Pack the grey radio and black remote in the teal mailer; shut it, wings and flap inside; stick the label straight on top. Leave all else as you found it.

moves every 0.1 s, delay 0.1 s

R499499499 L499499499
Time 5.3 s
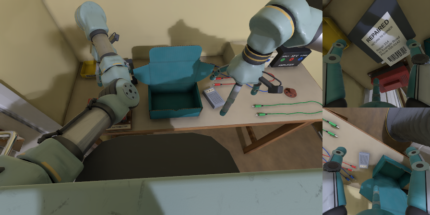C560 R557603324500600500400500495142t500418647i571541647m429541647e622556300 L444627373500600500600500505142t500582647i571459647m429459647e469592311

hold
Le491503501
Le488506500
L499499498e486508499
R499500500500499500500t500507500i494497500m506497500 L499496498502500500500t500493500i494503500m506503500e491506499
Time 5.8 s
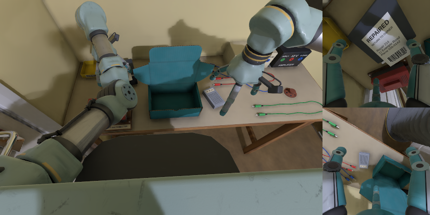C560 R557603324500600500400500495142t500418647i571541647m429541647e622557300 L444628373500600500600501505142t500582647i571459647m429459647e468593311

R500503504500497500500t500512500i490494500m510494500 L499489498506500500500t500488500i489506500m511506500
R501511512500493500500t500511500i490494500m510494500 L500482499511500500500t500489500i490506500m510506500
R502521523500487500500t500509499i491495499m509495499 L501474501517500500500t500491500i491506500m509506500
R503531533501482500500t500506500i497498500m503498500 L501469504521500501500t500494500i491506500m510506500e499515491
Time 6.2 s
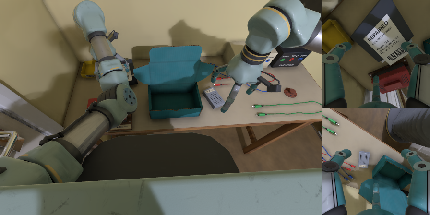C560 R558605327500600500400500490123t500430647i560535647m440535647e622557300 L444624373499600508600500505123t500570647i560465647m440465647e468595310

R503539541501478500500t500505500i497498500m503498500 L501466507523500501500t500495500i490506500m510506500e493517491
R503544541501478500500t500498500i497498500m503498500 L502466509523500501500t500495500i490505500m510505500e487518491
R502545531501483500500t500504502i485491501m515491501 L502466510523500501500t500493500i490505500m510505500
R501542518501490500500t500502500i498499500m502499500 L502466510524500501500t500492500i490505500m510506500
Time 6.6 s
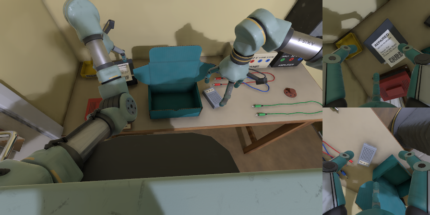C560 R559619340500600499406499466113t500434647i555532647m445532647e619562302 L445613377498594535600500505101t500563647i549472647m452472647e468601306

R500532506t500505500i495497500m505497500 L502467510524500501500t500492500i491505500m509505500
R500521501t500501499i505503499m495503499 L502469509523500501500t500492500i496503500m504503500
L501473508519500501500t500491500i497502500m503502500
R499503499 L500480505514500500500t500491500
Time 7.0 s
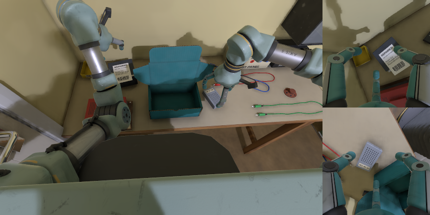C560 R560631344500600500408499460104t500438647i551529647m449529647e617568303 L446602381497581559600500505080t500552647i540477647m460477647e462607303

L500488503508500500500t500500499i495503499m504502499
L499495500504500500500t500493498i487508497m513507497
Lt500498500i498501500m502501500
Lt500497501i504498501m497498501
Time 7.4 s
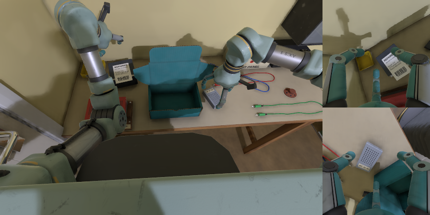C560 R560631344500600500408500461108t500438647i553531647m446531647e617568302 L446598383496574567600500505063t500545646i532482645m468481645e459609302

Lt500500501
hold
Li501499500m498499500
R499497498 L498498498
L498497498
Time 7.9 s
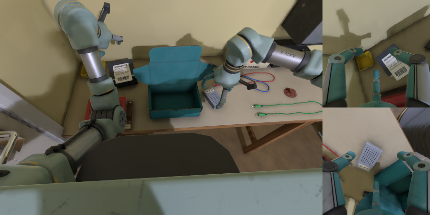C560 R560631344500600500408500461108t500438647i554531647m446531647e617568302 L446598383496574567600500505071t500544647i538478647m463478647e458609302

L498497498
hold
R499498499
hold
Rt500503500i498499500m502499500
R499501501t500505500i496498500m504498500
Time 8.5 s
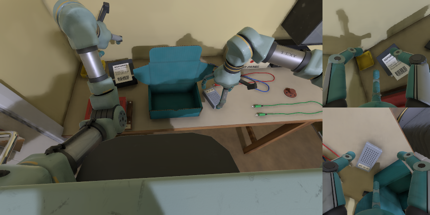C560 R560631343500600500408500461108t500438647i553531647m446531647e617568302 L446597383496574567600500505072t500544647i538478647m462478647e459609302

R499504504t500502500i499500500m501500500
R498510509t500503500i496498501m504498501
R498516513500499499500t500498500i499500500m501500500
R498520512t500501500i496498500m504498500
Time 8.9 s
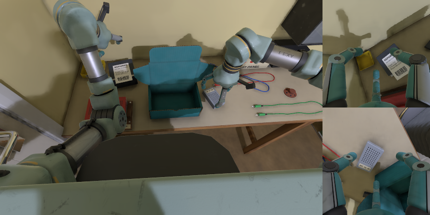C560 R559633346500600500408500461100t500442647i550529647m450529647e616569303 L446597383496574567600500505072t500544647i538478647m462478647e459609302

R499522508t500499500i501500500m499500500
R499522503
R499522500i502501500m498501500
R499519499
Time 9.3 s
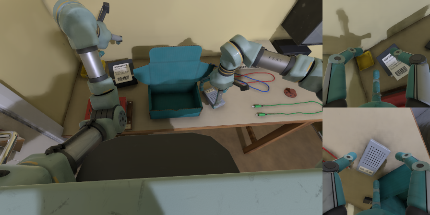C560 R559641348500600500408500460100t500441647i550529647m450529647e613573304 L446597383496574567600500505072t500544647i538478647m462478647e459609302

R499516499
R499510499
hold
hold
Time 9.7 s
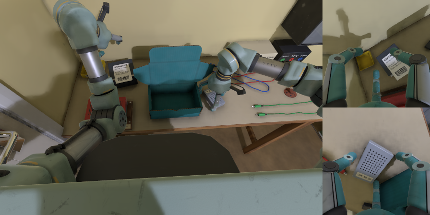C560 R559647349500600500408500460101t500441647i551529647m449529647e612576304 L446597383496574567600500505072t500544647i538478647m462478647e459609302

Rt500503500i499499500m501499500
Rt500511500i492495500m508495500
Rt500512500i490494500m510494500
Ri490494500m510494500
Rt500499500i496498500m504498500
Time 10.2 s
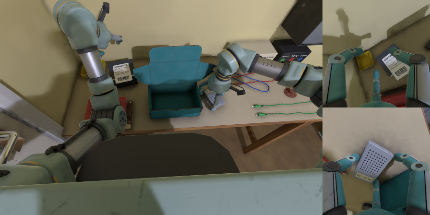C560 R559647349500600500408500460086t500450647i545526647m455526647e612577304 L446597383496574567600500505072t500544647i538478647m462478647e459609302

Rt500491500i500500499m504498500
Rt500505499i495497499m505497499
Rt500515498i485492497m514492497
Rt500523496i478487495m521488494
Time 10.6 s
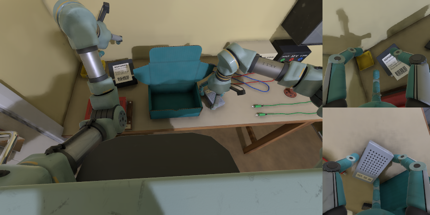C560 R559647349500600500408500460080t500448647i541523646m461523647e612577304 L446597383496574567600500505072t500544647i538478647m462478647e459609302

Ri480487494m520487494
Rt500520496i486487496m515486495
Rt500516497i498490499m502490499
Rt500513498i506492501m494492501
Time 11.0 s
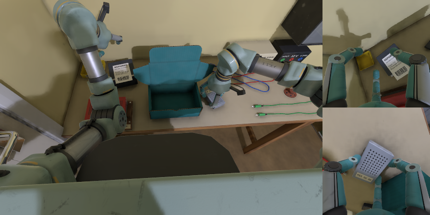C560 R559647348500600500408500460060t500453646i526521644m474521644e612577304 L446597383496574567600500505072t500544647i538478647m462478647e459609302

Rt500510499i508494501m492494501
Rt500508499i508496501m492496501
Rt500507499i508497501m492497501
Rt500506500i507498501m493498501
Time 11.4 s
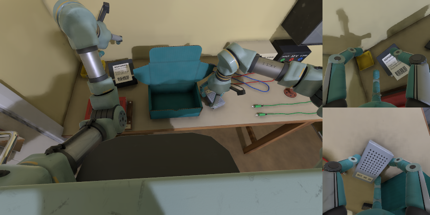C560 R559647349500600500408500460065t500452647i530521646m470522645e612577304 L446597383496574567600500505072t500544647i538478647m462478647e459609302

R500494499m494498501
R500488499t500507499i504497500m496496500
R499476499t500511499i501494500m500493500
R499463499t500512498i498493499m502492499
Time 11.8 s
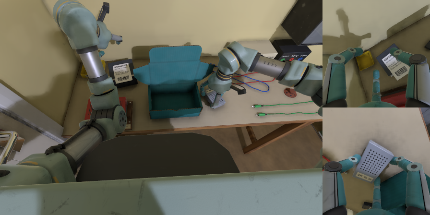C560 R559645348500600500408500460070t500452647i534522646m466522646e613576304 L446597383496574567600500505072t500544647i538478647m462478647e459609302

R499452497500499500500t500511499
R498448492500496500500t500510499i500493499m501493499
R495449479500487500500t500509499i501494500m500494500
R492452465500477500500i502495500m499494500
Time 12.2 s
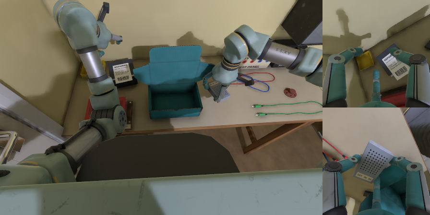C560 R559630347500600500409500458069t500452647i533521646m467522646e615569304 L446597382496574567600500505072t500544647i538478647m462478647e459609302

R484459456500468500500t500509499
R474465457500462500500
R459475469499459500500
R446484485499458500500
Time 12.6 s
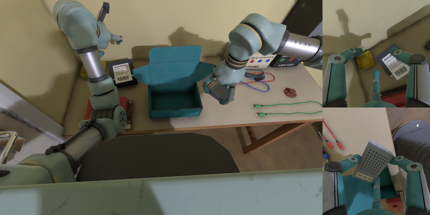C560 R553616334500600501432500427069t500452647i534522646m466522647e617560304 L446597383496574567600500505072t500544647i538478647m462478647e458609302

R435492499499459499500
R430496507500460500500
R433498509500463500500
R440498507500467500500
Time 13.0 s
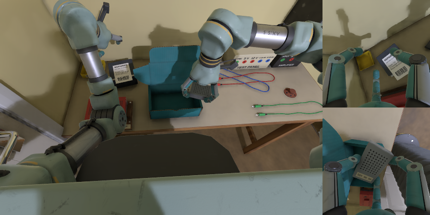C560 R532614333500600500475500403069t500452647i534522646m466522647e602556316 L446598383496574567600500505072t500544647i538478647m462478647e459609302

R454498505500475500500
R467498503501483501500
R482498502501491501500
hold
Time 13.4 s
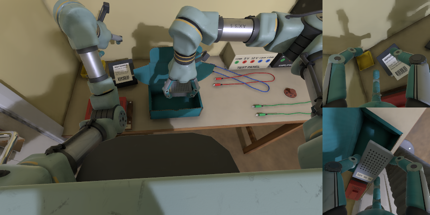C560 R516614335500600500504500400069t500452647i534522646m466522647e586554325 L446597382496574567600500505072t500544647i538478647m462478647e459609302

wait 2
R500498498500500500500
hold
R500502499
R499508501
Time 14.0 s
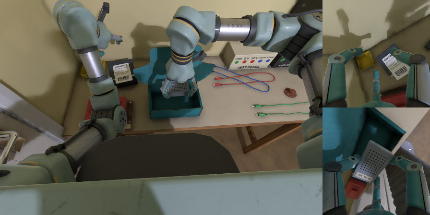C560 R515614336500600500506500400069t500452647i534522646m466522647e584554325 L446597382496574567600500505072t500544647i538478647m462478647e459609302

R499519504
R499529506500499500500
R499538506
R499542505
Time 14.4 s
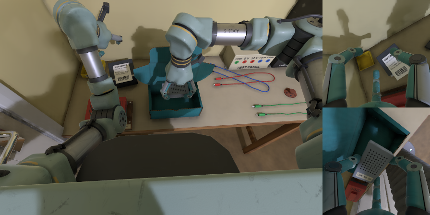C560 R515619337500600500506500400069t500452647i534522646m466522647e584558325 L446597382496574567600500505072t500544647i538478647m462478647e459609302

R499543502
R500543501
R500538499
R500531499
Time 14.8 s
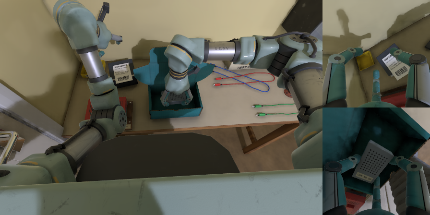C560 R515635339500600499507499400069t500452647i534522646m466522647e583567324 L446597382496574567600500505072t500544647i538478647m462478647e459609302

R500523499
R500517499t500508499i501497500m501496499
R499510499t500503500i501498500m500498500
Rt500499500i501500500m499500500
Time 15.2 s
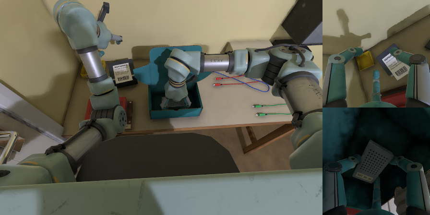C560 R515645339500600500507500400069t500452647i534522646m466522647e582573323 L446597382496574567600500505072t500544647i538478647m462478647e459609302

Rt500498500i502501500m498501500
Rt500497500i503501500m496501500
Rt500497500i504502500m495502500
Rt500494500i510505500m489505500
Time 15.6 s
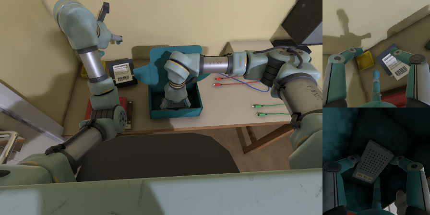C560 R515646339500600500507500400073t500449647i535523646m465523646e582574323 L446597383496574567600500505072t500544647i538478647m462478647e459609302

Rt500497500i509504500m491504500
Rt500500499m493502500
Rt500502500
Ri502500500
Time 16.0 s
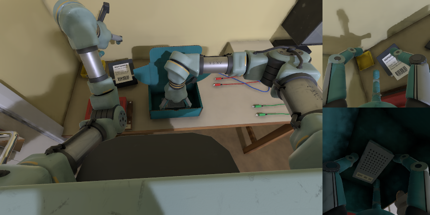C560 R515646339500600500507500400089t500446647i544527646m456527646e582574323 L446597382496574567600500505072t500544647i538478647m462478647e459609302

hold
hold
R500493499
R500485499
R500472499
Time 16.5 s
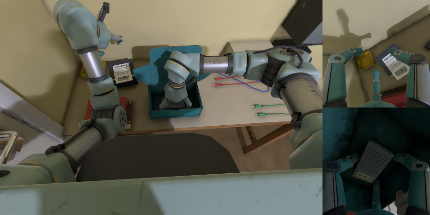C560 R515645339500600500507500400090t500447647i546527646m455527646e582574323 L446597382496574567600500505072t500544647i538478647m462478647e459609302

R500461499
R500452499
R501448498t500504500i497498500m503498500
R507448497t500503500i496497500m504497500
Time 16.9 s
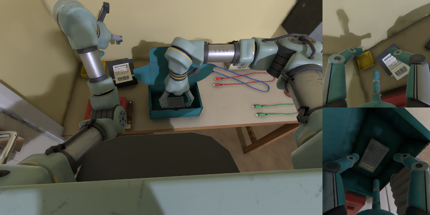C560 R515632339500600500507500400090t500447647i546527646m455527646e583567324 L446597382496574567600500505072t500544647i538478647m462478647e459609302

R516450496t500509499i488493499m512493499
R532455493t500503499i497498500m503498500
R546459489t500499500i501501500m498501500
R557463487t500497500
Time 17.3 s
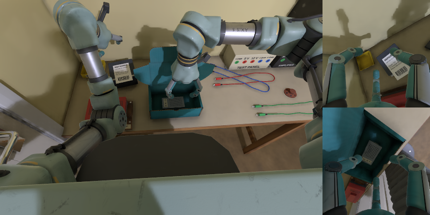C560 R522616337500600500507500400074t500454646i539522646m462522646e589555324 L446597382496574567600500505072t500544647i538478647m462478647e459609302

R561464487
R562466490
R561467496
R559472509
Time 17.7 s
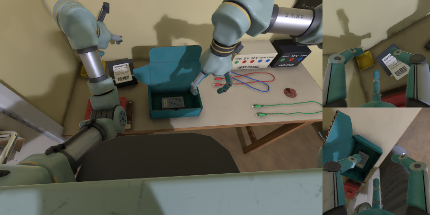C560 R543604334500600500507500400081t500451646i542524646m458524646e607547314 L446597382496574567600500505072t500544647i538478647m462478647e459609302

R557477524
R551485539
R544491549
R536496550
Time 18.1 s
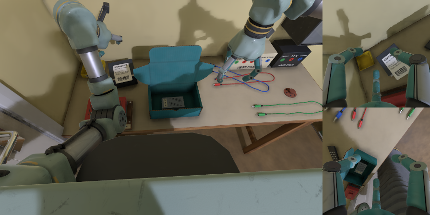C560 R562597343499600500507500400081t500451646i542524646m458524646e619541303 L446597383496574567600500505072t500544647i538478647m462478647e458609302

R529498546
R520499534501499499500
R513499522
R506498510
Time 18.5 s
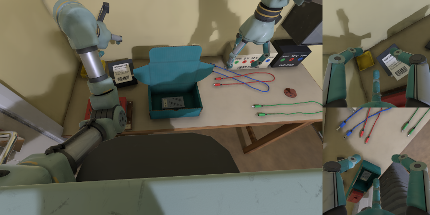C560 R572596358500600499507499400081t500451646i542524646m458524646e618539303 L446597382496574567600500505072t500544647i538478647m462478647e458609302

hold
R500498500
hold
hold
B500499501
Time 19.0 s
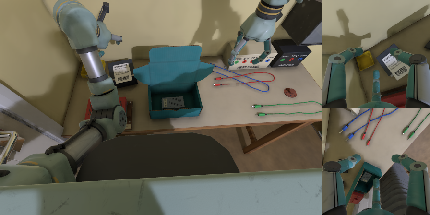C560 R574596360500600500508500400081t500451646i542524646m458524646e617539304 L446597382496574567600500505072t500544647i538478647m462478647e459609302

B500495508
B500486522
B500476539
B501466554
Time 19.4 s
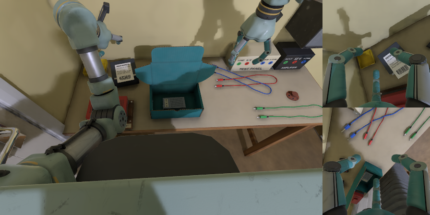C560 R574596360500600500508500400081t500451646i542524646m458524646e619539303 L447598383497574567600500505072t500544647i538478647m462478647e460609302

B501459565
B502454573
B502452576
B503452576
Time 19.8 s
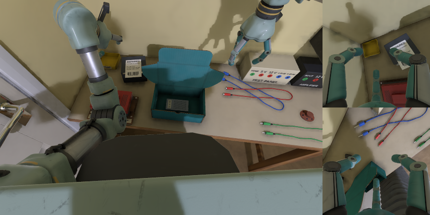C560 R574596360500600500508500400081t500451646i542524646m458524646e617539301 L446597383496574567600500505072t500544647i538478647m462478647e458609303

B502455572
B502461564
B501468552
B500477537
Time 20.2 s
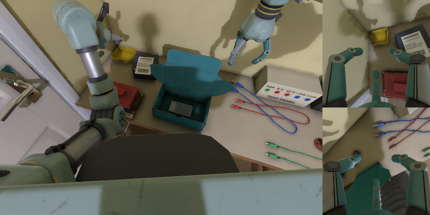C560 R573596360500600500508500400081t500451646i542524646m458524646e616539302 L445597383496574567600500505072t500544647i538478647m462478647e457609302

B500487520
hold
hold
hold
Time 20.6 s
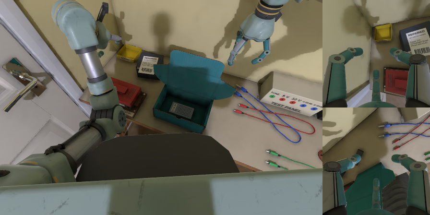C560 R573596360500600500508500400081t500451646i542524646m458524646e616539304 L445597382496574567600500505072t500544647i538478647m462478647e458609302

hold
hold
R496503501
R487508503 L499499499
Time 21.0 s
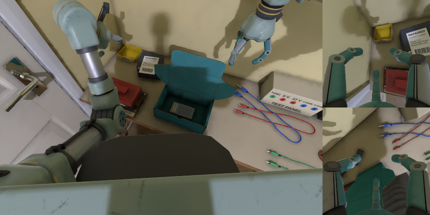C560 R574596360500600500508500400081t500451646i542524646m458524646e617539304 L446597383496574567600500505072t500544647i538478647m462478647e459609302

R473517507
R462526511
R452535516
R447541519
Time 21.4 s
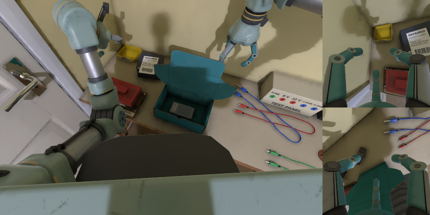C560 R565603363500600500508500400081t500451646i542524646m458524646e613542309 L446597383496574567600500505072t500544647i538478647m462478647e458609302

R444544519
R446544518
R458544513501501501500 L499498498
R473543508
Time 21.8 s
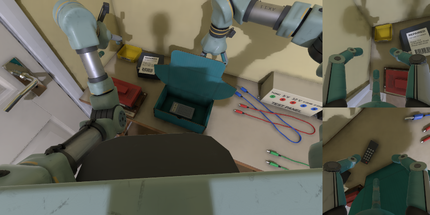C560 R546619370500600499508499400081t500451646i542524646m458524646e598551319 L446598382496574567600500505072t500544647i538478647m462478647e459609301

R488536503
R495526500
R499513499
hold
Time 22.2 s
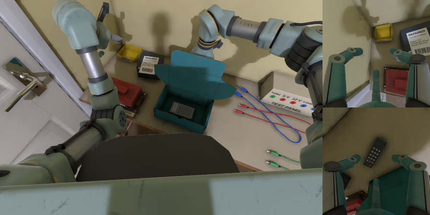C560 R542631371500600500507500400081t500451646i542524646m458524646e591560322 L446597382496574567600500505072t500544647i538478647m462478647e459609301

hold
hold
R500503499t500503500i498498500m503498500
R502510500500499499500t500505500i494496500m506496500
R504521500t500503500i498499500m503499500
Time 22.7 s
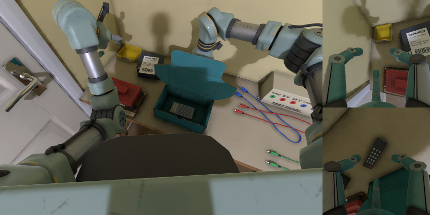C560 R542633372499600500507500400079t500453646i541524646m459524646e591561322 L446597382496574567600500505072t500544647i538478647m462478647e459609302

R505528500500498500500t500506499i492496499m507496499
R504530500t500499500i501501500m499501500
R502527499t500499500
R500521499
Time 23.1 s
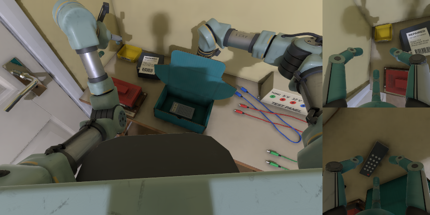C560 R543642372500600500509500400070t500456646i537521646m463521646e590566321 L446597382496574567600500505072t500544647i538478647m462478647e459609301

R500516498
R499509499
hold
R499500499
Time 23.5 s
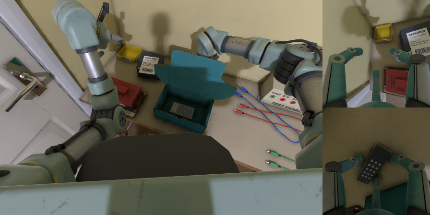C560 R544648372500600500509500400074t500455646i539523646m461523646e589570321 L446597382496574567600500505072t500544647i538478647m462478647e459609301

Rt500504500i497498500m503498500
Rt500512500i490494500m510494500
Rm510494500
Rt500511500i490494500m510494500
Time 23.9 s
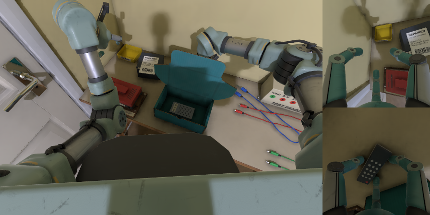C560 R544648372500600500509500400061t500462646i534520646m466520646e589570321 L446597382496574567600500505072t500544647i538478647m462478647e459609302

Rt500504499i495497499m505497499
Rt500509497i488493496m512493496
Rt500516494i481488492m519488492
Rt500517494i482488492m518488492
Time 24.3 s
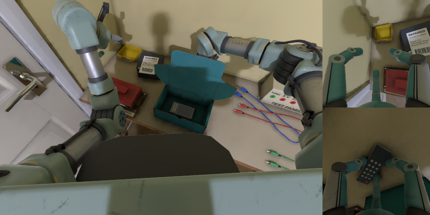C560 R544648372500600500509500400046t500467646i525517645m475516645e589570321 L446597382496574567600500505072t500544647i538478647m462478647e459609301

Rt500521493i487487494m513487494
Rt500519494i490489495m511489495
Ri493490496m507490496
Rt500517495i497491497m504491497
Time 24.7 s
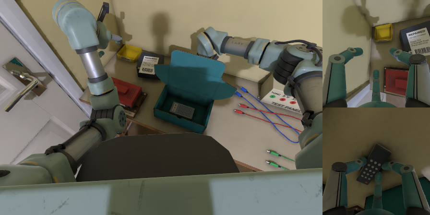C560 R544648372500600500509500400034t500467646i514515642m486515643e589570321 L446597382496574567600500505072t500544647i538478647m462478647e459609301

Rt500514496i501492499m499492499
Rt500512497i504493501m496493501
R500497499t500510497i506495501m494494501 L500498499
R500492499t500509498i506495501m494495501 L501493501503500498500
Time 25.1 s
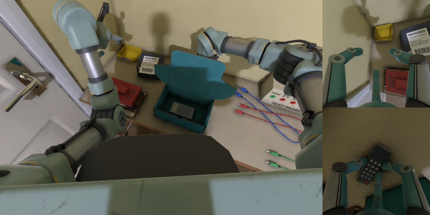C560 R544648372500600500509500400035t500466647i515515643m485515643e589570321 L446597382496574567600500505072t500544647i538478647m462478647e459609302

R500484499t500508498i507496501m493495501 L502486503507500496500
R499469499t500508498i507496501m493496501 L504475507512500493500
R500456499t500508498i503497500m498497500 L506466510516501490500
R502443500t500510497i499495499m502495499 L508460513519501488500e486499503
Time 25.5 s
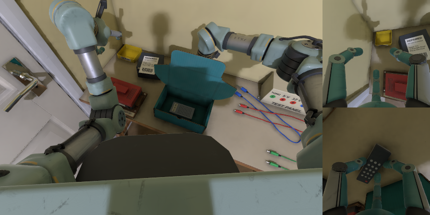C560 R544642372500600500509500400041t500466647i520515644m480515645e590568321 L447592384500568573600495505072t500544647i538478647m462478647e458609302

R506437501t500512497i495494498m505494498 L509458514521501487500e484500502
R510431502t500513496i495493498m505493497 L509458514522501487500e484501501
R511428503m504493498 L509458514522501487500e488501501
R512431504t500512496i497494498m503494498 L508458514521501487500e490501501
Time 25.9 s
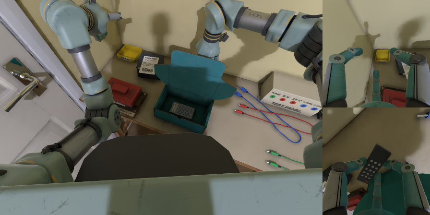C560 R546621373499600501509501400039t500466647i519515644m481515644e594555321 L451578390510548587598479501072t500544647i538478647m462478647e455609303

R510438503t500511497i498494499m502494499 L509458514521501487500e493500501
R508453502i499494499m501494499 L509458515521501487500e495499501
R505467501t500510497 L509460514521501488500
R503483500i499495499m501495499 L507467511517500490500
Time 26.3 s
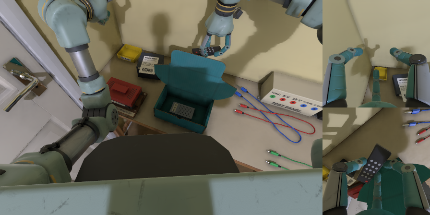C560 R550601375499600500509500400040t500466647i519516644m481516645e596542320 L455563396516523596593464493072t500544647i538478647m462478647e452609303

Rm500495499 L505476508513500492500
Rt500509498i500495499 L503485504
L501492501504500498500
R499498498i499495499
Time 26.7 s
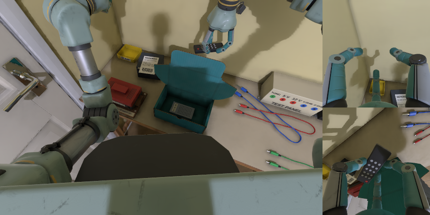C560 R550598375499600500509500400040t500466647i520516644m480516645e596539320 L456555399518508598590458487072t500544647i538478647m462478647e453608303

L499499498
hold
hold
B495500491
Ri500496499m500496499 B486499476
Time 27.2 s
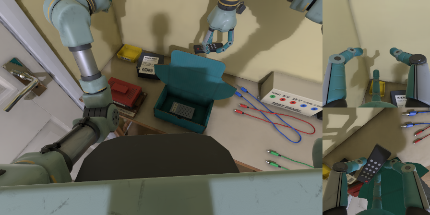C560 R550598375500600500509500400040t500466647i520516644m480516645e596539320 L457555399518507598590458487072t500544647i538478647m462478647e453608303

B475499458
B466499444
R502496494i499495499m501495499 B459500433
Rt500510497m502495499 B455500427
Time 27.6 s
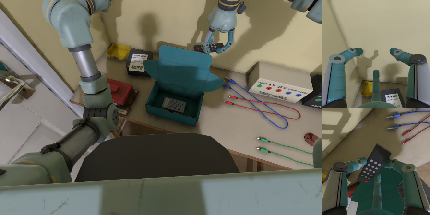C560 R550598373500600500509500400040t500466647i520516644m480516644e597539318 L457555398518507598590458487072t500544647i538478647m462478647e454608301

Ri498494499 B455500427
B458500431
B464500439
B472500452
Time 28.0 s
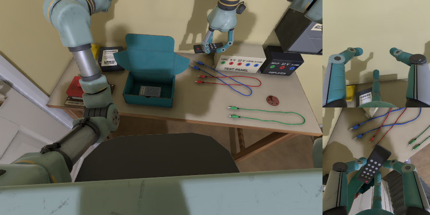C559 R550598375499600500509501400040t500466647i520516644m481516644e595539321 L456554399518507598590458487072t500544647i538478647m462478647e452609304

B482500469
Ri499495499m501495499
hold
hold
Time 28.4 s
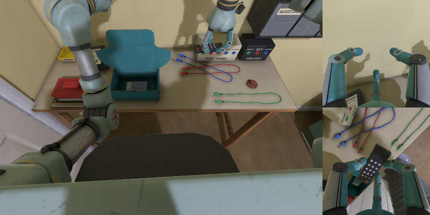C559 R550598376499600501509501400040t500466647i520516644m481516644e594540322 L456554400518507598590458487072t500544647i538478647m462478647e452609305

hold
hold
hold
hold
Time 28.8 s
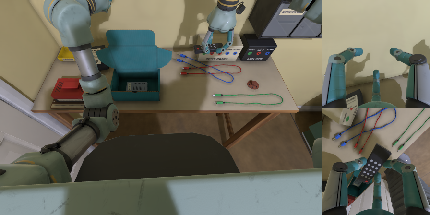C560 R550598374500600500509500400040t500466647i520516644m481516644e596539319 L457555399518507598590458487072t500544647i538478647m462478647e453608302

hold
hold
hold
hold
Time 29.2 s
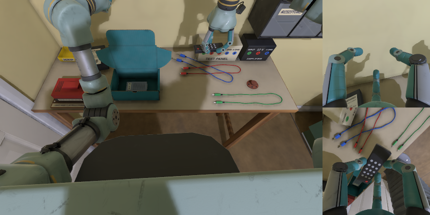C560 R550598375500600500509500400040t500466647i520516644m481516644e595539320 L457555399518507598590458487072t500544647i538478647m462478647e453609303

hold
R496498496 L499497501502500509500
R491498494 L498495506505500520500
R483498490 L496493512508499535500
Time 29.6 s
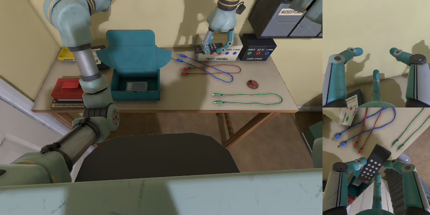C560 R550598375500600500509500400040t500466647i520516644m481516644e596539320 L457554399518507598590460487072t500544647i538478647m462478647e453608303

R477499486500501500500 L494491515510499545500
R470499481 L494490517512499554500e447486508
R466499478 L494490517513499559500e442481507
R460498475500501500500 L493490517514498562500e441477506
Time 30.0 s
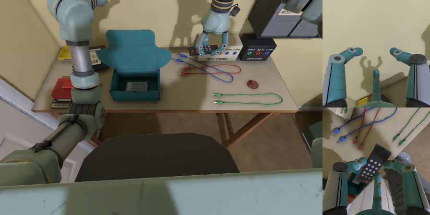C560 R543598371499600500508500400040t500466647i520516644m481516644e594540321 L455552405514504599599508486072t500544647i538478647m462478647e440606305

R456498474500502500500t500509497m500495499 L492491517514498562500e444473505
R453499473 L492492516514499562500e446469504
R452501475500502500500 L491492515513499562500e449465503
R451503479t500510497i498495499m502494499 L491493514514499562500e452462502
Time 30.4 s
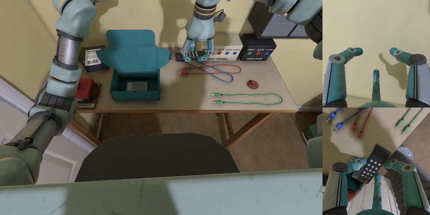C560 R529598362500600500506500400040t500466647i520516644m480516644e588541323 L453549411511496599566575495072t500544647i538478647m462478647e420598307

R450506483499502500500t500512497i497494498m503494498 L490494513514499562500
R450509488499502500500 L490496511514500562500
R450510492 L489497509514500562500
R450512497500502500500t500511497 L488499507515501562500
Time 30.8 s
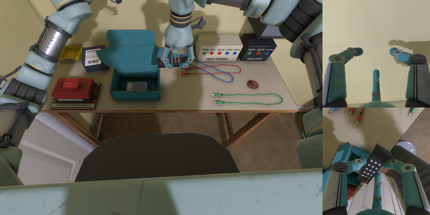C560 R512600357500600500504500400039t500467647i519516644m481516644e576543328 L450547416515489598497599512072t500544647i538478647m462478647e404585307

R450514501 L487502505515501562500
R451517505501502501500t500510497i499494499m501495499 L487505502515503562500
R452517508501502501500 L487509499515504562500
R456517509i499495499 L487512495515506562500
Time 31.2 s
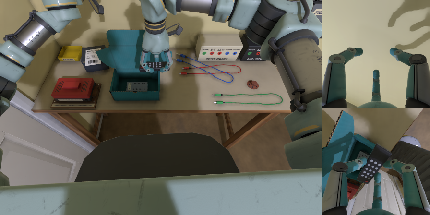C560 R494605357500600499502499400039t500467647i519516644m481516644e560546330 L446548419526486596432567528072t500544647i538478647m462478647e393571305

R460515508 L487514492514508562500
R466513507501501500500 L486516489514510562500
R471511505 L486517487513512561500
R479507504 L487519485512514558500
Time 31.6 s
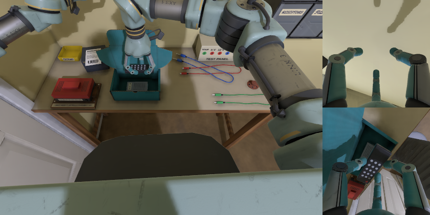C560 R480612360500600500500500400040t500467647i519516644m481516644e544550330 L442553417542495591409498541072t500544647i538478647m462478647e385558301

R485505502 L488518484510515554500
R493502501 L490516485508513544500
L493512488505511534500
L497506492503507520500
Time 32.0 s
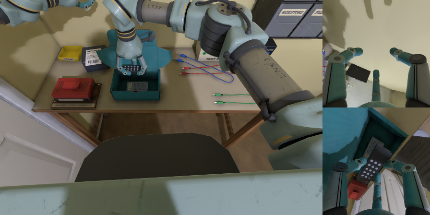C560 R473614362500600500500500400040t500467647i519516644m481516644e536551329 L437561412553514583439439550072t500544647i538478647m462478647e381545297

L499501496501503510500
hold
R501498498500501500500
hold
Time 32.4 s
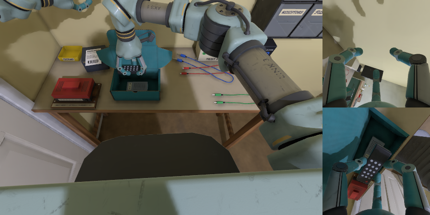C560 R473614362500600500500500400040t500467647i519516644m481516644e536551328 L436563411555522581454428551072t500544647i538478647m462478647e380542296

hold
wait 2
R502498499 L503498498
R503499499 L505497498
R504499499
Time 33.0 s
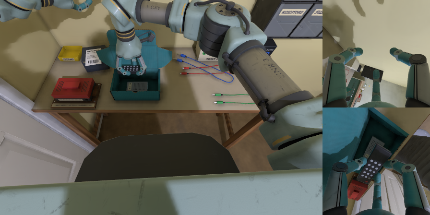C560 R473614362500600500499500400040t500467647i519516644m481516644e535551328 L436563411555522581453428551072t500544647i538478647m462478647e380541296

L504497498
hold
hold
R501498498
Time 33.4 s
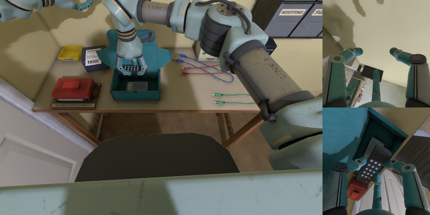C560 R474615362500600500499500400040t500467647i519516644m481516644e536551329 L437563410555522581453428551072t500544647i538478647m462478647e380541296

hold
R501502498
R501508499
R501521499500499500500
R501533499
R501542499
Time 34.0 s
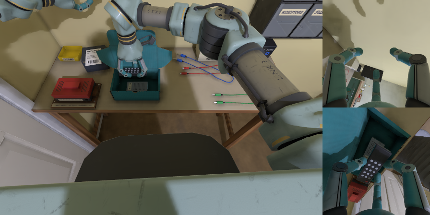C560 R473619362500600500499500400040t500467647i519516644m481516644e536553329 L437563410555522581453428551072t500544647i538478647m462478647e380541296

R501546499
R501542499
R501535498
R501526498
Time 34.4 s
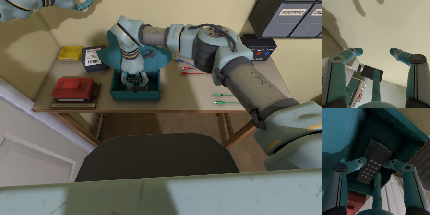C560 R473635362501600500500500400040t500467647i519516644m481516644e534563327 L437563410555522581453428551072t500544647i538478647m462478647e380541296

R501518499t500509497i499495499m501496499
R502511499t500504499i499498500m500498500
Rt500499500i501500500m499500500
Rt500498500i501501500m498501500
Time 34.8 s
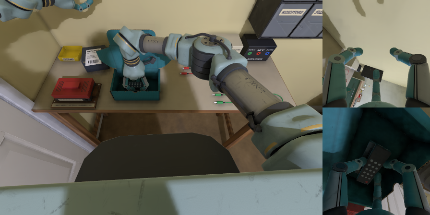C560 R473641362500600500500500400041t500466647i520516645m481516644e533568326 L437563410555522581453428551072t500544647i538478647m462478647e380541296

Rt500497500i503501500m497501500
Rt500496500i504502500m496502500
Rt500496500i508502501m492502501
Rt500499500i508502502m491501502
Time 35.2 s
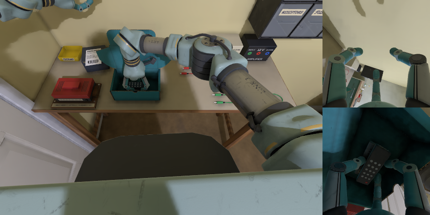C560 R474642362500600500500500400048t500462647i523518645m477518644e533568326 L437563410555522581453428551072t500544647i538478647m462478647e380541296

Ri507501502m492501502
Ri505500501m495500501
hold
Rt500501500i502500500
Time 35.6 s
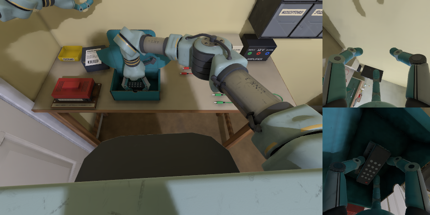C560 R474642362500600500500500400058t500462647i531519647m468519646e533568326 L437563410555522581453428551072t500544647i538478647m462478647e380541297

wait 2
R501492499 L500500496501502506500
R501484499e499497500 L499503493502505512500
R501469499e501487503 L496507489503508520500
R502458498500499500500t500496500i504502500m496502500 L495511486503511526500
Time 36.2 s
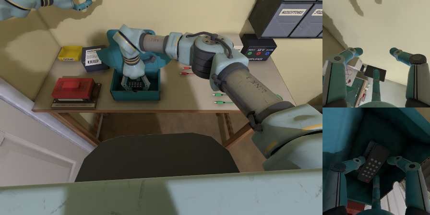C560 R473639362500600500500500400059t500462647i532519647m468519646e533568326 L436564409556525579461424552072t500544647i538478647m462478647e380540296

R505449498502496500500t500494500i506503500m494503500 L494513483504513531500e500490498
R511448498504491500500 L493515480504515534500e500489498
R524454498509481500500 L493517478504517535500e500490498
R537461498514472500500 L493518477504519534500e501488498
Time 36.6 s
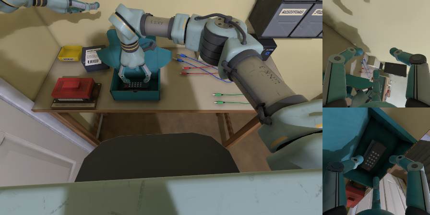C560 R475622362500600503506503400070t500457647i537522647m463521646e538558328 L434570404555542572499414551072t500544647i538478647m462478647e379536294

R547469498518464500500 L495520475504521533500e501490499
R551473499519461500500 L496522473504522532500e501491499
R551476499520460500500 L497523471504523532500e499495497
R551476499520460499500 L497527470504524530500e499498498
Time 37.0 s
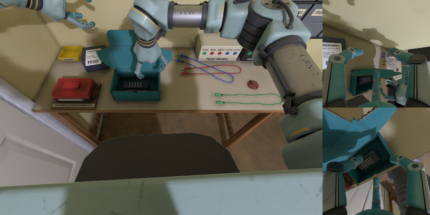C560 R490612363495597524546523414071t500457647i538522647m462522646e558549330 L431578395552560561545420540072t500544647i538478647m462478647e378531293

R550476499520460499500 L497530470505526528500e498502498
R549477502520460499500 L499533470507528526500
R543481509520460500500 L502534472508528523500
R536486518519461500500 L505533475509527520500
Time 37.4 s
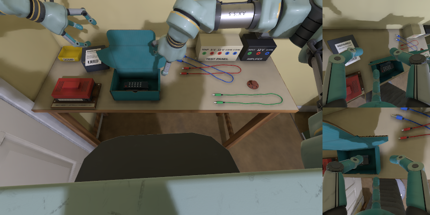C560 R507604364480589541579539454071t500457647i538522647m462522646e584544326 L429589385547572551578439515072t500544647i538478647m462478647e377531291

R525491529518463500500 L506528481508522516500
R517495536517466500500 L506521487507517512500
R509498532514473500500 L504512493504510507500
R506499523510482500500 L503505496
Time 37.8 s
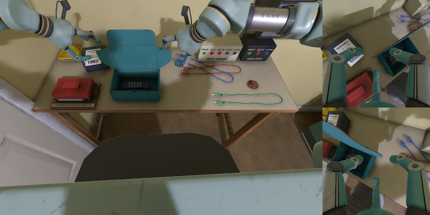C560 R514600374460580546590544501071t500457647i538522647m462522646e601547318 L431599379545576546588455488072t500544647i538478647m462478647e375534290

R503499511505490500500 L501500498501501500500
L501498498
hold
hold
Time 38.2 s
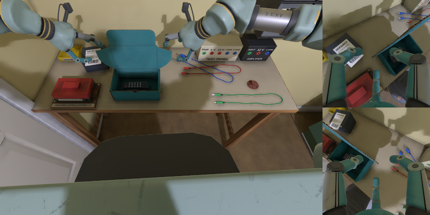C560 R515600378455577545589544515071t500457647i538522647m462522646e603549317 L431600378546576546589456486072t500544647i538478647m462478647e375534290

R500499499
hold
hold
R500499499
R499499499 L500499499
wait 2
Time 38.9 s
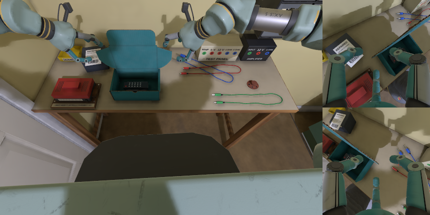C560 R515601379455577545589544515071t500457647i538522647m462522646e603549317 L431600378546576546588456486072t500544647i538478647m462478647e375535290

hold
R495502498 L506502498
R488507498 L512507498
R477513498 L522515498
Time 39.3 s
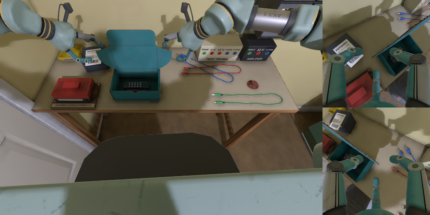C560 R514601379455577545589544515071t500457647i538522647m462522646e602549317 L432601379546576546588456486072t500544647i538478647m462478647e375535290

R470518498500501501500 L528519498499499500500
R470517497497505503500 L527518497496494496500
R476514496494511506500 L521513496493487492500
R484509495491517510500 L514507494489481489500
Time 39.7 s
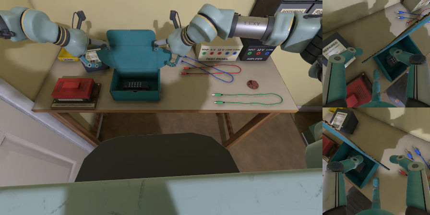C560 R504607378455577545588545511071t500457647i538522647m462522646e595553321 L440607378546576545588453490072t500544647i538478647m462478647e379535294

R489505494488521513500 L510504493487478487500
R493504493486523514500 L508501493486477486500e503503504
R495502493486524515500 L507502492486476486500e501504502
R495502492486524514500 L506502491486476486500e498506499
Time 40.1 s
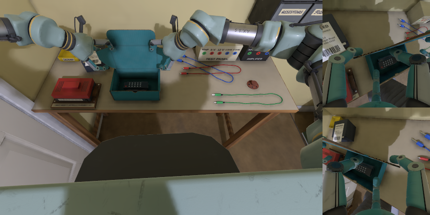C560 R500610377455577545580557482071t500457647i538522647m462522646e592559322 L443609376546576545578441520072t500544647i538478647m462478647e380534296

R495501490486524514500 L506501490486476486500e498506499
R494500489485524514500 L507500489486476486500
R493500489485525515500 L509500490486476486500
R491500490485525515500t500499500i496502500 L511499490486476486500i496498500
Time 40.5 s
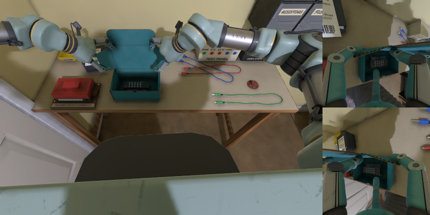C560 R498610374455577545560564452072t500457647i541520647m462522646e591564322 L445610374545576546558436550073t500544647i541480647m462478647e379536295

R488499491486525514500i495503500 L514499491485476485500i495497500
R482498492486524514500i494503500e483512504 L520498492486477486500
R477498493487522513500t500498500 L525498493487479487500t500501500
R475498494490516510500t500497500i494503500 L526497495490484490500i495497499
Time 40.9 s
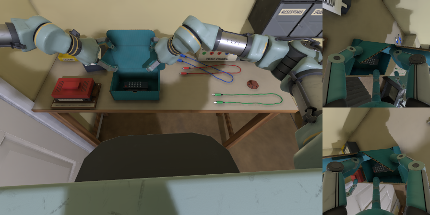C560 R494610371455577546531561427071t500458647i540521647m462522646e588569322 L450610371545576546530439573072t500543647i540479647m462478647e380535296

R478498496494510506500 L523498497494490494500t500502500i495497499
R486498498497505503500t500497500i495503500 L515498498497495497500i495497499
R494498498 L508498498t500502500
R504496497i495501499 L498495497t500502500i496499500
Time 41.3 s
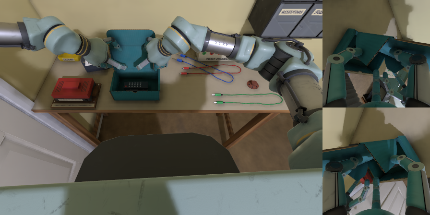C560 R487610370455577546517557420072t500456646i538524647m462522646e581571324 L457609370545577546516443580072t500544646i538476646m462478647e383535299

R512493496i496500499 L490492495
R524487494500499500500t500500501i496499499 L478487493501501500500t500501500i497501500
R532483494501497500500t500501500i498498500 L470484492501503500500t500499500
R534482496504490500500 L467484495503509500500i498502500
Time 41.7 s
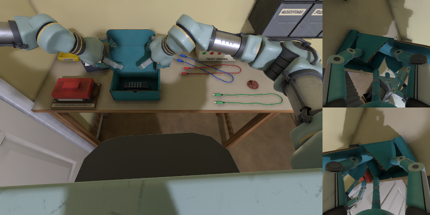C560 R492608369455577545517557420072t500455647i536524646m462522646e584570323 L452607369546576546516442580073t500545646i536476646m462478647e381534296

R531485500506484501500i500498500 L470485500505515500500i499502500
R528487505507479500500i501498500 L474487505508521500500i501502500e483529484
R525488509508476500500i502499500 L477487509509525500500i502501500e489538492
R523487513510473500500i503500500 L478487512510528501500i502500500e495539498
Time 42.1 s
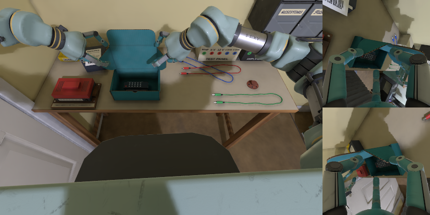C560 R502602370447574541531562428070t500456647i536522646m462522646e596568319 L442602370553574541530438572071t500544646i536478646m462478647e374537289

R519485517511470500500e514489494 L482485517511530501500i502500500e506534511
R514483523511469500500e501488502 L488484522512532500500
R508482528511468500500e489486509 L494483527512532500500
R503483529511469501500e478492514 L498483528512531500500
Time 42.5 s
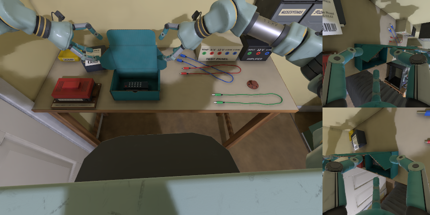C560 R508598376435570529553570451072t500456646i538522646m462522646e602564316 L436597376566569529552430549072t500544646i538478646m462478647e374549290

R500484528511470501500e470491518 L501484528512530501500
R489485522511471501500e462494519 L512485523511528500500
R475487516510473500500e451490523 L526487517510526500500
R468491509509478500500 L534491510508521500500
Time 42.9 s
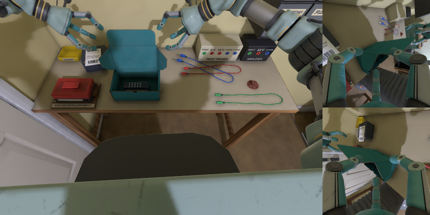C560 R506593385427567512564574482072t500456646i538522646m462522646e594561320 L437592385574566513564425519072t500544646i538478646m462478647e388549304

R471494505506485500500 L530494505506515501500
R481497501504492500500 L520497501504508501500
hold
L504498497501501500500
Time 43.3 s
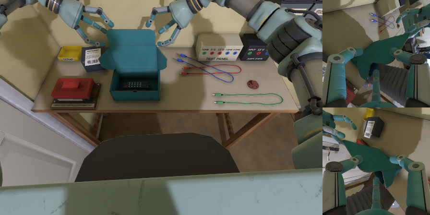C560 R497591387425566503566575498072t500456646i538522646m462522646e581558326 L447591387575566504566425502072t500544646i538478646m462478647e400548313

hold
R501499499
hold
hold
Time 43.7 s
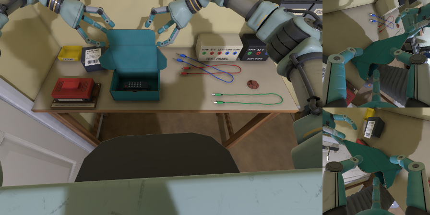C560 R496591387425566504566575499072t500456646i538522646m462522646e580558326 L447590387575566504566425502072t500544646i538478646m462478647e401548313

hold
L501499497
R501498497 L501499496
hold
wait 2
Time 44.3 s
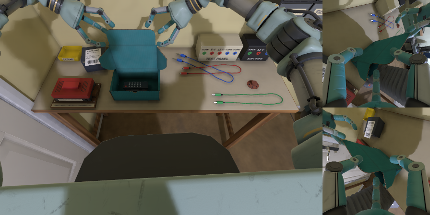C560 R496591387425566504566575499072t500456646i538522646m462522646e580558326 L447591387575566504566425502072t500544646i538478646m462478647e400548313

R495501498 L506501497
R489504498501500500500 L512503498500501500500
R484506498504497499500 L519506498502503501500
R483505498509494497500 L522506499505505502500
R486502498515489495500 L520503498512509504500
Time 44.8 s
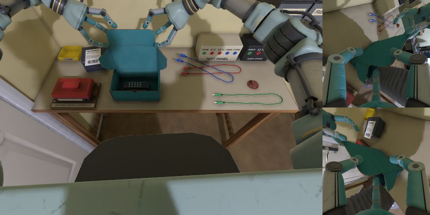C560 R493592387425566504566575500072t500456646i538522646m462522646e578559327 L450592387575566503566425501072t500544646i538478646m462478647e402549314

R489499497519485495500 L515499497517513505500
R492499495521482495500 L509497495521517505500
R495500493522481497500 L507498494522518504500
R496503491523481498500 L506501492522519503500
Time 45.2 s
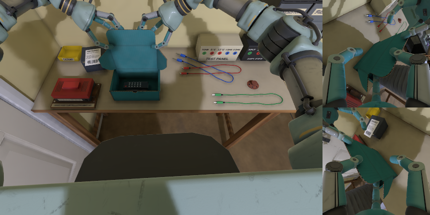C560 R489593387428570506568568525072t500456646i538522646m462522646e575558327 L455593387572569505568430479072t500544646i538478646m462478647e401549313

R496505489523481498500 L505504490521519502500
R495506488524483497500 L505505489522518502500
R493507487525485496500t500501500m502503500 L506505489524516502500m502498500
R493508487527489494500m503504501 L507505489525513504500m503497500
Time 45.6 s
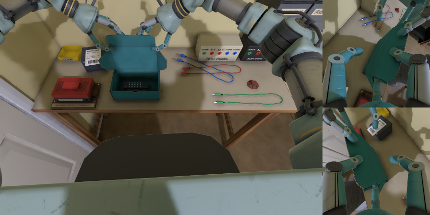C560 R487594384429570509561555557073t500456646i538522646m460519646e577559327 L457594384571570507562442447073t500544646i538478646m460480647e397550312

R493509487528493492500 L509505488526510506500m504496500
R494510488529497492500t500499501m503505501 L507505489527506507500
R496511489529501493500t500498501m502506501 L504505490528502507500m503496500
R499510490529505493500t500497501 L501505491528497506500
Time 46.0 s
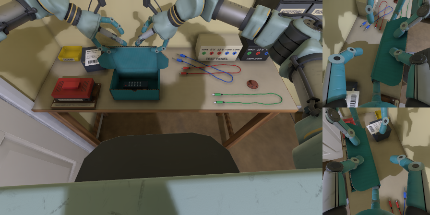C560 R485596381433570525558528576070t500458646i538522646m462520647e582559326 L459596381568571519556466425071t500544646i538478646m462479647e389553306

R500509490527507493500m501505500e507511496 L500504490528494505500
R500508491523508493500t500495501m500505500 L500504491526492505500
R500507493519507492500 L500504492524492507500e485499484
R500506496513506493500t500495501m499504500 L501505494518493508500m499496500e493495493
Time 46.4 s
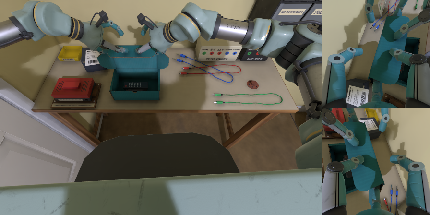C560 R485598378441563550564498577070t500458647i538522646m464522647e586561324 L459598379561565545562496422070t500544646i538478646m464479646e379555297

R500505498508505494500m498504500 L502504496513494507500
R501503500503503498500t500496500m498503500 L502503498507496505500
R501500500499500501500 Lm498498500
R502497502493497504500m498501500 L501498500498501499500
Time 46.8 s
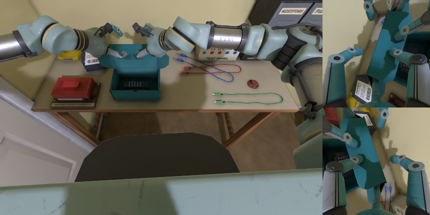C560 R485599378449561561568485572073t500455647i538522646m463525647e584561325 L459599378552560561567515427071t500544646i538478646m463476646e377553295

R502494502487495508500t500502499i498498500m501497499 L500497500493503496500m499500500
R502492504483495510500t500508499i492495499m507493499 L499495502488504493500m499501500e506495507
R502492504480495511500t500512498i487492497m513490497 L499493504484505491500m500502500e507505507
R502492505479495510500t500500501i502502500m498500500 L500493505480506489500e512511512
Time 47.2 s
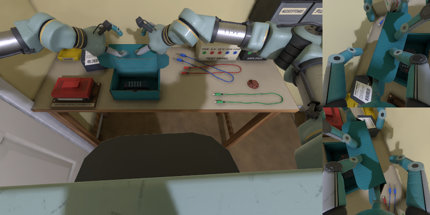C560 R485598379442563551565499576069t500456646i536520646m464522646e586561324 L459598378556562556566508425073t500544646i538478646m462476646e378551295

R503492506476495510500t500496501m494503501 L500493507475507488500
R505491505474495509500i508505502 L499493508471506489500m500501500
R509489501476496508500 L497490506471505490500
R514486496481498506500 L493487501476504493500
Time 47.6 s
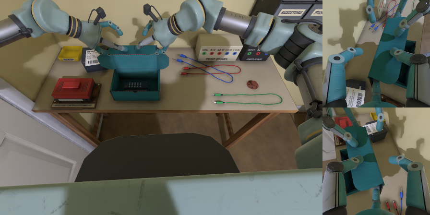C560 R486597380432567529560527576069t500457647i537521646m463521646e586560325 L459598380567566533560478423073t500545647i538478646m462477646e383555300

R521485490487501504500 L484483492485502495500
R527485489490505502500 L475481486491500498500
R530491494487511501500 L470486489490493499500
R528498501482516500500 L471494498484486500500
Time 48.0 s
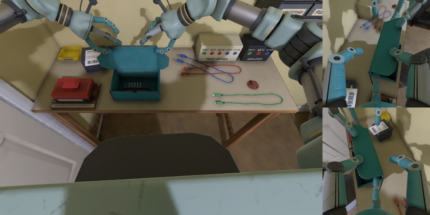C560 R492593378428567516557545568071t500456647i538522647m462522646e589558323 L454593378573567516555456429072t500544647i538478646m461478646e385552302

R526505510477521501500 L473503509477478500500
R526509515474524501500 L474508515473474500500
R525511516472526501500 L475510517471473500500
R523512514472527500500 L477511516471473499500
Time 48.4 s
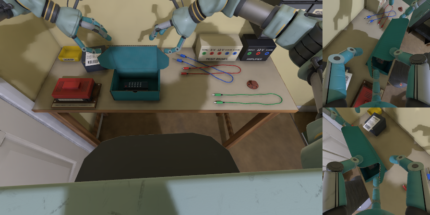C560 R502594381431570515569559541071t500456647i538522647m462522646e593557322 L444593380570570515567442454072t500544647i538478646m461478646e385550303

R517516512472527500500 L482515513471472499500
R512521509473526501500 L487522510471472500500
R508526507474525501500 L493528508472473500500
R505528506475524501500 L496529506474475500500
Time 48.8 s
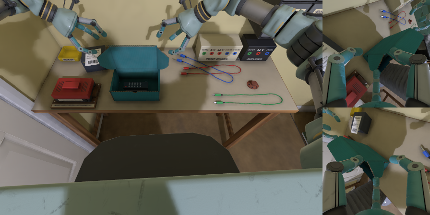C560 R508599385434575512575566495071t500456647i538522647m462522646e591558322 L436599385566574512574433501072t500544647i538478646m461478646e392550308

R503523504480519500500 L499525504479480500500
R501516502486513500500 L500517502485486500500
R501508500493507500500 L500508499
L501502497497497500500
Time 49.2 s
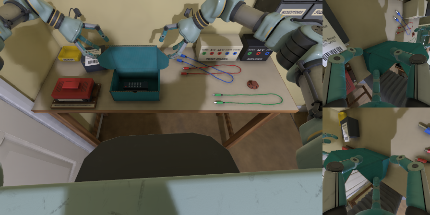C560 R510608387436577508569561461071t500456647i538522647m462522646e587561323 L435608388564576508569438538072t500544647i538478646m461478646e400554312

hold
hold
hold
R497498494 L503499493
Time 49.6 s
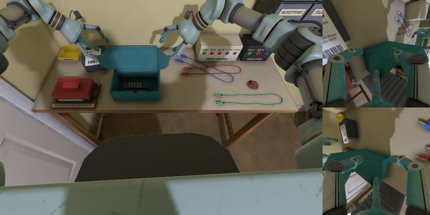C560 R510609387437577508568560457071t500456647i538522647m462522646e587561324 L435609388564576507568439542072t500544647i538478646m461478646e401554313

R494498489501499500500 L506499487501499500500
R489498483 L511498481
R485498480 L516497479
R480498481 L521497481
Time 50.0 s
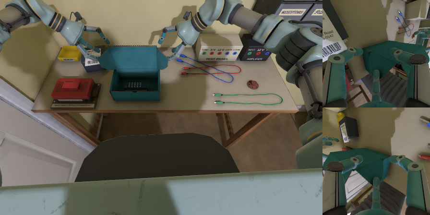C560 R508609385437577508568560458071t500456647i538522647m462522646e588562323 L436609385564577508568439542072t500544647i538478646m462478646e395554309

R478499484500499500500 L523498484501501500500
R478499488502497499500 L524498487502504501500
R480500489504494498500 L522499488504507502500
R485501486509491498500m498499500 L517501486508510503500
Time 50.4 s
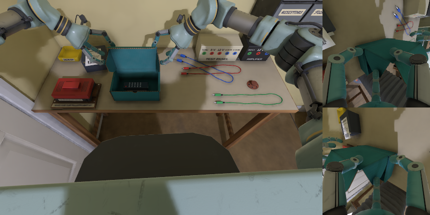C560 R501609380437577508569560460071t500456647i538522647m463523646e587562324 L443609380564577508568439540072t500544647i538478646m463477646e390553306

R490504482513489499500 L512504482513511502500m498502501e489502492
R495509477517488500500 L507508478517512500500
R496513475518488501500 L506512475518512499500
R497518475517488501500m498498501 L504517475517512499500
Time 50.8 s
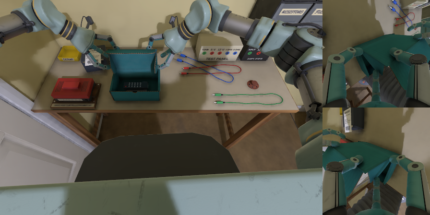C560 R496610375437577511574563477072t500456647i538522647m462523646e588562323 L448610375563577510574437523072t500544647i538478646m462477647e386553303

R498522477516488501500 L503521477516512499500m499502500
R502525481514487499500 L499525480514512500500
R507525485513487497500 L495525484513513502500
R510522489511486494500t500501499m500499500 L492523489511513506500
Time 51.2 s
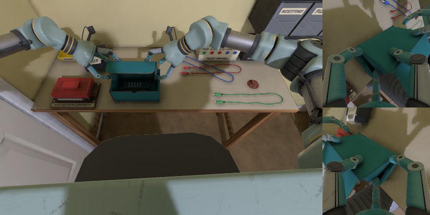C560 R496617368435574516575566501073t500455647i538522647m461522647e593568320 L449617367566574516575434499072t500544646i538478646m461478647e379558296

R511519493510486491500 L491519493510514510500
R509516494508487487500 L493516495508513514500t500498500
R507515495505489484500t500503500m501501500 L494514495505511516500m501499499
R504512495502493485500 L496512495502507515500t500497500
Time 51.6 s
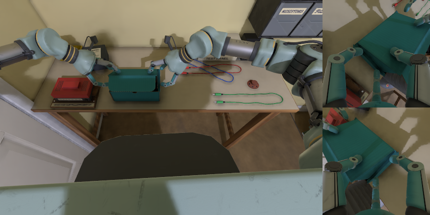C560 R499625365439578515579557521073t500455646i538522647m461521647e594569319 L446624365561578515579442479073t500546647i538478646m461479647e378560295

R503508496499497487500 L497509495499503513500m501499500
R502504497499500491500t500503500 L499504496498501509500t500497500
R502500498 L500500498499500505500
R501494500499501498500t500502500 L500493499
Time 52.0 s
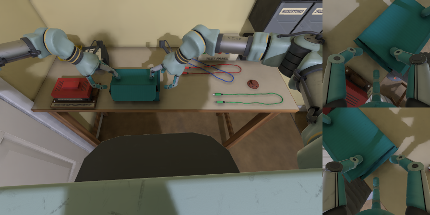C560 R500629363452587512586544527072t500456647i538522647m461522647e590564322 L444629363549586512585456473072t500545647i538478646m462478647e381557297

R501487503497502499500 L499484500
R502476509495505499500 L497467501
R502470515494507498500 L495453502t500500499
R502475524493510497500 L495444502500498500500t500501500
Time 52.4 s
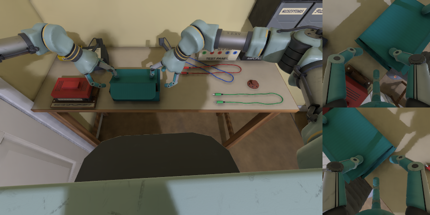C560 R501625364454588511587543523071t500457647i538522647m461522647e588561323 L443624363547587512586457473071t500542647i538478646m462478647e380554297

R501487532492511496500t500499500 L496444500499496500500t500502500e498471498
R501502536491511496500 L501453497498489500500e498473497
R501511536491511497500 L505464495496483500500
R501521531492510497500t500499500 L510476491495474500500
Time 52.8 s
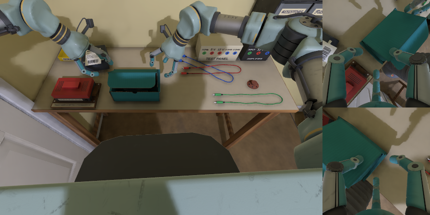C560 R501621375459591508591541508072t500457647i538522647m461522647e581557326 L442607364547587514587457478071t500544647i538478646m462478647e378545295

R501525525494509498500 L513480488494468499500
R501528517496507498500 L517484485493463499500
R501529509497505499500 L519487483492460499500
R501527502 L521489483492458500500
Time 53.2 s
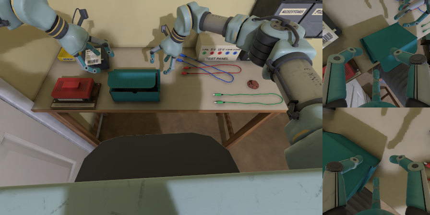C560 R501629384462592504592538495072t500456647i538522647m461522647e569561328 L445599361541588523589456512072t500544647i538478646m462478647e377539292

R501522496 L521491483492458500500
R501514491 L521492484492458500500
R501506488 L521492484492457499500
L521492484492457499500
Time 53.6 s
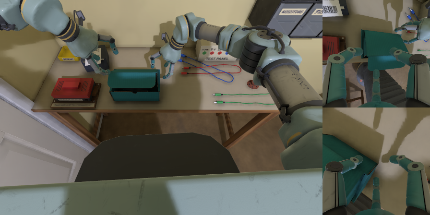C560 R501637385462593503592538492072t500456647i538522647m461522647e566566328 L451596356527591532571459557072t500544647i538478646m462478647e380534295

R502499494 L522492484492457499500
L523493484491458500500
L526496485492459500500
L532503488493466500500
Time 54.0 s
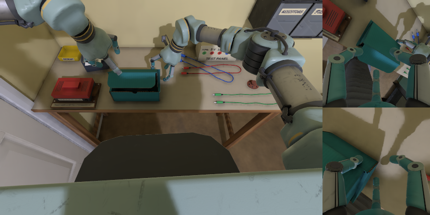C560 R502638383462593503592538492072t500456647i538522647m461522647e568567328 L458594351511594532533466588072t500544647i538478646m462478647e388530302

L536510491495475500500e541500528
L533513494497486500500e535504523
L525511496
L513507498
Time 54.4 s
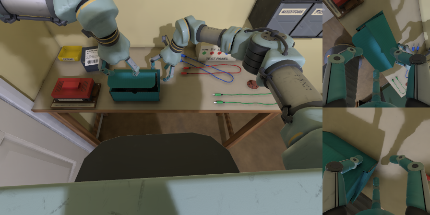C560 R501638382462593503592538492072t500456647i538522647m461522647e568567328 L469597347500596528501472596072t500544647i538478646m462478647e402528311

hold
hold
hold
hold
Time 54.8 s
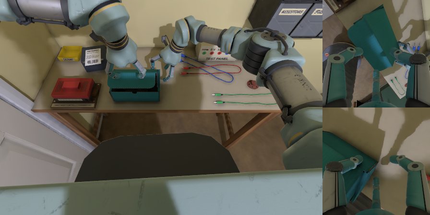C560 R501638382462593503592538492072t500456647i538522647m461522647e568567328 L472599347500596527500473596072t500544647i538478646m462478647e405529313

L501498499
hold
L501498500
hold
L500498500
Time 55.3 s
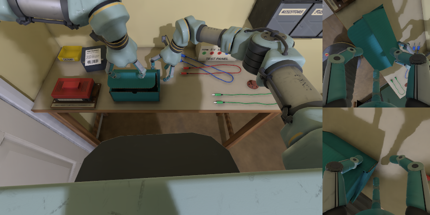C560 R501638382462593503592538492072t500456647i538522647m461522647e568567328 L472599347500596527500473596072t500544647i538478646m462478647e405529313

hold
hold
R500498496 L500505500
R500498495 L500513500
R500498495500501499500 L500523500
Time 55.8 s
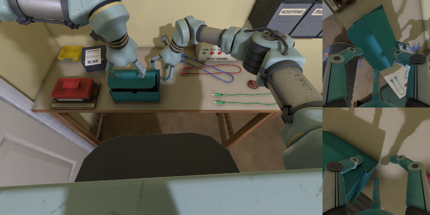C560 R501638382462593503592538492072t500456647i538522647m461522647e568567328 L472600348500596528500472596072t500544647i538478646m462478647e405529314

L500527500
L500529502
L500527505
L500524510
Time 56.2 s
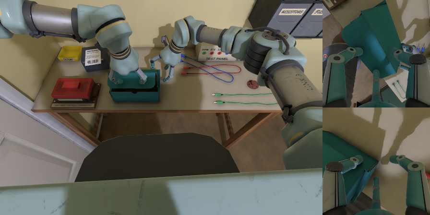C560 R501638382463593504592537491072t500456647i538522647m461522647e569566328 L472609348500596527500473596072t500544647i538478646m462478647e406536315

L500520514
L500515519
L500512520
L500512515500500500500
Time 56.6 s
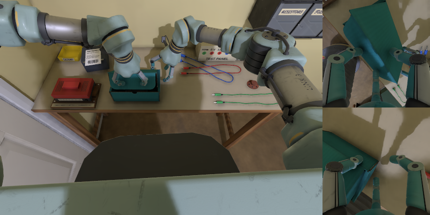C560 R501638382463593504592537491072t500456647i538522647m461522647e569566328 L472616354500596527500473596073t500544647i538477646m462476647e407541316

L500514508m499503500
R500499498 L500515500498500500500
L500515497496500500500i500502501m499504500
L500513495495500500500
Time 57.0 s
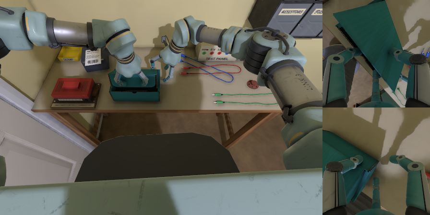C560 R501638382463593504592537491072t500456647i538522647m461522647e569566328 L472621356500597525500475597073t500544647i538477646m462476647e409545317

L500511494494500500500
L500507495m500504499
Li498503499m501503499
Lt500495500i494505499m506505499
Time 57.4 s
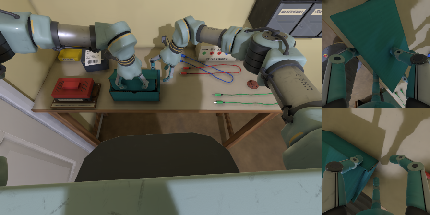C560 R501638382463593504592537491072t500456647i538522647m461522647e569566328 L472624355500598520501480598075t500545646i539477647m461477647e409547318

Lt500493500i492506498m508506499
hold
hold
hold
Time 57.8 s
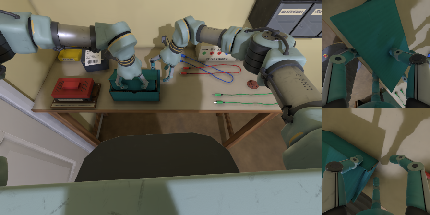C560 R501638382463593504592537491072t500456647i538522647m461522647e569566328 L472624355500598520500480598068t500543646i535478646m465478646e409547318

Lt500496499i497504499m504504499
L500501498498500500500t500497500i499503500m502503500
L500502496495500500500t500499500i500502500m500502500
L500503494491501500500i501501500m499502500
L499506493486501500500t500499500i501501500m499501500
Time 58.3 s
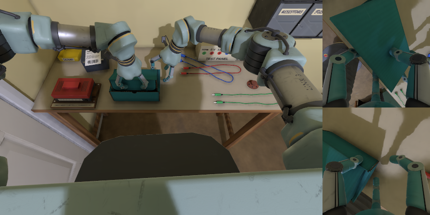C560 R501638382463593504592537491072t500456647i538522647m461522647e569566328 L472625355500598519500481598068t500544646i535478646m465478647e409547318

L499508494482501500500t500499500i502501500
L500510496482500500500m499502500
L500511497484500500500t500495500i498504499m502504499
L500509498489500500500t500493500i495506499m504505499
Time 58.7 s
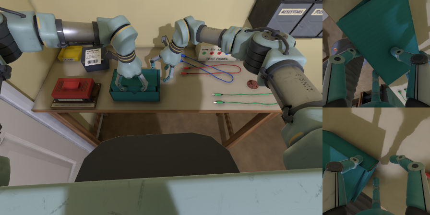C560 R501638382463593504592537491072t500456647i538522647m461522647e569566328 L472627353500600503501497600073t500546646i537476647m463476647e412548319

Lt500492499i493507498m507507498
Li495504499m505504499
Lt500503501i505497501m495498501
Lt500505501
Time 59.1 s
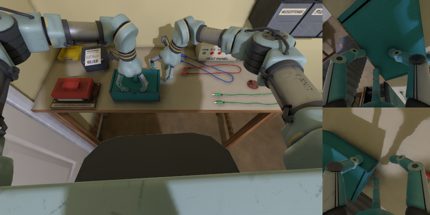C560 R501638381463593503592537491072t500456647i538522647m461522647e569566327 L472629353500600494501506600059t500540645i531482645m469482645e414550319

Lt500506501
Lt500505501
L500499499500500500500t500505501m499499500
Rt500500501 Li501500500
Lt500505501
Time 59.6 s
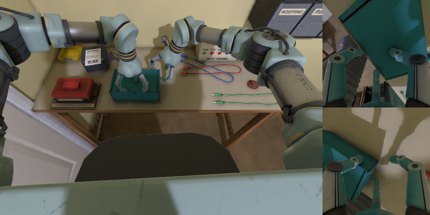C560 R501638382463593504592537491072t500456647i538522647m461522647e569566328 L472629352500600494501506600071t500543646i537478647m462478647e414550320

Lt500504501
hold
Lt500503501i499500500m501500500
Rt500500499 L498496501504504500500t500491500i492504500m508505500
L495489505510509500500t500488500i490506500m510506500
L490480511520517500500t500487499i490506500m511506500
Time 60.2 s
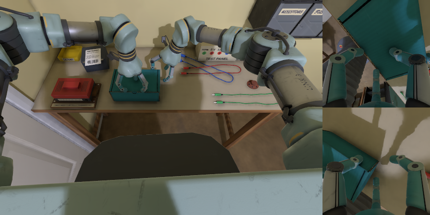C560 R501638382463593504592537491072t500456647i538522647m461522647e569566328 L472628353500600496504504600064t500541647i534480647m466480647e414550320

L485471517528525499500t500487500i490506500m511506500
L481468521534532498500t500487500i490506500m511506500
L478467524537538497500t500496500i498501500m502501500
L476472526537542497500t500492497i489506496m511507496
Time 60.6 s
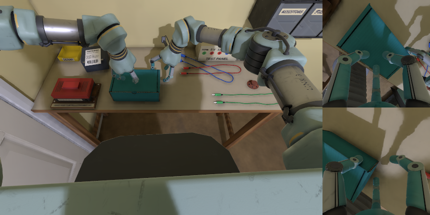C560 R501638381463593504592537491072t500456647i538522647m461522647e569566328 L467619360506596528533471590034t500524647i522487647m479487647e404544315

L474477528536545498500t500496500i496502500m504502500
R500496501 L474483528532544499500
R500491505e494500500 L474486528527542501500t500498499i497502499m503502499e465507469
R501480507e492491503 L477488526522536501500t500488494i485509492m516509491e479499480
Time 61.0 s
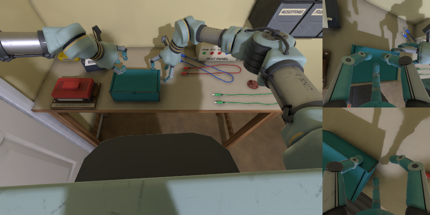C560 R501638382463593504593537491072t500456646i538522647m461522647e569566328 L459611371531577555568442544024t500520647i518489646m483490647e386546303

R501470505t500501500i499499500m501500499 L480489525517529501500t500501500i500500501m499500500
R499461502500503500500t500509500i492495500m508495499 L484489524513520499500i504498503
R495460499499508499500t500512500i490494500m511494500 L486490524510513498500
R490465497498516498500t500512500i489494500m510494500 L487492525508505493500
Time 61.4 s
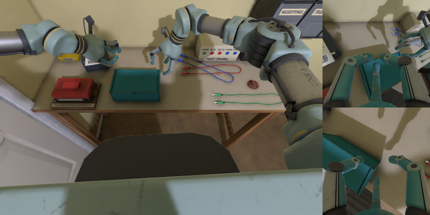C560 R501628384463593504592537490063t500461647i534520647m465520646e569561329 L452608380549567556577437507020t500519646i515491646m485491645e380544297

R485472496497523498500t500511500i491494500m510494500 L488493528505499486500
R481482495497528497500t500503499i495497499m504498499 L487497530504490477500
R479488496497530497500t500509497i488493496m512493496 L486501531505480469500
R479491496497529497500t500502499i497499499m502499499 L486504524506476470500
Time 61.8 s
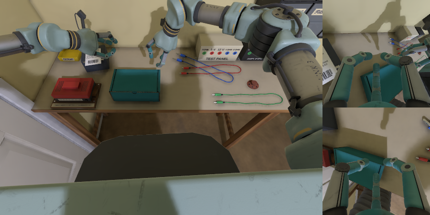C560 R496619383468594511587533464040t500472646i524514646m475514646e567554330 L448606391558553561564424505024t500520646i517490647m483490646e379552296

R481492496497527498500t500507498i492495497m508495497 L488504514507477475500e504502504
R483493496497526498500t500498502i504502502m497502502 L491503504508480482500e507489509
R483494496497527498500t500502500i496498499m504498499 L489505498507479486500
R482493497497528497500t500497502i505503502m496502502 L484507495505476488500
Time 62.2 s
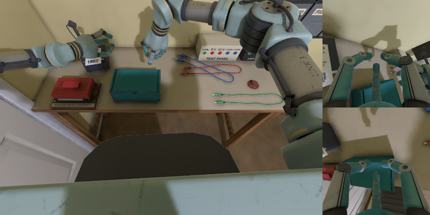C560 R489617383476596516571529436030t500476645i519511645m480511645e561551330 L443607397552531580537408512024t500520646i517490647m483490646e380556296

R480493496497530497500 L478510491502472490500
R478493496497530497500 L476513486498470491500
R478492496497531497500i502501501 L473516480492468492500
R479492496497531497500 L472520475487468492500
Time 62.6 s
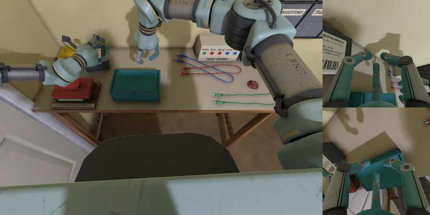C560 R482616382485597519545524414035t500475647i522513646m478512646e550549330 L435612394527525593520404520024t500520646i517490647m483490646e380556297

R479492496496531497500 L472524471482469491500e501496502
R480493496496530497500 L474526468481473491500
R483494497497525497500 L479524471483478491500
R487494497498519498500 L484520476486484493500
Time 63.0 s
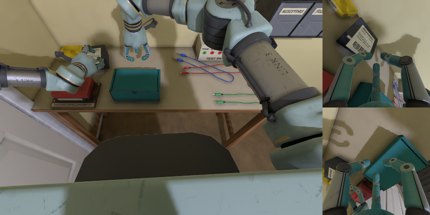C560 R475613381496598518512519402036t500475647i523513647m478513646e535546329 L424620385498542591499409542024t500520646i517490647m483490646e380554296

R493496498500511499500 L492511486491491495500
hold
L501499498
R502498498500500500500
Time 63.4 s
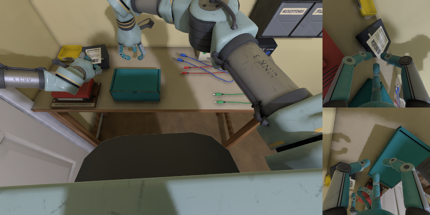C560 R472612381500598518499518402036t500475647i523513647m478513646e527546326 L421625380491552585489415551024t500520646i517490647m483490646e379554296

R502498498
hold
hold
hold
hold
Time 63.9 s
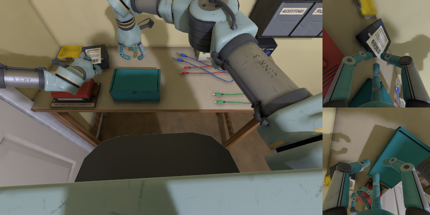C560 R472612381500598518499518402036t500475647i523513647m478513646e527546326 L421625380491552585489415551024t500520646i517490647m483490646e379554295

R503499498
hold
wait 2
L500503502
L498507506
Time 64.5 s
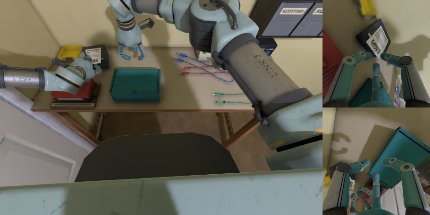C560 R472612381500598518499518402036t500475647i523513647m478513646e527546326 L421625380491552585489415551024t500520646i517490647m483490646e379554295

L496513510
L495516512
L496516511
L498512510
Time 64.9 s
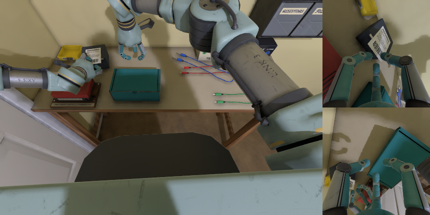C560 R472612381500598518499518402036t500475647i523513647m478513646e527546326 L419629383491552585489415551024t500520646i517490647m483490646e380556297

L499506509
L498501510
L498499510
L499498510t500496500i496502500m503501500
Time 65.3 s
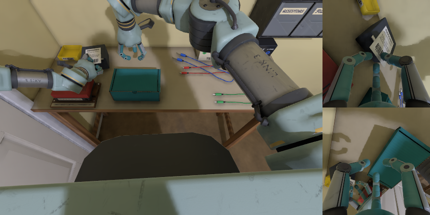C560 R472612381500598518499518402036t500475647i523513647m478513646e527546326 L418632387491552585489415551024t500520646i517490647m483490646e382559299

L500496507m504502500
L500494504t500496500i495503500
L500494501t500496500i495503499m504502500
Lt500496500i495503499m504502500
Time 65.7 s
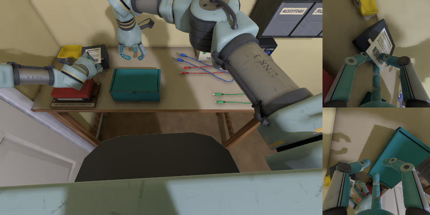C560 R472612381500598518499518402036t500475647i523513647m478513646e527546326 L418632390491552585489415551016t500516646i513492647m486492646e384558300

Lt500496500i495503500m504502500
Lt500496500m504502500
Lt500496500i496502500m504502500
Lt500495500i495503500m504503500
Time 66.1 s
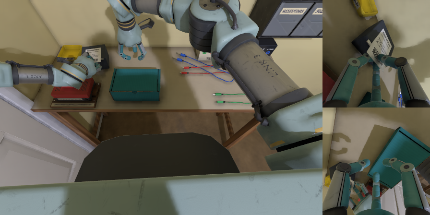C560 R472612381500598518499518402036t500475647i523513647m478513646e527546326 L417631390491552585489415551006t500512646i508495647m490494646e384558300

Lt500501500m504503500
L501498499m505503499
L501493500t500496498i495503497m504503498
L501487501501500500500t500490496i490505493m508505494
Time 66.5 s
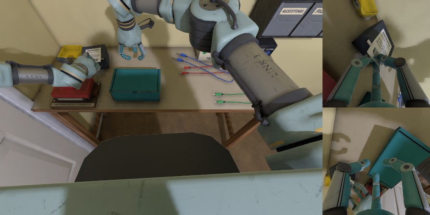C560 R472612381500598518499518402036t500475647i523513647m478513646e527546327 L417631390491552585489415551002t500512647i506497648m493496647e383558300

L501479502502500500500t500487494i485508490m513507491
L501474502t500488494i485508490m513507491e500486501
L501467503503500501500e499482500
Re495502499 L501462502503500501500e498479500
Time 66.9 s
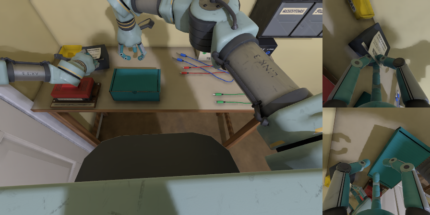C560 R472612381500598517499517402036t500475647i523513647m478513646e528546326 L417626391491550586489414549000t500509646i505497647m494496646e383555299

L504460500504500501500e496482498
L509463495504500501500e497486497
L523473483505501501500e498494499
L537487470505503501500e502504502
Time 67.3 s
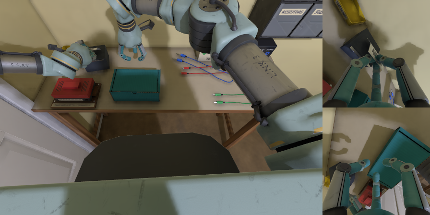C560 R472613381500598517499517402036t500475647i523513647m478513646e527546326 L418614392490547588490412546000t500509646i505497647m494496646e381549298

L549499459504504501500e506514506
L553502456504504500500e509518509
L554502455504504500500e515522513
R502498499 L553503455504504500500e518524515
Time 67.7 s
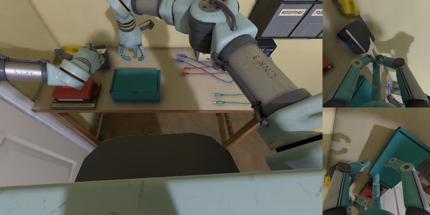C560 R472613381500598518499518402036t500475647i523513647m478513646e527546326 L432612380493542590493409542000t500509646i505497647m494496646e382551299

L552504458504505501500
L549505463505505501500
L547506469506506501500
L545506473507507501500
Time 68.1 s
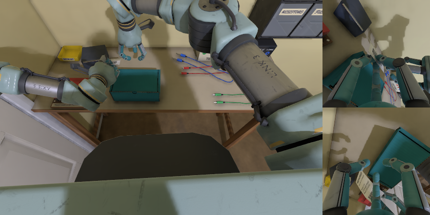C560 R472612381500598518499518402036t500475647i523513647m478513646e527546326 L450613365498538593495408538000t500509646i505497647m494496646e388560304

L544507477508508501500
L542506479508508501500e527528510
L534506483506506500500e523521509
L525503488504505500500
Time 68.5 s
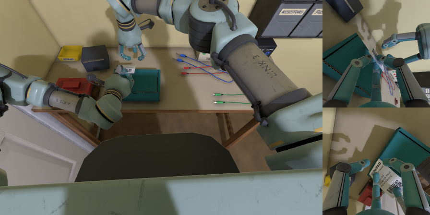C560 R472612381500598518499518402036t500475647i523513647m478513646e527546326 L465615357506530595499405530000t500509646i505497647m494496646e397572307

L514502493
hold
L502499498501500500500
hold
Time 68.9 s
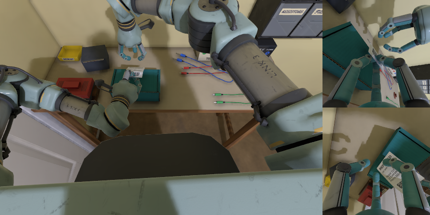C560 R472612381500598518499518402036t500475647i523513647m478513646e527546326 L471616354510527596500404527000t500509646i505497647m494496646e401576309

hold
R502502497499500500500 L501503499499500500500
R502507496 L501507499498500500500
R502513494498501500500 L500513499495500501500
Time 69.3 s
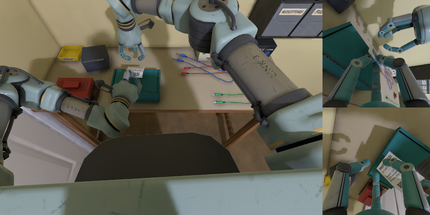C560 R472612381500598517499517402036t500475647i523513647m478513646e527546326 L471617354510526596500403526000t500509646i505497647m494496646e402577309

R502516492497501500500 L500516498492500501500
R502518491496501500500 L500516497488500501500
R502518492496500500500 L501513497486500500500t500492496i489506493m510506494
R502516493497500500500 L501508497487500500500t500497499i496502498m503502498
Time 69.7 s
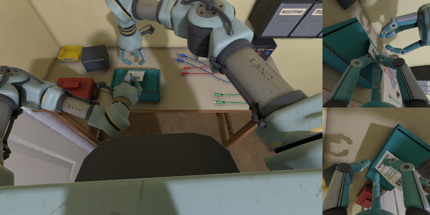C560 R472618379500599514498514401036t500475647i523513647m478513646e526550326 L471622354510534593501406534000t500509646i505497647m494496646e402576309

R502512494498500500500 L501504497490500500500t500501500i501500500m499500500
R501506495 L501502498494500500500t500502500i502499500m498499500
L501499499497500500500t500503500i503498500m497499500
L501499499t500504500i504498500m497498500
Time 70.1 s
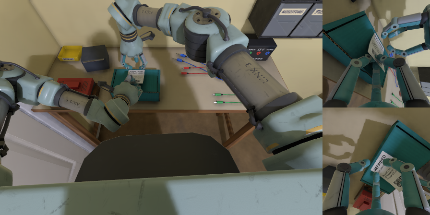C560 R473623378501599511498511401036t500475647i523513647m478513646e526553326 L471625353510546588501411546002t500510647i506496647m492495647e401573310

R502499498 Lt500506500i509495500m495497500
Lt500504500i509495499
Li508495499
Li505497499m498499500
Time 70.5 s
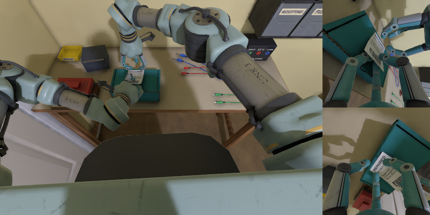C560 R472623378501599511498511401036t500475647i523513647m478513646e526553326 L471626353510547588500412547014t500516647i513492647m488493646e401572310

hold
Li501500500
Li500500501
L502499499500500501500i499501501
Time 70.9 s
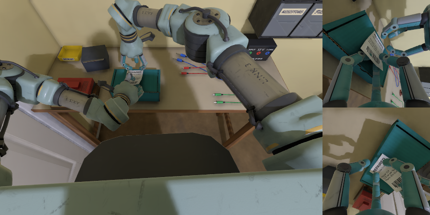C560 R473623378501599511498511401036t500475647i523513647m478513646e526553326 L471626353510547588500412547019t500516647i518490646m486492646e401572310

L503499499500500504500i498501501
R501501498 L505499499500500506500i498502500
R502505498 L506500499500500507500i497502500
R502510498 L505500500500500506500
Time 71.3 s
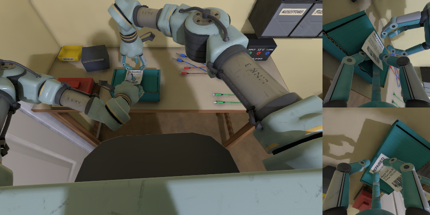C560 R473623378501599511498511401036t500475647i523513647m478513646e526553326 L472626353508547588504412547018t500516647i517491647m486492646e403573311

R502513498 Li498501500
R501513498
R501511498
R501508498 Li499500500
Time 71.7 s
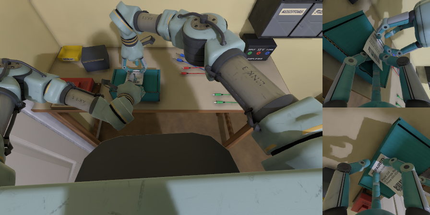C560 R472628378501599511498511401036t500475647i523513647m478513646e525556325 L473626353506548588508412547017t500516647i514492647m486492646e405573312

hold
R502504499m500501501
Ri500501501 L501499499
Le502496502
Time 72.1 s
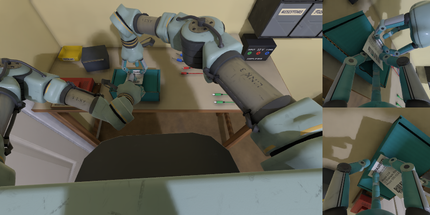C560 R472629378501599511498511401035t500475647i522512646m478512646e524557326 L473626354506548588508412547017t500516647i515492647m486492646e405573312

Ri500501501
hold
Rm499501501
hold
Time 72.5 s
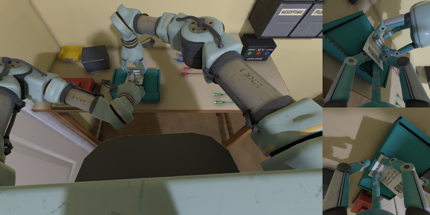C560 R472629378501599511498511401035t500474647i522513646m478513646e524557326 L473626354506548588508412547017t500516647i514492647m486492646e405573313

Rm499502502 L500499499
L499499499i499500499
Ri500501501 L498498499
Ri500501501
hold
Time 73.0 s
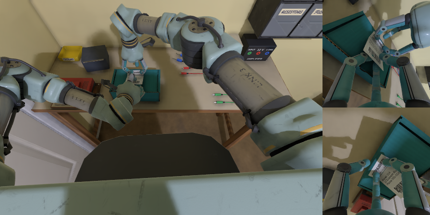C560 R472629378500599511498511401035t500474647i523513646m478513647e524557326 L472626354506548588508412547016t500516647i513491646m486492646e405573312

R502504498500500500500i500501501 Li501501500
Rm498502501 L500499499i502501500
hold
Li501500500
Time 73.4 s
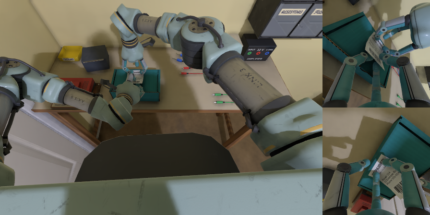C560 R472629378500599510498510401035t500474647i522513647m478513647e524557326 L472626354506548588508412547016t500516647i514492646m486492646e404572312

L501498497
L501496493
Rm498502501 L501493487
Ri501502501 L501492482
L501491480
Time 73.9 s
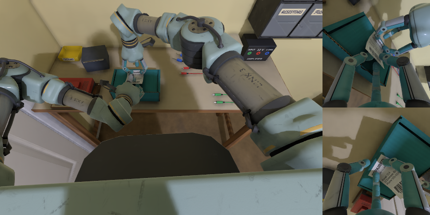C560 R472629378500599510498510401035t500474647i522513647m478513646e524557326 L472625352506548588508412547017t500516647i514492646m486492646e404573312

L501492482
Rm497503501 L500493487
hold
Rm497503502
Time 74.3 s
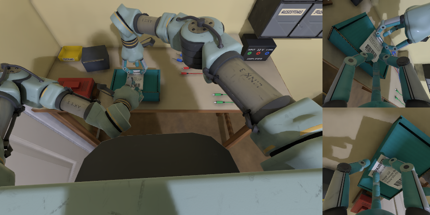C560 R472629378500599510498510401035t500474647i522513646m478513646e524557326 L472623346506548588508412547017t500516647i514492646m486492646e403576310

L501499499
hold
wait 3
L501500499
Ri502502502
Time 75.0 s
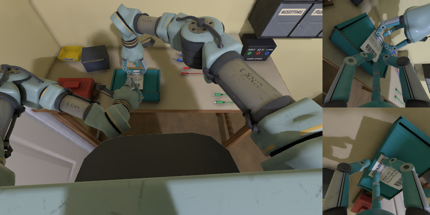C560 R472629378500599510498510401035t500474647i522513646m478513646e524557326 L471623345506548588508412547017t500516647i514492646m486492646e403576310

hold
hold
Ri502502501 L501499505500502500500
L500499511499506500500
L499499521497511500500e487457505
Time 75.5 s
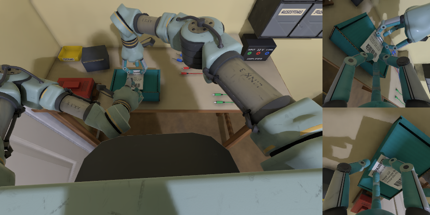C560 R472629378500599510498510401035t500474647i522513647m478513647e524557326 L472623345506548588508412547017t500516647i514492646m486492646e403576310

L498499528496516499500e482447502
Ri502502501 L498498533495519499500e478450496
L498498533495519499500e475463490
L499500530495518499500e480473490
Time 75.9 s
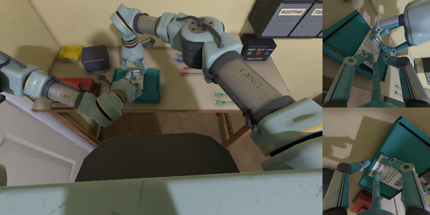C560 R472629378500599510498510401035t500474647i522513647m478513647e524557326 L471623354520551584515414549017t500516647i514492646m486492646e398561311

R502504498m496503501 L499504526496515499500e489482494
L500510518497510499500e496492498
L500514512
L501515506499502500500
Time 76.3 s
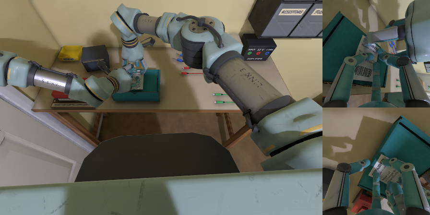C560 R473629378500599510498510401035t500474647i522513646m478513646e524557326 L471625364535554576523416549017t500516647i514492646m486492646e393554308

Ri503502502m496503502 L501513503500501500500
L501508497
L501504491
L501503485i500497501m499496501
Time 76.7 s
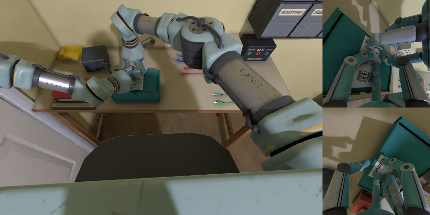C560 R473629378500599511498511401035t500474647i522513646m477513646e524557326 L471629366537554575524416549015t500516647i514494646m486495645e393557309

L501503480m499495502
L500503478i499495501m498494502
R501503498 L500502478i499494501m498494502
R501497498i504502502 L500497479m498493502
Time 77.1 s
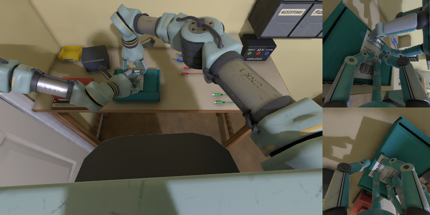C560 R472629378500599510498510401035t500474647i522513646m477513646e524557326 L471630360537554575524416548014t500516647i514495646m487495646e392559307

R502489498t500495500i508504502m492505502 L500490481t500504500i504491502m494492502
R506476498t500487500i516509501m484510501 L499480484t500512500i513487501m486487501
R514465499t500487500i513507499m487507499 L496470489t500513500i515489500m483488500
R530461497t500491500i506503499m494503499 L492459495i509497500m491496500e483476488
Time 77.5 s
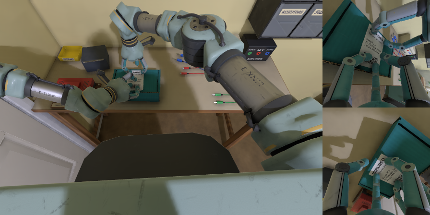C560 R473627378501599510498510401051t500469647i529517648m470518648e526555326 L471627354537555575524416549028t500521647i517486647m481487647e389559305

R545463497i501500499m500499499 L487453500i503502500m498502500
R557466497i499499499 L483449503i500503500
R560468497 L483450504
R559470497 L486460503
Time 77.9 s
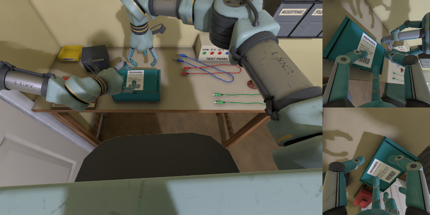C560 R485614377500599511498511401065t500460647i535520647m464520647e542545330 L467612354537555575524416549046t500530647i526484647m473484647e383548300

R554472498m501500500 L490472502
R542478498 L495485500
R529485498
R515492498
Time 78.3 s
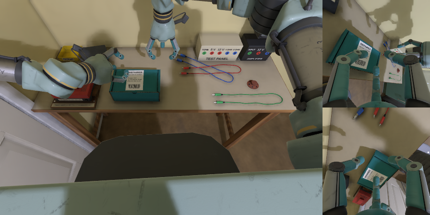C560 R504604377500599511498511401064t500460647i535520646m465520647e561537330 L462601355537555575524416549045t500530647i526484647m474484647e378539295

hold
hold
hold
hold
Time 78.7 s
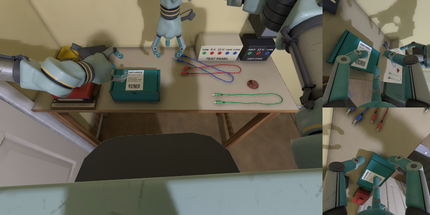C560 R508603377500599511498511401064t500460647i535520646m465520647e565536329 L462601355537555575524416549045t500530647i526484647m474484647e379538295

hold
R501499499
hold
hold
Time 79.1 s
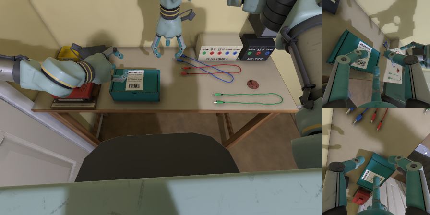C560 R508603377500599510498511401064t500460647i535520646m465520647e564536329 L462601355537555575524416549045t500530647i526484647m474484647e379539295

hold
L501498499
hold
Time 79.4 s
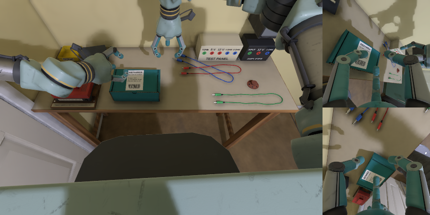C560 R507603377500599510498510401064t500460647i535520646m465520647e564536329 L462601355537555575524416549045t500530647i526484647m474484647e379539295

hold
hold
R501499499
done
